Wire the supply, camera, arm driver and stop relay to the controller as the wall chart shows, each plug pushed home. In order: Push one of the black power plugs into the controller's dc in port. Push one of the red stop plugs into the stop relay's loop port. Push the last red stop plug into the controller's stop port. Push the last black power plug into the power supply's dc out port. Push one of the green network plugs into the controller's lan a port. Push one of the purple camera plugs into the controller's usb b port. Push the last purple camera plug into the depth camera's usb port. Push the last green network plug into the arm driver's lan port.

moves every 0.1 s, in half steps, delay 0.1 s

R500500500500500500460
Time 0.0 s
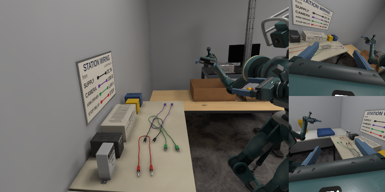C518 R601560590456507411412477542110e669616622 L596558445441506580578482559110e663622396

R491514492501502498460 L494498495494496498500
R475534480502506494460 L485498490487492494500
R458558469504510488460 L473496486479488488500
R448572460506512487460 L466494482471486484500
R441580455506514487465 L464492478469484485500
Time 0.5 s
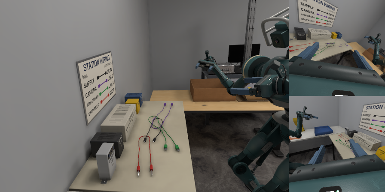C518 R595569586452512413413481546074e670618620 L592557443437519575573484566110e661615391

R440582453505514484500 L463492475469482485500
R438574449505514484500 L463492475467480483500
R432560444505514484500 L463492475467480483500
R433520440507514485500 L469492478473484486500
R439468442507514485500 L478494482480488489500
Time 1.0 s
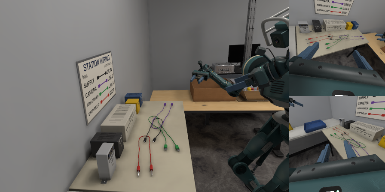C518 R578587572444523420417490555044e671620618 L583555437431548554560496580110e654593381

R451430447507514485500 L488496490487492494500
R460412454507514485500 L494498495
R468414461506512487500
R476426470504512488500 L500500500500500500500
R479436478503510490500e449438505 L502500501
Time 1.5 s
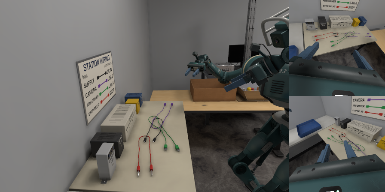C518 R568572561440535428423496563044e654596630 L580555435430554547556500583110e650587381

R480440481502510491500e434472482
R481446479504508493500e429484473
R485456483502506494500
R492474491
hold
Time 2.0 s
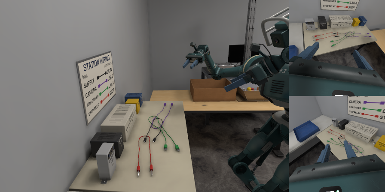C518 R562557555437542435428500569044e638586627 L580555435430554547556500583110e650587381

hold
hold
B501501499
B507504497
B515510493
B525516489
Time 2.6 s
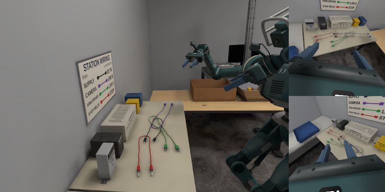C518 R561556555437542435428500570044e637586626 L579554435431554547556500583110e649587381

B534521485
B542526482
B548530478
B553533476
L498500499 B556534475
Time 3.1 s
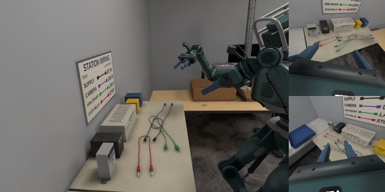C518 R545556549433542439433500574044e627586616 L555555427434554552561500579110e625587370

B557535474
B558536473
B557535474
B554533476
B549530478
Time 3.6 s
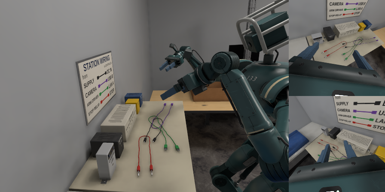C518 R521556541427542446440500580044e609586601 L519555420439554558569500573110e584587357

B543527481
B535522484
B527517487
B518512491
B509506496
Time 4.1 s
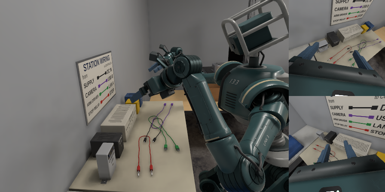C518 R506556538424542450445500584044e596586591 L496555417443554561573500568110e554587349

hold
hold
hold
hold
hold
R500506500e500506500 L500506500e500506500
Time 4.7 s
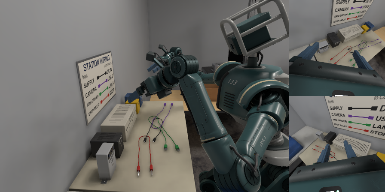C518 R505556538424542451446500584044e594586590 L495555417443554562573500568110e551587349

R500520500e500520500 L500520500e500520500
R500534500e500534500 L500532500e500534500
R500534500e500536500 L500534500e499534502
R500522500e498524499 L500524500e499524502
hold
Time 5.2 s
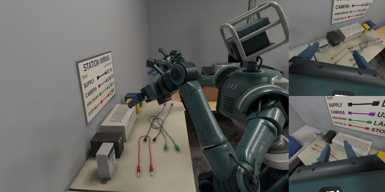C518 R505562538424542451446500584044e594592590 L495560417443554561573500568110e551592349

hold
hold
hold
L500500500
Re514486509
R500500497e524470515
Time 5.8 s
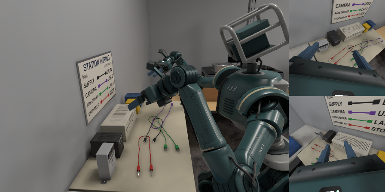C518 R505563538424542451446500584044e594593590 L495562417443554561573500568110e551594349

Re529462516
Re524464512
Re521472509
hold
hold
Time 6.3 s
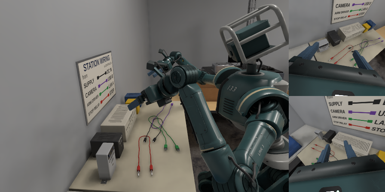C518 R505563538424542451446500584044e600585593 L495562417443554561573500568110e551594349

hold
R495526483504490498500
R491554467505482497500
R487578453507476495500
R485588446507472495500
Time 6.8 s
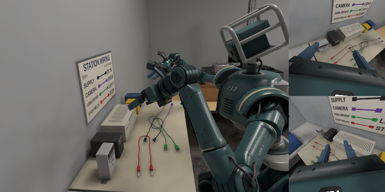C518 R504568535427544447441499581044e599586593 L495562417443554561573500568110e551594349

R484596440509470495500
R484596440509468495500
R486596442509468495500
R484596443508470494500
R484596443508470494500
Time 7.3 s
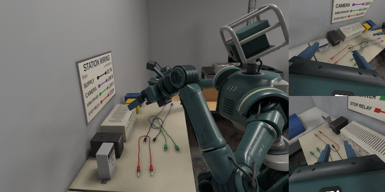C518 R500590521444551435423497564044e589597588 L495562417443554561573500568110e551594349

R484594443509470495500
R484594443509470495500
R484596443509470495500
R486596445509470495500
R486592447509470495500
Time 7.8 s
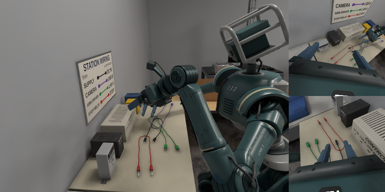C518 R496618505469560426407498537044e577608577 L495562417443554561573500568110e551594349

R489574457508476494500
R491554467505484497500
R495528483504492498500
hold
R499500502500500500500
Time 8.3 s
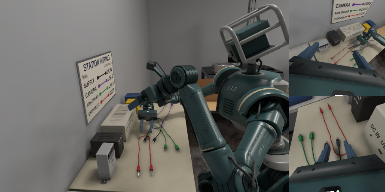C518 R493636495486565425402500518044e568612566 L495562417443554561573500568110e551594349

hold
R500500500
hold
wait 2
R496512492500502500479
R494522485
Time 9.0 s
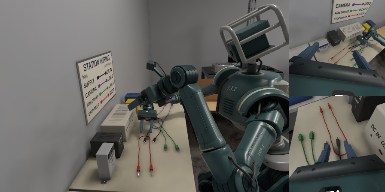C518 R493636495486565425402500518044e568612566 L495562417443554561573500568110e551594349

R494530479500504500500
R492528478500504500500
R494524479
R495520483500502500500
R499516492
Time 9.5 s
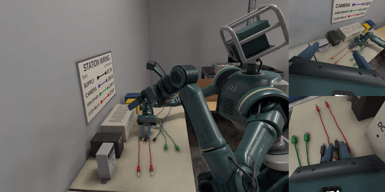C518 R491642490484565426402500521023e567615563 L495562417443554561573500568110e551594349

R500512497
hold
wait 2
R500502500
R500500500500500500477
hold
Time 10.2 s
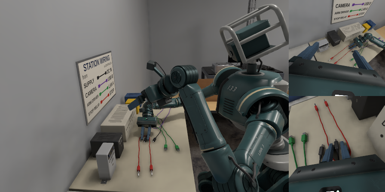C518 R491644489484565426402500522023e567616562 L495562417443554561573500568110e551594349

hold
hold
hold
hold
R498494499501506498500
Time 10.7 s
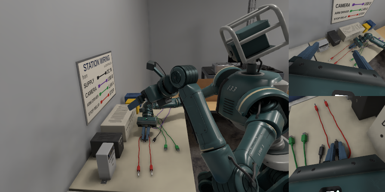C518 R491644489484565426402500521012e567616562 L495562417443554561573500568110e551594349

R494488501501514498500
R490482502500524500500
R489480504500532500500
R489478504500536500500
R488476505500538500500
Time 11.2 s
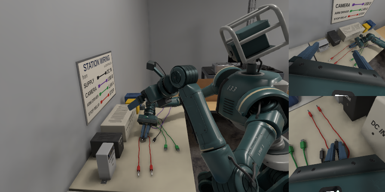C518 R489641490472565430407500537012e569615565 L495562417443554561573500568110e551594349

R488476505500538500500
R488476505500538500500
R489476507500538500500
R489476507500538500500
R489476507500538500500
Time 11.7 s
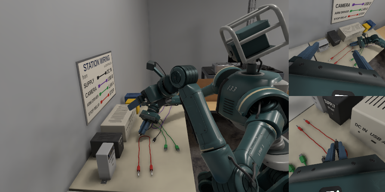C518 R486634491448565445427500568012e571614568 L495562417443554561573500568110e551594349

R489476507498538499500
R491476508498540499500
R491478508500540500500
R491482508500538500500
R491490511500538500500
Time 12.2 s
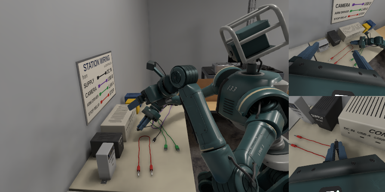C518 R484629493434565463451500587012e569616565 L495562417443554561573500568110e551594349

R491504511500538500500
R490516510500538500500
R490522510498540499500
R488522508498540499500
R486520507500538500500e477496474
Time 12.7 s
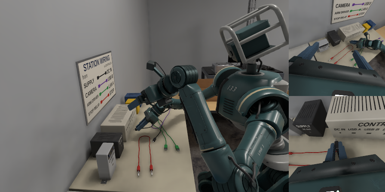C518 R481630495425565488484500599012e566620557 L495562417443554561573500568110e551594349

R486520507500536500500e465462492
R488514505500528500500e463452501
R492510504500520500500e473464498
R497506503e486482499
hold
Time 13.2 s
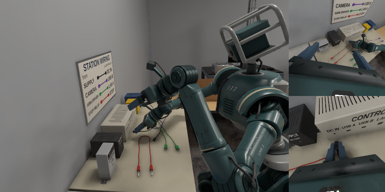C518 R478634497424564510513500599012e559614554 L495562417443554561573500568110e551594349

hold
hold
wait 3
R490500497
R480500496500502500500e488486493
R477500497e484478495
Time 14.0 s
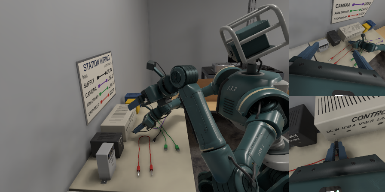C518 R477634497424565510513500599012e558613554 L495562417443554561573500568110e551594349

R481500498e486478499
R486500499e490482500
R487500500e492484501
R490500500e492484501
R490502500e493484502
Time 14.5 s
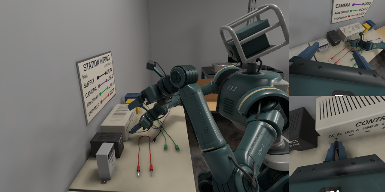C518 R473634497424565511514500599012e555608553 L495562417443554561573500568110e551594349

R489500501
R485500503500498500500
R485500503
hold
hold
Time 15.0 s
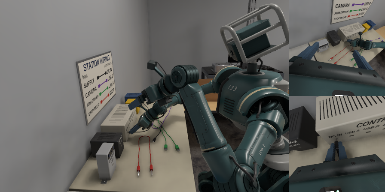C518 R472634497426566511514499599012e554605553 L495561417443554561573500568110e551594349

R496500502
R506500499
R515502494
R521502494
hold
R504502501
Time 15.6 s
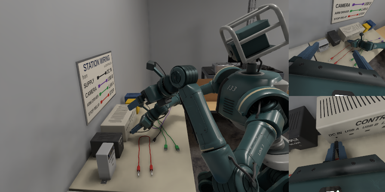C518 R474634497424565511514500599012e555606554 L495562417443554561573500568110e551594349

hold
hold
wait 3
R496498502
R492498504500502500500
R487498503
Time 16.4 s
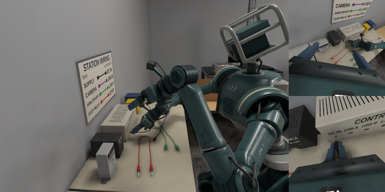C518 R475634497425565511514500599012e555606554 L495562417443554561573500568110e551594349

R489500501
R489500501
R490500502
R489502501
R486502501
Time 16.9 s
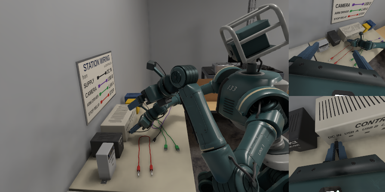C518 R472634498425565511515500599012e554606553 L495561417443554561573500568110e551594349

hold
hold
R492502501
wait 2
R489502501
R483502502
R480502502
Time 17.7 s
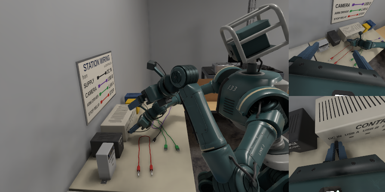C518 R471634498425565512515499599012e554605553 L495561417443554561573500568110e551594349

R482502500
hold
hold
R494500501
R501500498
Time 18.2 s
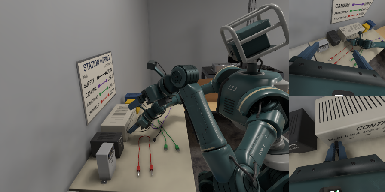C518 R470634498425565512515499599012e553605552 L495561417443554561573500568110e551594349

R504500498
hold
hold
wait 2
R503498497498498499516
hold
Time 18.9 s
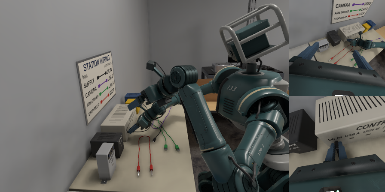C518 R470634498424565512515500599012e554606553 L495562417443554561573500568110e551594349

R503498500500500500500
hold
R503496500
R507488498500498500500
R513476497500490500516
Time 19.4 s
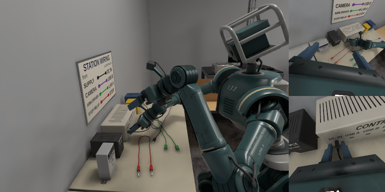C518 R471634498425565511514500599028e554605553 L495562417443554561573500568110e551594349

R518464494500476500500
R521458486500466500500
R523460478500462503500
R519472467500462503500
R512486453499462502500
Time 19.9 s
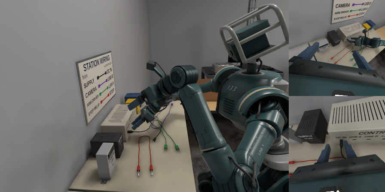C518 R476624494424564492489500599044e556602560 L495562417443554562573500568110e551594349

R507496444500462500500
R506502443500462500500
R506504443499462502500
R507504444497462500500e493490496
R507504444499462502500
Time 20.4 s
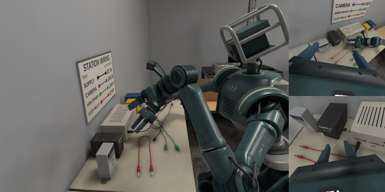C518 R478624480431564466456500590044e556600560 L495562417443554561573500568110e551594349

R507504444500462500500
R508504442500462500500
R509502445499462502500
R509504445499462502500
R509504445499462502500
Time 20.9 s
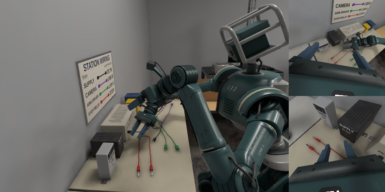C518 R479625465446563444429501570044e552598556 L495562417443554561573500568110e551594349

R510504444500462500500
R510504446500462500500
R510504446499462502500
R511504449499462502500
R509508451499462502500
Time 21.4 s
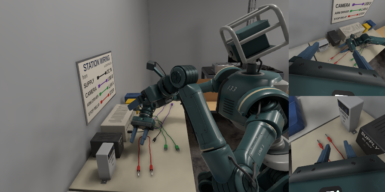C518 R481626451468563429409501542044e548597547 L495562417443554561573500568110e551594349

R510516454499462502500
R510530462499462502500
R509540474499462502500
R508540484499466502500
R506532489499474502500
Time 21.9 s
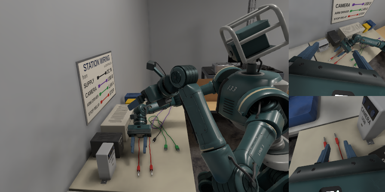C518 R484633441493562422400501509044e545601533 L495562417443554561573500568110e551594349

R504520495499484502500
R501508498
hold
hold
hold
hold
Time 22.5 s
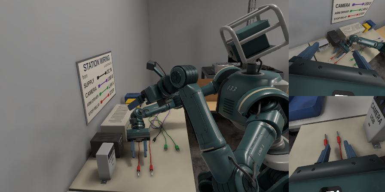C518 R484636440500562421400500500044e544603528 L495562417443554561573500568110e551594349

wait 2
R497508485500500500479
R494516472
R494520464
R494520467
R497520472
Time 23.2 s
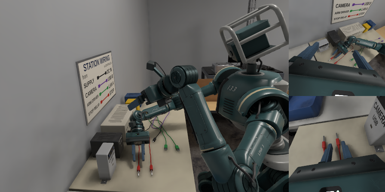C518 R483639435500562421400500499025e544603522 L495562417443554561573500568110e551594349

R499520479500502500500
R499516489
R498510496
R500504500
R500502500
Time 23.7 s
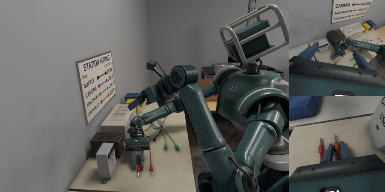C518 R483643431500562421400500500023e544604517 L495562417443554561573500568110e551594349

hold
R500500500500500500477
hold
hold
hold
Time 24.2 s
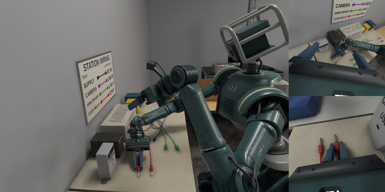C518 R483643431500562421400500500017e544604517 L495562417443554561573500568110e551594349

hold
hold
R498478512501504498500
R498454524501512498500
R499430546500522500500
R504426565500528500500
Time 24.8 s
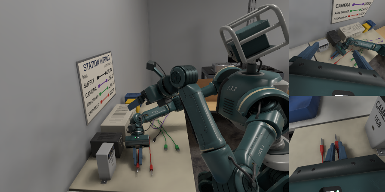C518 R482639433497562422400500504013e544603521 L495562417443554562573500568110e551594349

R506444590500532500500
R509472606500534500500
R510492614500534500500
R512500615500532500500
R512502615501532498500
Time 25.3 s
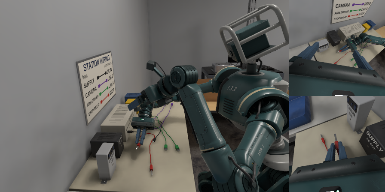C518 R484627457474562426406500533012e550599551 L495562417443554562573500568110e551594349

R510502617501534498500
R512500618500534500500
R512502618500534500500
R510500617500532500500e571480568
R509500618500532500500
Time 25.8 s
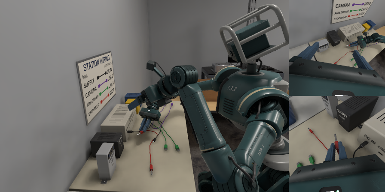C518 R488627488453562437420500560012e567597574 L495562417443554562573500568110e551594349

R511500620501534498500
R513502619501534498500
R512502618500534500500
R512502618500534500500
R511500620500534500500
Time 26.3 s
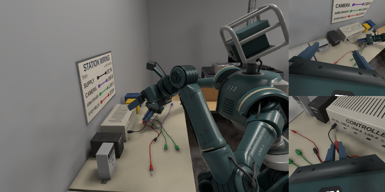C518 R492627519436562454442500581012e587592588 L495562417443554562573500568110e551594349

R512502621501534498500
R514502622501534498500
R515500621500534500500
R513500619500534500500
R512502621500534500500
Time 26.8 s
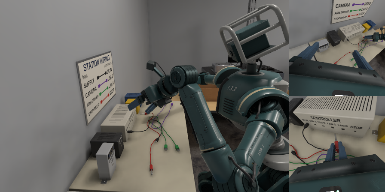C518 R495627547426562474466500594012e604586594 L495562417443554562573500568110e551594349

R515502621500534500500
R515502621500534500500
R506508619501534498500
R494520609501532498500
R480530574500526500500
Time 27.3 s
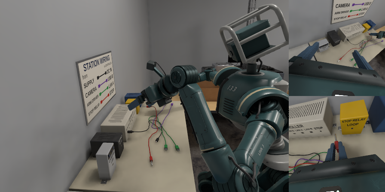C518 R500628582421562499499500600012e615580596 L495562417443554562573500568110e551594349

R474532538502520501500e473512498
R480522512e476508498
R490506502500504500500
hold
hold
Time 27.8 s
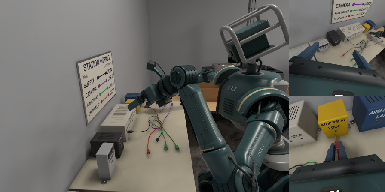C518 R496634593422562511514499599012e610583595 L495562417443554561573500568110e551594349

hold
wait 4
R492498504
R484496507
R482496506
R487496503502502501500
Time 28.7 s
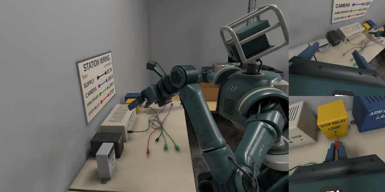C518 R495633593422562511514500599012e609583595 L495562417443554561573500568110e551594349

R489498501
R489500501
R485500503499500502500
R477498502
R476496501
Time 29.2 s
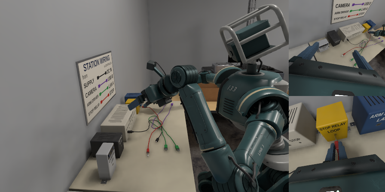C518 R491633594423562512515499599012e606584595 L495562417443554561573500568110e551594349

R476496501
R470496502
R467496502
R465496502
R462498505
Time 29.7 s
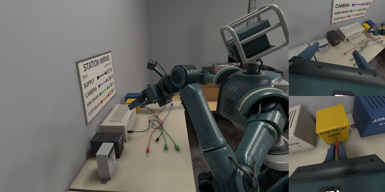C518 R488633595424563512515500599012e603586594 L495561417443554562573500568110e551594349

R466500503
hold
hold
R484502500
R493500499
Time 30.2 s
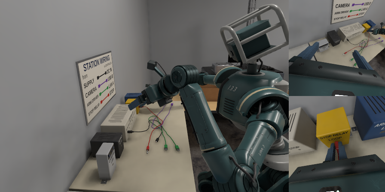C518 R485633595423563512515499599012e600587593 L495561417443554562573500568110e551594349

R501498498
R503498497
hold
hold
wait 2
R497500497
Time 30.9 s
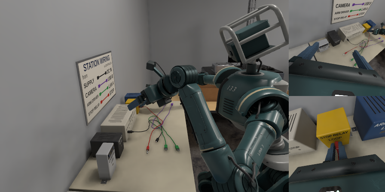C518 R485633595422562512515499599012e601587593 L495562417443554561573500568110e551594349

R491502498
R487502500
R483502502
R483502502
R483502502
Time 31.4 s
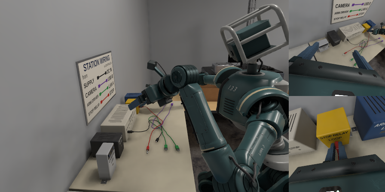C518 R485633595423563512515500599012e600587593 L495561417443554562573500568110e551594349

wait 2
R493500499
R501498498
R503498497
R503498497
hold
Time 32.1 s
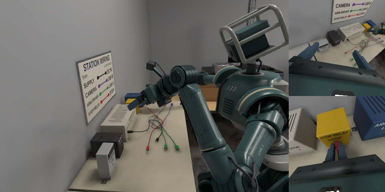C518 R485633595422562512515499599012e601587593 L495562417443554561573500568110e551594349

hold
hold
R503498497500498500516
hold
hold
hold
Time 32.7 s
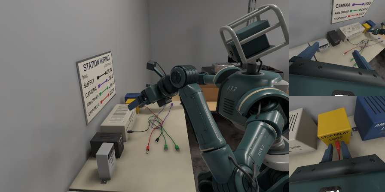C518 R485632595422562512514499599028e601587593 L495562417443554561573500568110e551594349

R506492499
R514474499
R524454486500490500516
R532444464500476500500
R528454438501464498500
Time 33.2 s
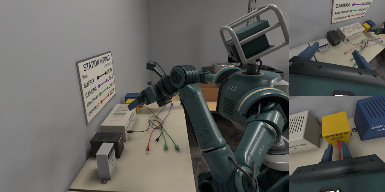C518 R489626593422562508510500600032e604584594 L495562417443554561573500568110e551594349

R515478412501460498500
R506498394501460498500
R503506389500462500500
R505504390500462500500
R505504393501460498500
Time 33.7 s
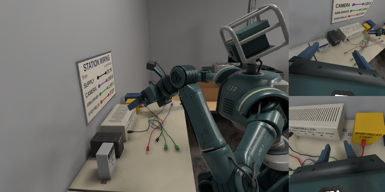C518 R492622571423562484479499598044e606583595 L495562417443554561573500568110e551594349

R505504393501460498500
R505504393500462500500
R506504394501462498500e459508490
R508504393501462498500e456510487
R508502393498460499500
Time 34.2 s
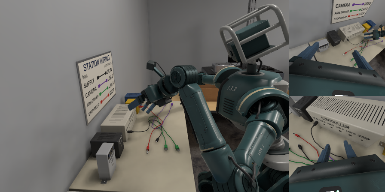C518 R493623540436564458444498583044e598586593 L495562417443554561573500568110e551594349

R509506394500460497500
R507504397501462498500
R508502395500462500500
R508502398500462500500
R510504397501462498500
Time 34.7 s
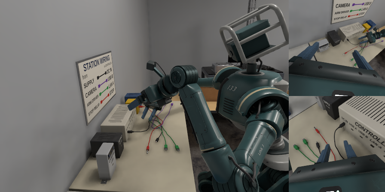C518 R494624512455565438419499558044e583591587 L495562417443554561573500568110e551594349

R510504397501462498500
R510504397500462500500
R509514404500462500500
R508532414501462498500
R506544435501466498500
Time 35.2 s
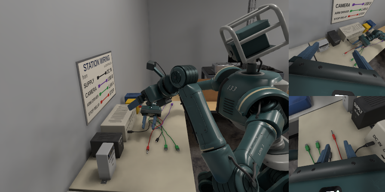C518 R496627486480566427404499526044e567597574 L495562417443554561573500568110e551594349

R505548463498474499500
R503538484498484499500
hold
hold
hold
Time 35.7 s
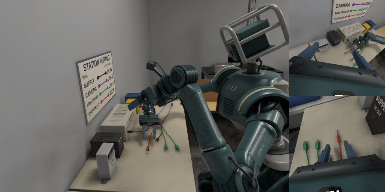C518 R497636478493566425400501510044e560602564 L495562417443554561573500568110e551594349

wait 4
R496508486500500500479
R490516471
R490524461
R490524461502502501500
R493522468
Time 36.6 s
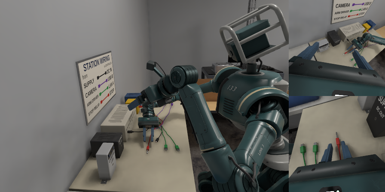C518 R495639474493566425400501510024e558604561 L495562417443554561573500568110e551594349

R495520478
R498518490
R500512497
hold
hold
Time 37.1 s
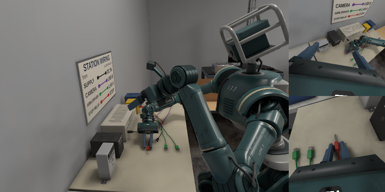C518 R494643469492566426401500511023e556606557 L495562417443554561573500568110e551594349

R500500500498500499477
hold
hold
hold
hold
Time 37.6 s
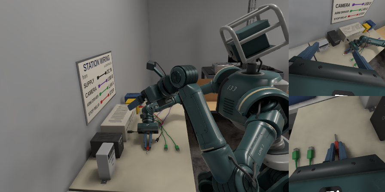C518 R494644469492566425401500511012e556606557 L495562417443554561573500568110e551594349

hold
R499486507500506500500
R499468514500512500500e505476525
R495450525502522501500
R496440533500532500500
R496440546500538500500
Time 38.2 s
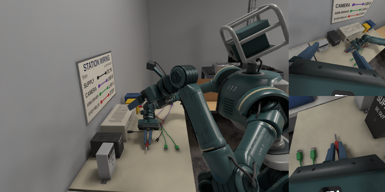C518 R494638472485566426402500519012e557602561 L495562417443554562573500568110e551594349

R497450557500538500500
R498468568500536500500
R500486575500536500500
R499496580500538500500
R501500581498538499500
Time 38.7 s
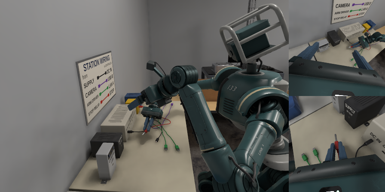C518 R493627487461566435414499551012e567594575 L495562417443554562573500568110e551594349

R500500582498538499500
R501500584500536500500
R503502582501536498500
R503502582501538498500
R503502582500538500500
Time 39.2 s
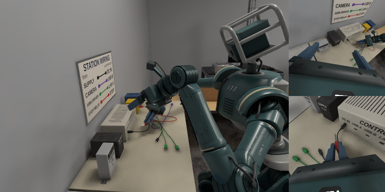C518 R494627509442566451436500577012e581591585 L495562417443554562573500568110e551594349

R503500585500538500500e546486522
R503500585500538500500e543484520
R503500585500538500500e540484517
R504502583500536500500
R506500585500536500500
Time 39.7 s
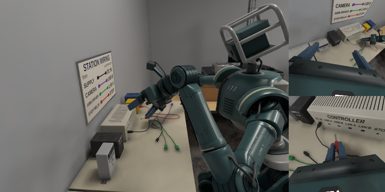C518 R495627529430566471462500593012e593588591 L495562417443554562573500568110e551594349

R506502585500538500500
R503504582500538500500
R489516576500538500500
R480526566500536500500
R475528544500530500500
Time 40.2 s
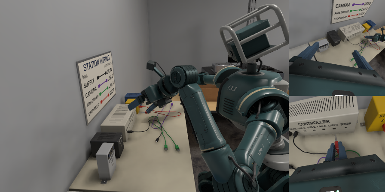C518 R497627551424565496495500600012e600587593 L495562417443554562573500568110e551594349

R477524522500522500500
R486514507
R494506501
hold
R500500500
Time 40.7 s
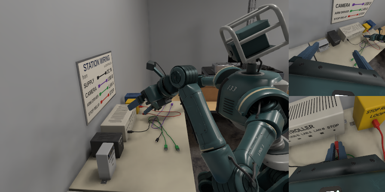C518 R492633559425565511514500599012e596590592 L495562417443554561573500568110e551594349

hold
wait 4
R493502499
R484502500
R482502500
R484500500
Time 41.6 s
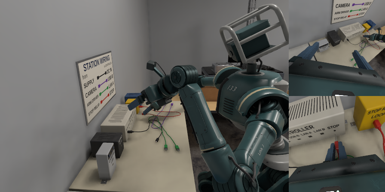C518 R491633559425565511514500599012e595591591 L495562417443554561573500568110e551594349

R487500500
R489500501
R489500501
R489500501
R485500503
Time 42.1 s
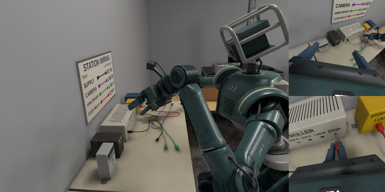C518 R487633559425565511514500599012e592592590 L495562417443554561573500568110e551594349

R480500502500500500500
R479500501
R480500502
R477500502e484498495
R477500502e482498493
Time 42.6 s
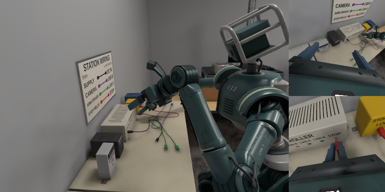C518 R483633560425566511515500599012e589593589 L495562417443554561573500568110e551594349

R473500501500500500500e481500492
R472502503
R479502501
hold
hold
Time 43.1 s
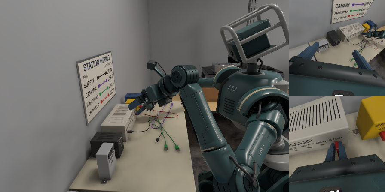C518 R479633560426567511515500599012e586593587 L495561417443554562573500568110e551594349

R494500501
R501498498
R503498500
hold
R501498498
hold
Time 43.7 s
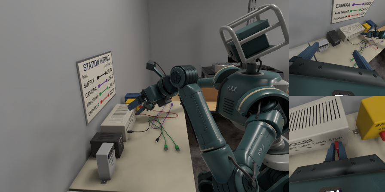C518 R479633560426566511515500599012e586593588 L495562417443554561573500568110e551594349

hold
R501498498499500502516
hold
hold
hold
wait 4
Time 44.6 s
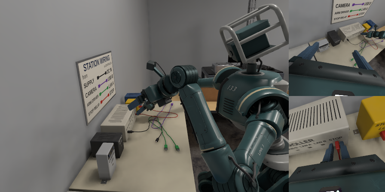C518 R480633560425566511515501599026e587593588 L495562417443554561573500568110e551594349

R506494499
R511480499501498498500
R521462494500490500516
R531448487500476500500
R538454469500466500500
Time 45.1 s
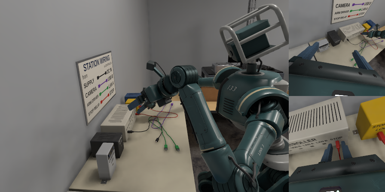C518 R482629560425566509512500599033e589591589 L495562417443554561573500568110e551594349

R537472448502462501500
R536492431500460500500
R535502425501460498500
R535506425500462500500
R536506424500462500500
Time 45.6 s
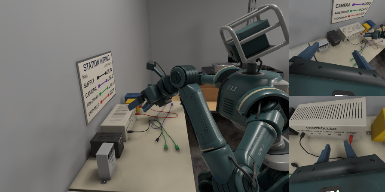C518 R491623546426566484479500598044e596586592 L495562417443554561573500568110e551594349

R536506424500462500500
R534504424500460500500
R535506425500460500500e491498498
R537506427500462500500e487498497
R538504425500462500500
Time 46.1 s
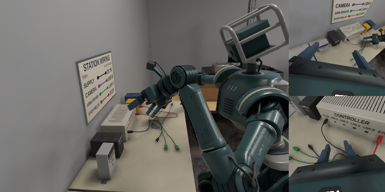C518 R500624526436566460447500585044e595587592 L495562417443554561573500568110e551594349

R538504425500462500500
R537506427500462500500
R538508428500462500500
R533518434498462499500
R524538445498460499500
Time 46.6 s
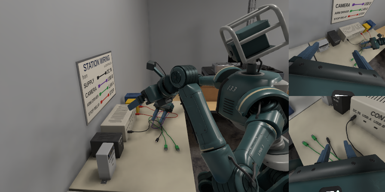C518 R510626506453566441422499562044e590589590 L495562417443554561573500568110e551594349

R512548460500466500500
R505546475500474500500
R502530488500482500500
R501514498
hold
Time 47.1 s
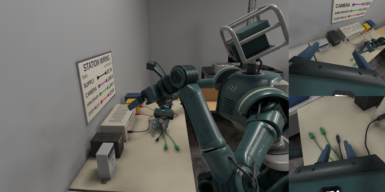C518 R513635497470566431408500540044e583595586 L495562417443554561573500568110e551594349

R500500500
hold
hold
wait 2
R492506488500502500479
R483514473
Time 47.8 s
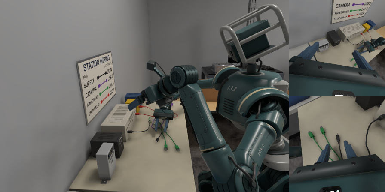C518 R513636497471566431408500538044e583595585 L495562417443554561573500568110e551594349

R479520465500502500500
R481520466
R486520473500502500500
R490520481
R495516491
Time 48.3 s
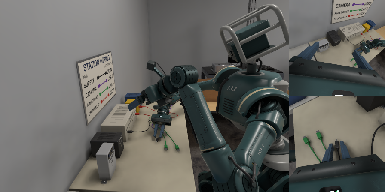C518 R508641489470566431408500540023e576599580 L495562417443554561573500568110e551594349

R498512496
hold
hold
hold
R499500502500500500477
hold
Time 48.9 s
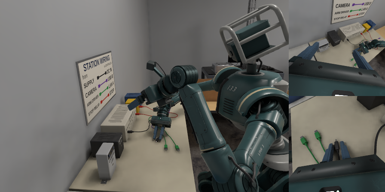C518 R508644488470566431408500540023e576600579 L495562417443554561573500568110e551594349

R500500500
hold
hold
hold
R497488497500506500500
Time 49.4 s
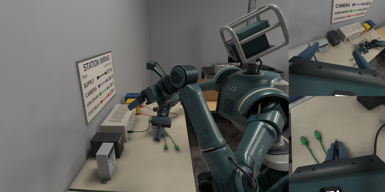C518 R508644488470566431408500540012e576600579 L495562417443554561573500568110e551594349

R491476495500512500500e493484502
R484464492500524500500e489478501
R480456489500532500500
R477452487500536500500
R476452485500536500500
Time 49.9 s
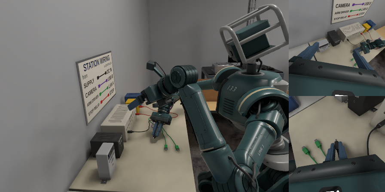C518 R504635486458566438417500556012e574597579 L495562417443554561573500568110e551594349

R471458479500538500500
R467466473498538499500
R464478468498538499500
R462490464500538500500
R462496461500538500500
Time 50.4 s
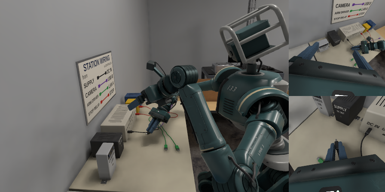C518 R496627480440566455439500580012e565598571 L495562417443554561573500568110e551594349

R464500462498538499500
R464502462498538499500
R464502462500538500500e457508423
R466502462500536500500
R465502464500536500500
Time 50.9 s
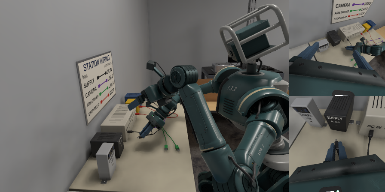C518 R486627470429566477470500595012e552603553 L495562417443554561573500568110e551594349

R464508465498536499500
R461512468498538499500e471490419
R461522478500536500500e473478429
R460526488500534500500e478474438
R471526497501528498500e487482453
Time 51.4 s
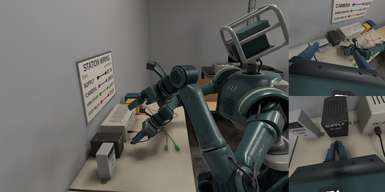C518 R476630462425566502502500600012e544602532 L495562417443554561573500568110e551594349

R480518502500520500500e493488468
R490512502500510500500
hold
hold
hold
hold
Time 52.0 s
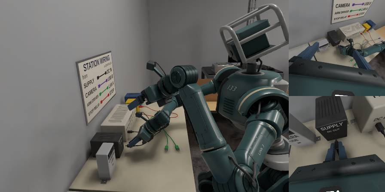C518 R472634463426566511515500599012e543599525 L495562417443554561573500568110e551594349

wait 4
R490500500
R483498499e496484499
R482498500e493478496
R484498500e494478498
R487500500e496482499
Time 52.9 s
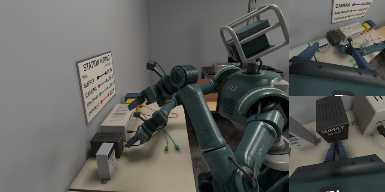C518 R469633463426566511515500599012e542596524 L495562417443554561573500568110e551594349

R489500501e496484499
R490502502e496484499
R489500501e497484500
R489500501
R487502500
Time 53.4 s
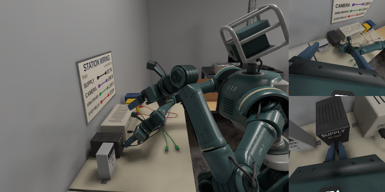C518 R466633464426566511515500599012e540592524 L495561417443554561573500568110e551594349

R486502499500498500500
R484502500
R482502500
R480502499
hold
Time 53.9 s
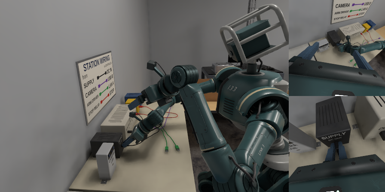C518 R465633464426567512515499599012e540591523 L495561417443554561573500568110e551594349

hold
hold
R493500499
R500498500
R501498498
R501498498
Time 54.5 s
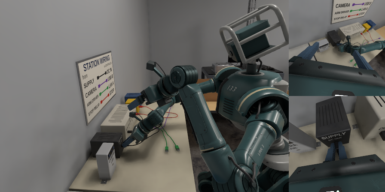C518 R465633464426566511515500599012e540591523 L495562417443554561573500568110e551594349

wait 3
R501498498499500502516
hold
R503500500500500500500
R500502503
R502496501
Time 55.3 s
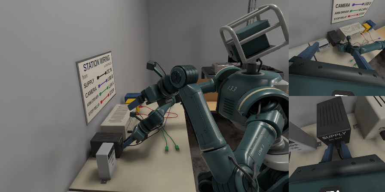C518 R465633464426566511514500599028e540592523 L495562417443554561573500568110e551594349

R508486499500498500500
R515472497500490500516
R521460494500476500500
R528456494500466500500
R535462498502464501500
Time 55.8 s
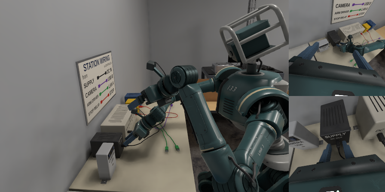C518 R468628463425566505506500600040e540589528 L495562417443554562573500568110e551594349

R543474504502462501500
R548488511500462500500
R549500516500462500500
R551506516500462500500
R553506517501462498500e528492564
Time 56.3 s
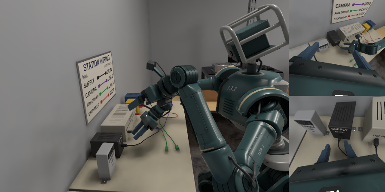C518 R479622464428566480473500596044e544587545 L495562417443554562573500568110e551594349

R553504517501462498500e531488564
R553504517500462500500e533490561
R553506517500462500500
R553506517501462498500
R554506519501462498500
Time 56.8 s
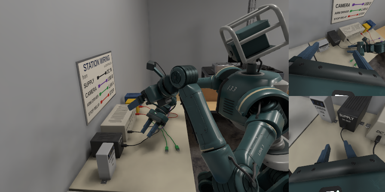C518 R492624468438567459445499583044e553585562 L495562417443554562573500568110e551594349

R554506519500462500500
R556506520500462500500
R554506519503462500500e532474537
R556506520503462500500
R554510519501462498500
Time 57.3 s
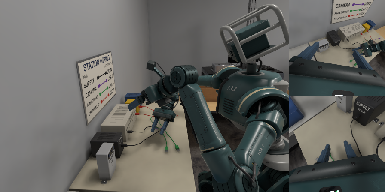C518 R506625473455567441420500560044e562581574 L495562417443554562573500568110e551594349

R554516519500460500500
R544526510500460500500
R528540497501462498500
R513544490501466498500
R506536489500472500500
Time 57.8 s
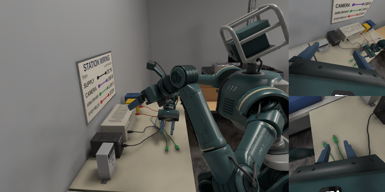C518 R519631477480568429404500527044e568582578 L495562417443554561573500568110e551594349

R504522493499482502500
R501510498
R500504500500498500500
R500500500
hold
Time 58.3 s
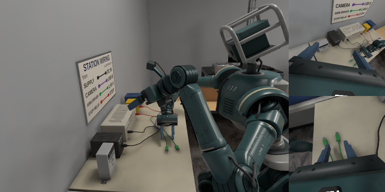C518 R520636475490568427401500513044e566587576 L495562417443554561573500568110e551594349

hold
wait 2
R497508485500500500482
R493514468
R490520458
R490520458500502500500
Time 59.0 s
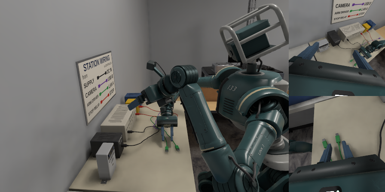C518 R520638472491568427401500513029e564588574 L495562417443554561573500568110e551594349

R493522468
R496520476e484504482
R497516487e490502490
R498510496e495502493
hold
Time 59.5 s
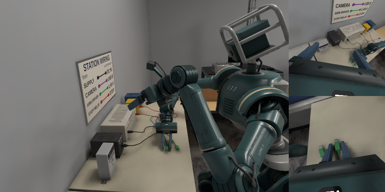C518 R518643464490568427401500513026e558589568 L495562417443554561573500568110e551594349

hold
hold
R500500500500500500474
hold
hold
hold
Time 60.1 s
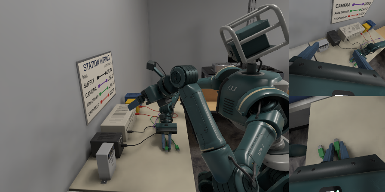C518 R518643465490568427401500513016e558590568 L495562417443554561573500568110e551594349

hold
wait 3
R498488506500506500500
R493472512500514500500
R485454521500524500500
R479444529500534500500
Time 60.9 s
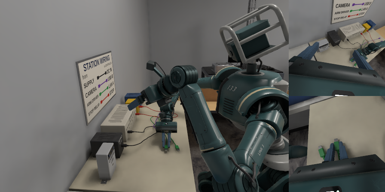C518 R517641466487568428402500518015e559588569 L495562417443554561573500568110e551594349

R477444538500540500500
R475450547500540500500
R470466558501540498500
R467484566501540498500
R466496570500540500500e534496528
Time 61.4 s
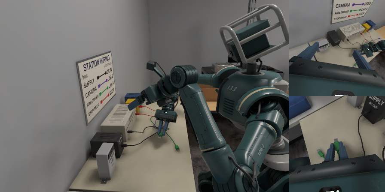C518 R511628477463568436413500549015e565579577 L495562417443554562573500568110e551594349

R465500572500542500500
R466498573500542500500
R467500572500540500500
R468500574500540500500
R469502573500540500500
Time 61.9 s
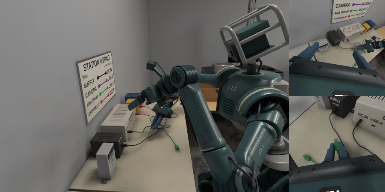C518 R503627495443568454437500577015e574580583 L495562417443554562573500568110e551594349

R469500573500540500500e518504510
R469502573500540500500e515498510
R469500573500540500500
R469502576500542500500
R470502574500540500500
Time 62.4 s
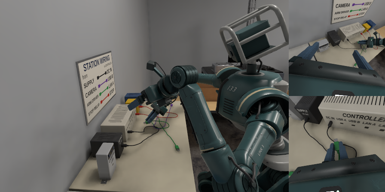C518 R495627515430568477468500595015e578581586 L495562417443554561573500568110e551594349

R469506570500540500500
R462516562500540500500
R458526548500540500500
R463528532501532498500
R475524515501522498500e471510479
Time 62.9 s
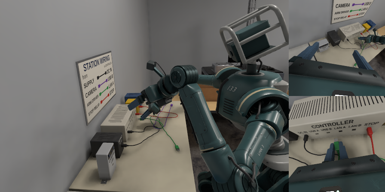C518 R486630532427568503504500600015e577584584 L495562417443554561573500568110e550594349

R486514507e485500490
R496506502502504501500
hold
R500498497
hold
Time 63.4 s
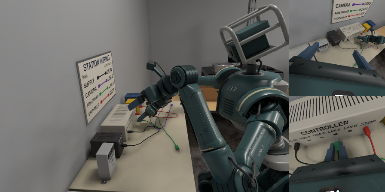C518 R482634534427568512515499599015e572585582 L495562417443554561573500568110e550594349

R500500500
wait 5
R502500501
hold
hold
hold
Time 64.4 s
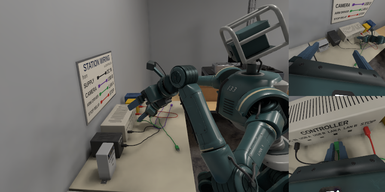C518 R483634535428568511515499599015e573585582 L495562417443554561573500568110e550594349

R489500504
R479500506497500500500
R479498504
R486498501
R489498501
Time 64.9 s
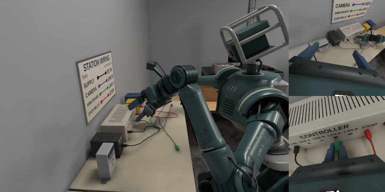C518 R479634535428568511515500599015e572585581 L495562417443554561573500568110e550594349

R489500501
R489500501
R487500503
R485500503
R482502503
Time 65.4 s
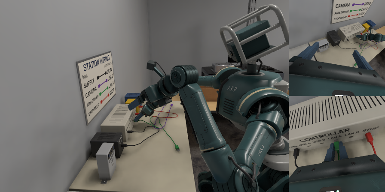C518 R477633536428568511515500599015e570585580 L495561417443554561573500568110e550594349

R482502503502500501500
R479502504
hold
hold
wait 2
R496500502
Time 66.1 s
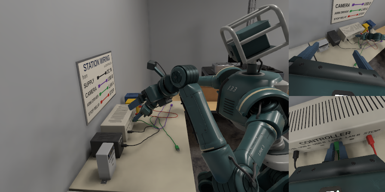C518 R475633536428568511515500599015e569585579 L495561417443554561573500568110e551594349

R503500500
hold
R503500500
hold
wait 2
R503500500500500500514
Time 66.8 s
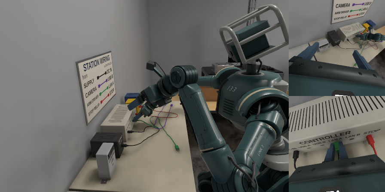C518 R475633536427568511515500599015e569586579 L495562417443554561573500568110e550594349

R503500500500500500513
hold
hold
R506490499
R515474497500498500500
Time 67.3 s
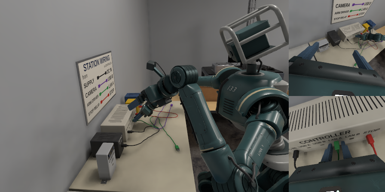C518 R476633536427568511515500599028e570586580 L495562417443554561573500568110e550594349

R528452494500490500516
R540434492501476498500e537464528
R550422489501466498500e552454537
R557422487500462500500 Le501500498
R554434487500466500500
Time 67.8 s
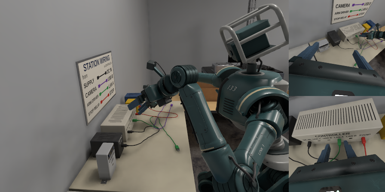C518 R485618534427568498497500600044e577579585 L495562417443554562573500568110e551594349

R542446490500474500500
R528470492501482498500
R511486496
R503496500500498500500
hold
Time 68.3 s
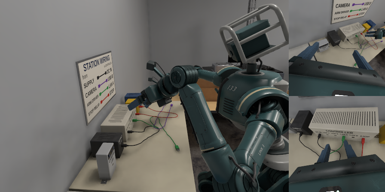C518 R493608531428568485480499598044e587574590 L495562417443554561573500568110e551594349

hold
B499499500
B499497500
B500493500
B500490500
B499486500
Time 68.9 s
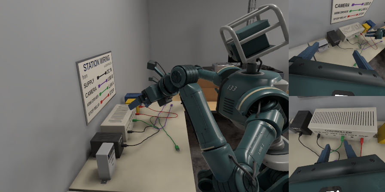C518 R493608533428568486480499598044e587574591 L495562418443554562573500568110e551594350

B499483499
B499480499
B498477499
B498474500
B498471499
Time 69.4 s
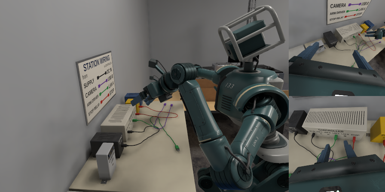C518 R495608544428568486480500598044e589574600 L497562429443554562573500568110e553594359

B498469499
B498467499
B498465499
B498464499
B497462499
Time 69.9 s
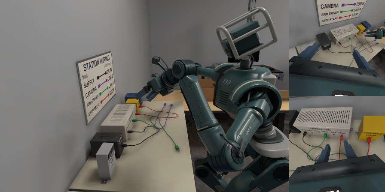C518 R499608561428568486480500598044e593574617 L500562446443554562574500568110e556594376

B497461499
B497460499
B498460499
B498459499
B497459499
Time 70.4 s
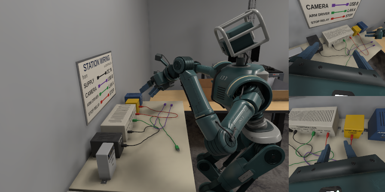C518 R503608582428568486481500598044e597574637 L504562467443554562574500567110e559594396

B497460499
B497461499
B498462499
B498463499
B498465499
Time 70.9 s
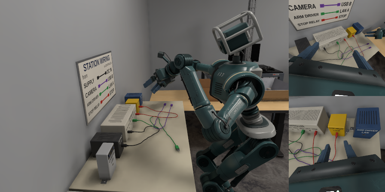C518 R508608602428568486481500598044e602574658 L508562488444554562574500567110e563594417

B498466499
B498468499
B498471499
B498474499
B498477499
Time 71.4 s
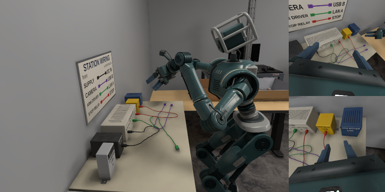C518 R511608619428568487482500598044e606574675 L512562505444554562574500567110e566594434

B498480499
B499483500
B499486500
B500489500
B500492499
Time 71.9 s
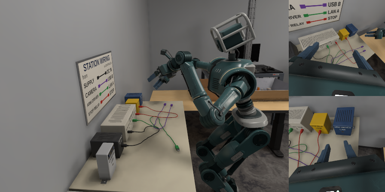C518 R513608628428568487482500598044e608574685 L513562513444554562574500567110e568594444

hold
hold
hold
R510472500500494503526 L504518524500508500460
R522442502498486506500 L508538553498514499460
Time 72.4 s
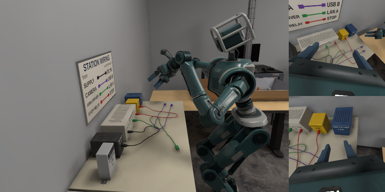C518 R514608630428568487482500598044e609574687 L514562515444554563575500567110e568594446

R530414504496480507500 L514556578497522500460
R536400503495478509500 L515564589497526500460
R539394503497476510500 L515570595497528500460
R539394503497476510500 L515568595497526500462
R536394503497476510500 L518568595497526497500
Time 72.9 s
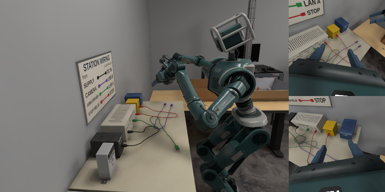C518 R523584631426561471464500593070e619570690 L517578537459556572587501549068e565602454

R536398503495476509500 L518568595497528497500
R532416503496480507500 L517570594497528500500e484542557
R523438501498484506500e514486501 L518570592497528500500
R510468500e507490501 L518570592498526499500
R503488500 L516568591498526499500
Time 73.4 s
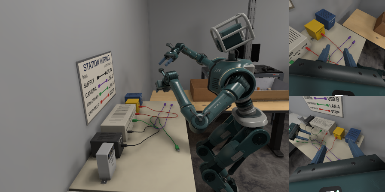C518 R530562631428554456448500585070e625567691 L521596562478559578597501526043e560612468

L517568594497528500500
L518570592497528500500
L518568592497526500500
L518568589496526499500
L518568589496528499500
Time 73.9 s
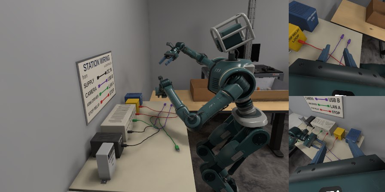C518 R531561631429555456448500585070e625566691 L525612584496560580600501504043e558618484

L518568589498528499500
L518568592498528499500
L517566586497526500500e503504585
L514554571497520500500
L511540550498514499500
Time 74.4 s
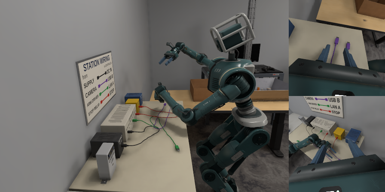C518 R530561631429555456448500585070e625566691 L529630607516562576598500479043e557620505

L503518525500508500500
L501506508
hold
hold
hold
hold
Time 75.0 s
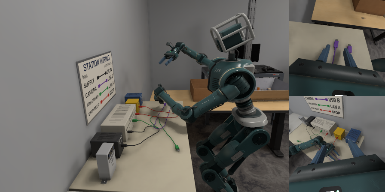C518 R531561631429554456448500585070e625566691 L531636614521563575596500472043e557619512

hold
L503510513500500500482
L505518525
L506524533
L506524531
L505524525
L506520518
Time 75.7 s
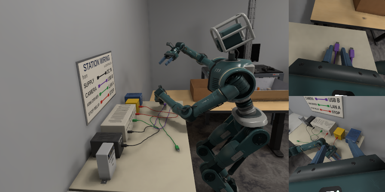C518 R531561631429555456448500585070e625566691 L532640620521563575596500473025e559620517

L502516510
L502510504
L500510503
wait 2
L499506502
L500500500499500502474
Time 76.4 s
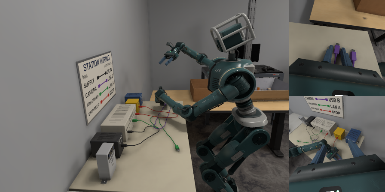C518 R531561631428554456448500585070e625566691 L532642622522562575596500473026e559620519

hold
hold
hold
hold
hold
L495482493500494500500
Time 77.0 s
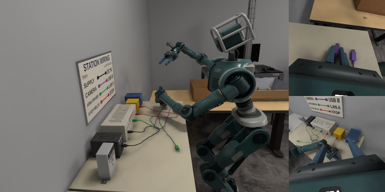C518 R531561631428554456448500585070e625566691 L532642622521563575596500472015e559620519

L490462484500486500500
L480440471500474500500
L473432460500466500500e491498454
L467442442500460500500e497506443
L463464426500460500500
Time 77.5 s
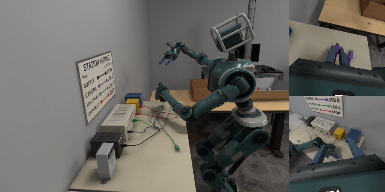C518 R530561631429554456448500585070e625566691 L529631617509563577599500489015e557619512

L459484415500460500500
R500500500 L458494412500460500500
L460500410500460500500
L458502409500460500500
L458502409500460500500
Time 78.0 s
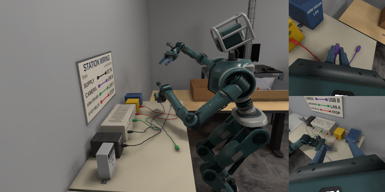C518 R531561631429554456448500585070e625566691 L520626598483563576598500521015e559623493

L459502407500460500500e527514445
L459500407500460500500
L459502407500458500500
L461502406500458500500
L461502406500460500500
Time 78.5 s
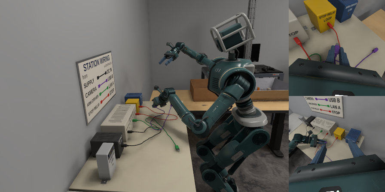C518 R531561631429554456448500585070e625566691 L509626571455563564582500558015e566626478

L461500406500460500500
L462500404498460499500
L465502404498460499500
L465502404499460502500
L465502404499460502500
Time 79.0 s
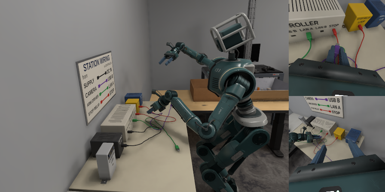C518 R531561631429554456448500585070e625566691 L499626546436563544556499583015e572626467

L462502404500460500500
L456514412500458500500
L450524428500460500500
L456530456500468500500
L467528483498478499500
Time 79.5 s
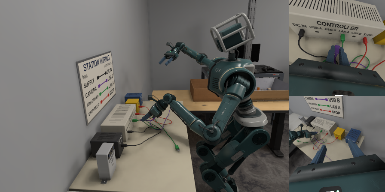C518 R531561631429554456448500585070e625566691 L488629523424563518523499597015e576626463

L481518498
L494506501499496502500
hold
hold
hold
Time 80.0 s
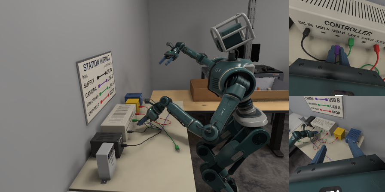C518 R531561631429554456448500585070e625566691 L483633521423563509512500599015e575627467

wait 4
L491498498
L481496498
L478496498501502498500
L480496499
L481496498
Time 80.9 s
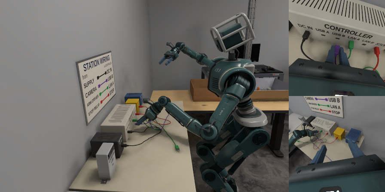C518 R531561631429554456448500585070e625566691 L480633520423563510513500599015e573627468

L483498499
L487500500
L490500502
L490498502
L489500501
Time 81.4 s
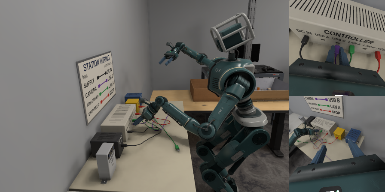C518 R531561631429554456448500585070e625566691 L476632520423563510513499599015e571625469

L487498500
L486498501
L487500503
hold
hold
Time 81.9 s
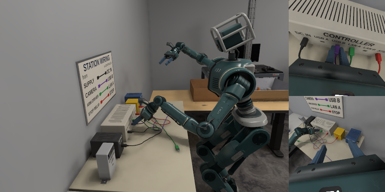C518 R531561631428554456448500585070e625566691 L475632520424564510513500599015e569625470

L487500503
L485500503
L482500503
L485498503
hold
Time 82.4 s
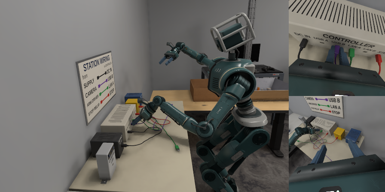C518 R531561631428554456448500585070e625566691 L474632520424564510513500599015e569625471

L485500503
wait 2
L493500502
L500498500
L503498500
hold
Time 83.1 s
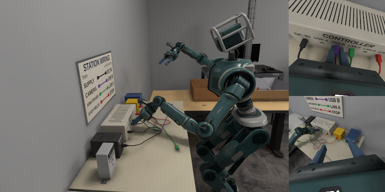C518 R530561631429555456448500585070e625566691 L474632520423563510513500599015e569625470

hold
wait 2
L502498501500500500514
L502498501500500500513
hold
hold
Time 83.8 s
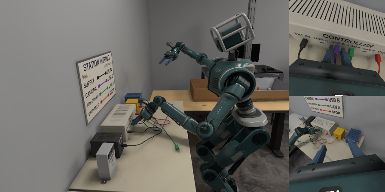C518 R531561631428554456448500585070e625566691 L474632520423563510513499599029e569625470

L504494498
L513478497500502500500
L524460502500510500516
L538444510500524500500
L547450528500534500500
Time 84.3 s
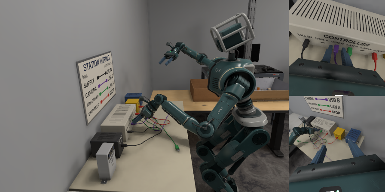C518 R531561631429554456448500585070e625566691 L476628520423563512516499599033e569624468

L551474555500538500500
L553494571500538500500
L552502579502538501500
L552504579502538501500
L553504577500538500500
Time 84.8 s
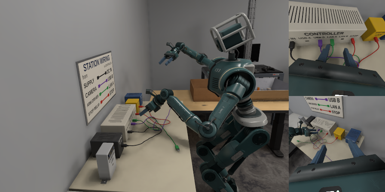C518 R531561631429554456448500585070e625566691 L488621532430563534543500590044e571622465

L553502577500538500500
L553502577501538498500
L553504577501540498500
L555502576502540501500
L556502574502538501500
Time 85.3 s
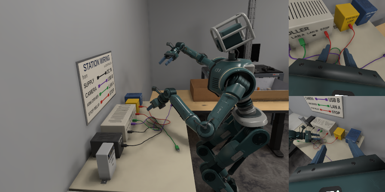C518 R531561631429554456448500585070e625566691 L504622555447563558574499568044e569623468

L557502575500538500500
L555504576500538500500e487508538
L556504574500538500500
L557502572501538498500
L557502572501538498500
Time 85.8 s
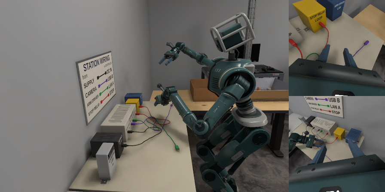C518 R531561631429555456448500585070e625566691 L518623574469562572592500539044e566625477

L557502572500538500500
L557504572502538501500
L558502571502538501500
L557504570500538500500
L552514563500538500500
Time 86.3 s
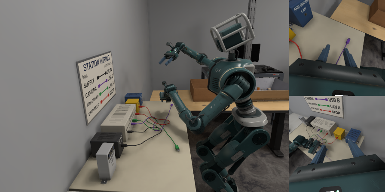C518 R531561631429555456448500585070e625566691 L533624593496562579600500506044e561624489

L545534555500538500500
L534546541500534500500
L518546525501526498500
L507534511501516498500
hold
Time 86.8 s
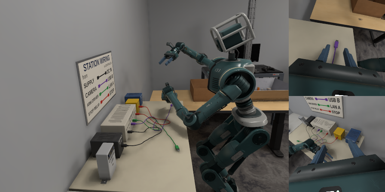C518 R531561631429555456448500585070e625566691 L543632606520562576597500475044e560624500

L501504498
hold
hold
hold
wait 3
L499500502e483480489
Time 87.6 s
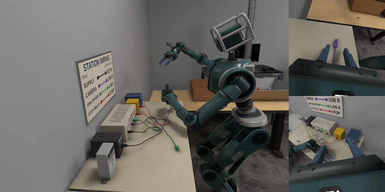C518 R531561631429554456448500585070e625566691 L543634606522561576596500473044e561625500

Le471462479
Le469456475
Le475462480
hold
hold
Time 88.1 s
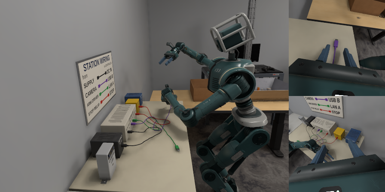C518 R531561631428554456448500585070e625566691 L543634606522561576596500473044e555617496

hold
hold
L500500500499502502500
hold
L500500500500500500500
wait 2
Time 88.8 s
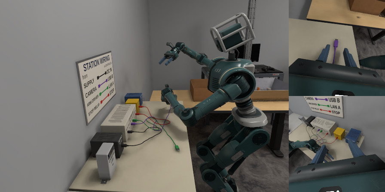C518 R531561631429554456448500585070e625566691 L543634606522562576596500472044e554616496

L504508514500498500482
L507516529
L508522538502498501500
L506522536502496501500
L507522529
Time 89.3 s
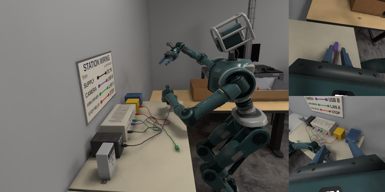C518 R531561631429554456448500585070e625566691 L544638612521561576596500474026e555617500

L506520521500498500500
L502516510
L500512503
hold
L500502500
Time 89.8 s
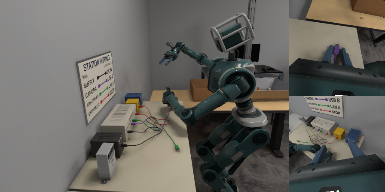C518 R531561631429554456448500585070e625566691 L545642616520561577597500475026e556619503

hold
L500500500500500500474
hold
hold
hold
hold
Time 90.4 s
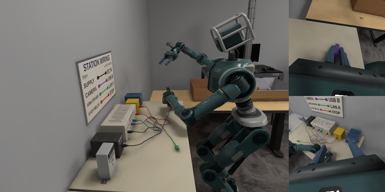C518 R531561631429554456448500585070e625566691 L545642616520561577597500475015e556619503

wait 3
L496478492499496502500
L491456480499490502500
L481432464500482500500
L473424444501478498500
L465440422500474500500
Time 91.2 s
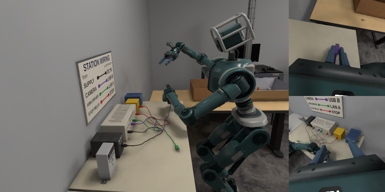C518 R531561631429554456448500585070e625566691 L544636613516562577598501480015e554616499

L461470406500474500500
L458490396500474500500
L456498392500474500500
L458502393500474500500
L458502393500474500500
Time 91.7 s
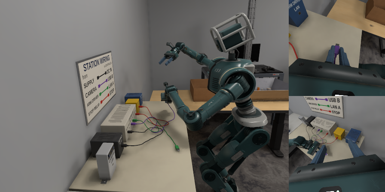C518 R531561631429554456448500585070e625566691 L534625587495561579600501505015e557613476

L458502393500476500500
L456500392500474500500
L456500392500474500500
L459500392500474500500
L459502392500474500500
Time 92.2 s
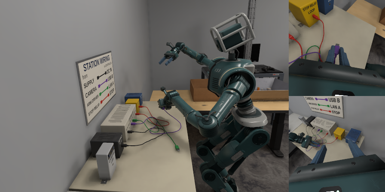C518 R531561631429554456448500585070e625566691 L524625562479561576596501526015e569609453

L458502391500474500500
L458502391500474500500
L458500391500474500500
L459500392500474500500
L459502389500474500500
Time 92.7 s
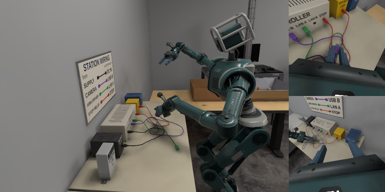C518 R531561631429554456448500585070e625566691 L512625530460561568587501550015e583600437

L459502389500474500500
L459500389500474500500
L461500390500474500500
L461500390500474500500
L461502390500474500500
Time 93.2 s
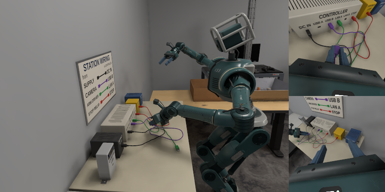C518 R531561631429554456448500585070e625566691 L501625501445561557572501569015e594590429

L461502390500474500500
L461502390500474500500
L461502390500474500500
L462502389498474499500
L462500389498474499500
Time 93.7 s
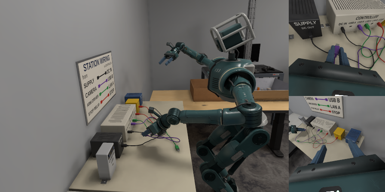C518 R531561631429554456448500585070e625566691 L491625472433560543554500584015e599584427

L462500389500474500500
L461500390500474500500e489502504
L462500389500474500500e484512507
L461502390500474500500e476520511
L457516398500472500500
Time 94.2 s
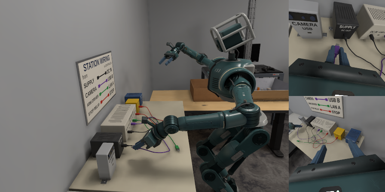C518 R531561631429554456448500585070e625566691 L481625443425561527533500594015e596585428

L448520411500474500500
L452530445498480499500
L459530477498484499500
L477520497
L492508501
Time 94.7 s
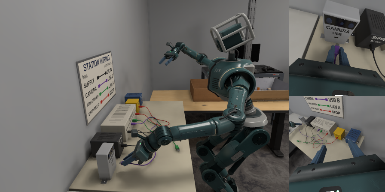C518 R531561631429554456448500585070e625566691 L469631424422561512514499599015e585593434

hold
hold
hold
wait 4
L491498498
L483496496
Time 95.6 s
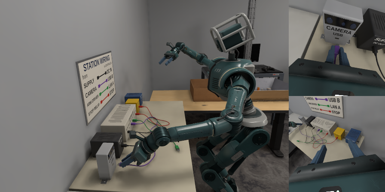C518 R531561631429554456448500585070e625566691 L468632424421561510513500599015e584594435

L480494499500498500500
L483494499
L487498500
L489500501
L489500501
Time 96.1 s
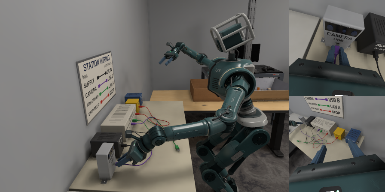C518 R531561631429554456448500585070e625566691 L464630424421561510512500599015e579595438

L490498502
L490500502
L487498503
L485498503
L483500505
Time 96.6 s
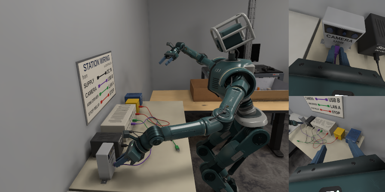C518 R531561631428554456448500585070e625566691 L462631423422562509512500599015e576595440

L481500505
L481500505
hold
hold
L494500501
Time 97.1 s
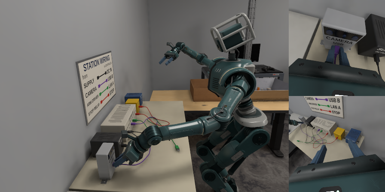C518 R531561631428554456448500585070e625566691 L461631424422562510512500599015e574595442

L503500500
L503500500
hold
hold
hold
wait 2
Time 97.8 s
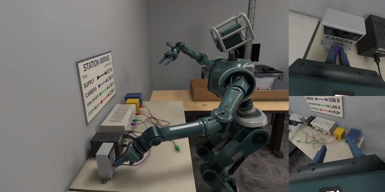C518 R530561631429554456448500585070e625566691 L461631424421561509512500599015e575595441

L503498500500500500515
L503498500500500500513
hold
hold
L502498501
L508484499500502500500
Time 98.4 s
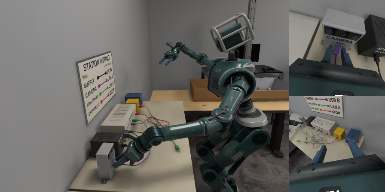C518 R531561631429554456448500585070e625566691 L461630423421561509512500599028e576595440

L521464496500504500516
L537440496500516500500
L547426500500530500500
L557420500500538500500
L558422501502538501500
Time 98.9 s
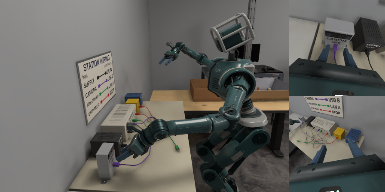C518 R531561631429554456448500585070e625566691 L468620423423561518522500597044e582591435

L551436501502532501500
L538454500500524500500
L520476501
L506492499501504498500
L500500500
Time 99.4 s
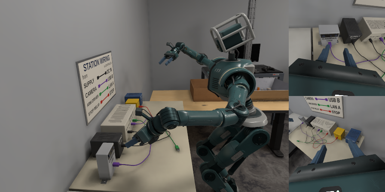C518 R531561631429554456448500585070e625566691 L479605423429561535545501589044e586586432

hold
hold
B500503500
B499508501
B498515501
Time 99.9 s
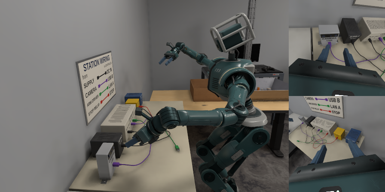C518 R530561631429554456448500585070e625566690 L479605423429561536545500589044e586586432

B498521502
B497526502
B497530503
B496533503
B496536503
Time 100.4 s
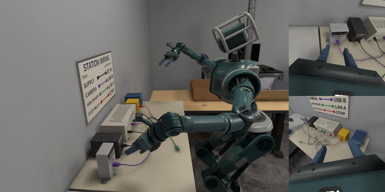C518 R529561617429554455447500585070e624566679 L480605409429561535544500590044e586586420

B496537503
B497537503
B497535503
B496533503
B496530503
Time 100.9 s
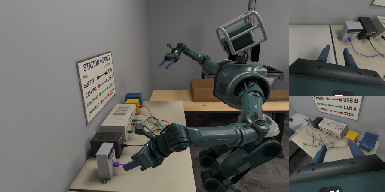C518 R528561599429555455446500584070e622566660 L480605390429561534543500590044e587586400

B497526502
B498520502
B499514501
B499508501
hold
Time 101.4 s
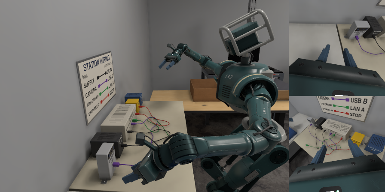C518 R527561585430555454446500584070e620566647 L481605375428561534543500590044e588586387

hold
hold
hold
hold
R500516474500492500474 L504488527502502501526
R502536447501484498500 L508474553502506501500
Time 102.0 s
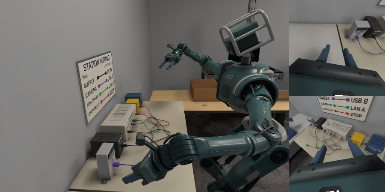C518 R527561584430554454445500584070e620566646 L482605375428561534543500590044e588586387

R502552424501478498500 L512462577502510504500
R504558413503474500500 L512456590502510504500
R505562406503472500500 L514454597503510505500
R503564404501472498500 L514452599503512505500
R505564406501472498500e442504479 L516452598505512504500
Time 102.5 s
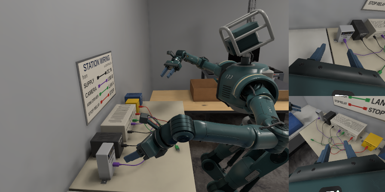C518 R528574565440556443430499572044e612568644 L484596395429558540549500587070e595583384

R505562406501472498500 L514452599505512504500
R503560407500472500500 L514452597502512504500
R503562407500472500500 L514452599502512504500
R505564409501474498500 L514452599503512505500
R505562409501474498500 L514454599505512504500
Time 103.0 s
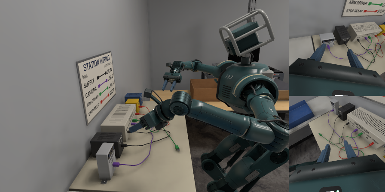C518 R528591540457558430414499552044e595571638 L488584421432555549558500581070e594582384

R505560409503472500500 L514454597505512504500
R503562407501472498500e432524442 L514452599503512505500
R505562409501472498500 L514452599503510505500
R505562409501474498500 L514454599502510504500
R504560410500474500500 L514454599503512503500
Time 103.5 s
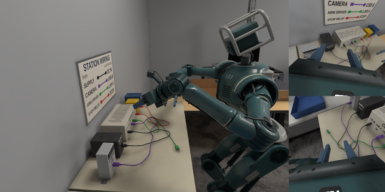C518 R529606518474560424405499531044e577578623 L492573445435551557566500575070e585583388

R504560410500472500500 L515454595505512504500
R504562410503472500500 L514462578503510505500
R504562410503474500500 L508474556
R504562410501474498500 L504486529502504501500
R504558413501474498500 L501494511
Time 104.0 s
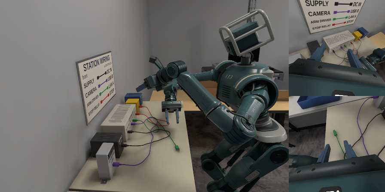C518 R530625492496562421400499504044e564589602 L496561469439547564572500569070e572583396

R504548429500478500500
R503534448500484500500 L500500500500500500500
R500518474 L500500500
R500506490
hold
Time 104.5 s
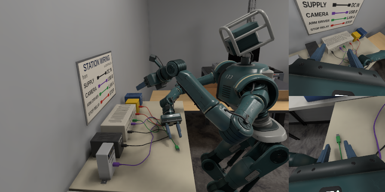C518 R530636476511562422401500486044e561598583 L496561471440547564573500568070e571583397

hold
hold
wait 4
R497498500
hold
hold
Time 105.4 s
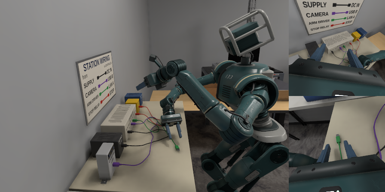C518 R530636476510562422401500487044e561598583 L496561470440547565573500568070e571583397

hold
R499508486500500500482
R500518472
R500524462
R500524462
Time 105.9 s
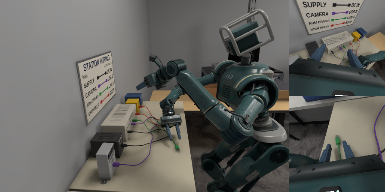C518 R530638473510562422401500487033e561599580 L496561470440547564573500568070e571583397

R501522470
R502520481
R500516490
R501510496
R498506499
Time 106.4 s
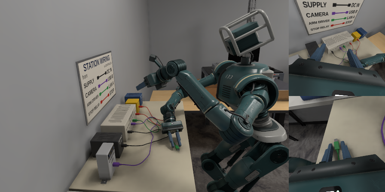C518 R530643466510562422401500487026e561602573 L496561470440547564573500568070e571583397

hold
hold
R500500500500498500474
hold
hold
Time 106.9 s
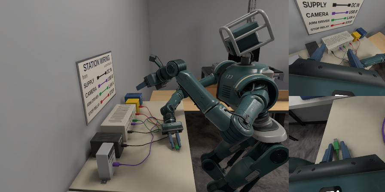C518 R530644466511562423401500486020e561602573 L496561470440547565573500568070e571583397

hold
hold
hold
R498478512500506500500
R495454525502512501500
R489430542502522501500
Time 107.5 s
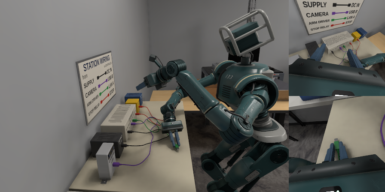C518 R530641468508562422401500489015e561601574 L496561470440547565573500568070e571583397

R485424560501532498500
R480444587501536498500e506432598
R480472607501536498500
R478492616500536500500
R478500616500536500500
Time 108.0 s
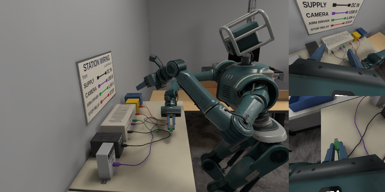C518 R525627489486563424402500518015e561586596 L496561470440547565573500568070e571583397

R478502616500536500500
R476502618501538498500
R476502618501538498500e556486580
R477500620500538500500
R477500620500536500500
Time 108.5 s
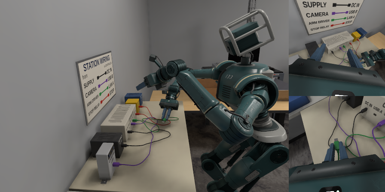C518 R520627520461563433413500550015e574581619 L496561470440547565573500568070e571583397

R478502619500536500500
R478500619500536500500e568496556
R478500622501538498500
R478500622501538498500
R478502622502538501500
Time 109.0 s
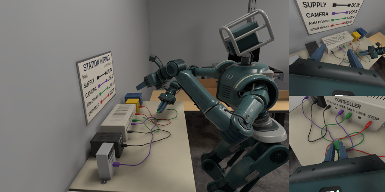C518 R515627552441563449435500576015e592581635 L496561470440547565573500568070e571583397

R479500620502536501500
R480500623500536500500e557494526
R480500623500538500500e550492521
R481500624500538500500e546492517
R482502623500538500500e543494514
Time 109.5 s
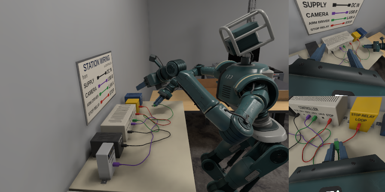C518 R511627581428562469460500592015e608580643 L496561470440547565573500568070e571583397

R481500624500536500500
R482500623501536498500
R481502621501538498500
R473510618500538500500
R467520607500536500500
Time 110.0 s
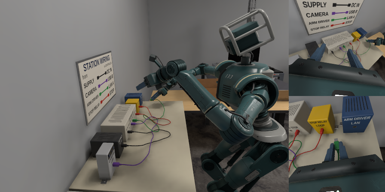C518 R506627616422563497496500600015e616580646 L496561470440547565573500568070e572583397

R463528573502528501500
R467532535502520501500e465512489
R480520509500512500500e475504493
R492506501
hold
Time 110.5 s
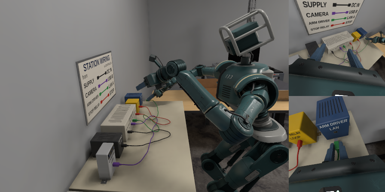C518 R499633630423563512516500599015e611582644 L496561470440547564573500568070e572583397

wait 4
R500500500
hold
hold
R493500502
R485500503
R479500504
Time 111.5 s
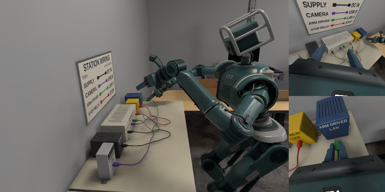C518 R499633630423563512515500599015e610582644 L496561470440547565573500568070e571583397

R482500503
R483502505
R486502501
R487500503
R490500502
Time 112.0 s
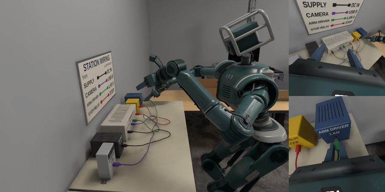C518 R494633631423563512515500599015e606583642 L496561470440547565573500568070e571583397

R489500501499500502500
R489500501
R489500501
R486500501
R483502502
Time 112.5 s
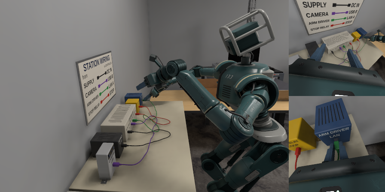C518 R492633631423562512516500599015e604583642 L496561471440547565573500568070e571583397

R483502502
R480502502
R477502502
hold
hold
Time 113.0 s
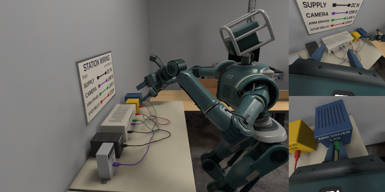C518 R489633632423563512516500599015e602583641 L496561470440547565573500568070e571583397

hold
R494502501
R503500500
R504500498
hold
hold
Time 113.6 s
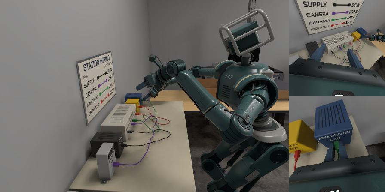C518 R489633632423562512516500599015e603583641 L496561470440547564573500568070e571583397

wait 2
R503498497500500500514
R504498498500500500513
R503500500
hold
R506492499
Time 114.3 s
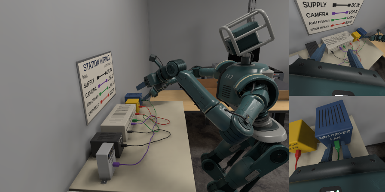C518 R490633631423562512516500599028e603583641 L496561470440547565573500568070e571583397

R514474499
R528450497500500500540
R542432496500500500540
R555424493500498500540e553470520
R566428492501498498533e559468520
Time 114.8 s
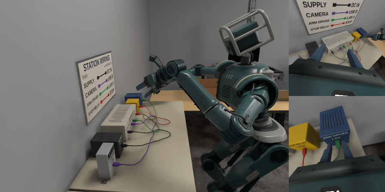C518 R495624631423562512516500599037e609580643 L496561471440547565573500568070e571583397

R572432491
R573436490
R564444491500500500500
R552456493
R532472495
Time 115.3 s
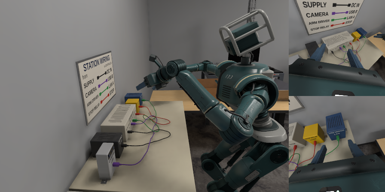C518 R511608628423562512515500599070e625575647 L496561470440547565573500568070e571583397

R514488499
hold
hold
hold
hold
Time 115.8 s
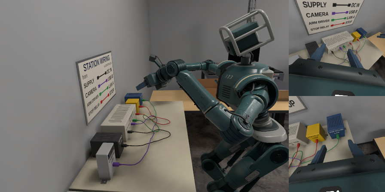C518 R517603627423562512515500599070e628574648 L496561470440547565573500568070e571583397

hold
hold
hold
hold
hold
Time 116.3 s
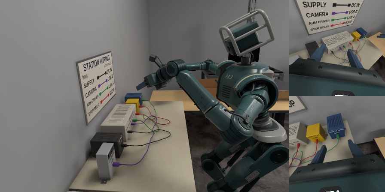C518 R517603627423562512515500599070e628574648 L496561470440547565573500568070e571583397

done
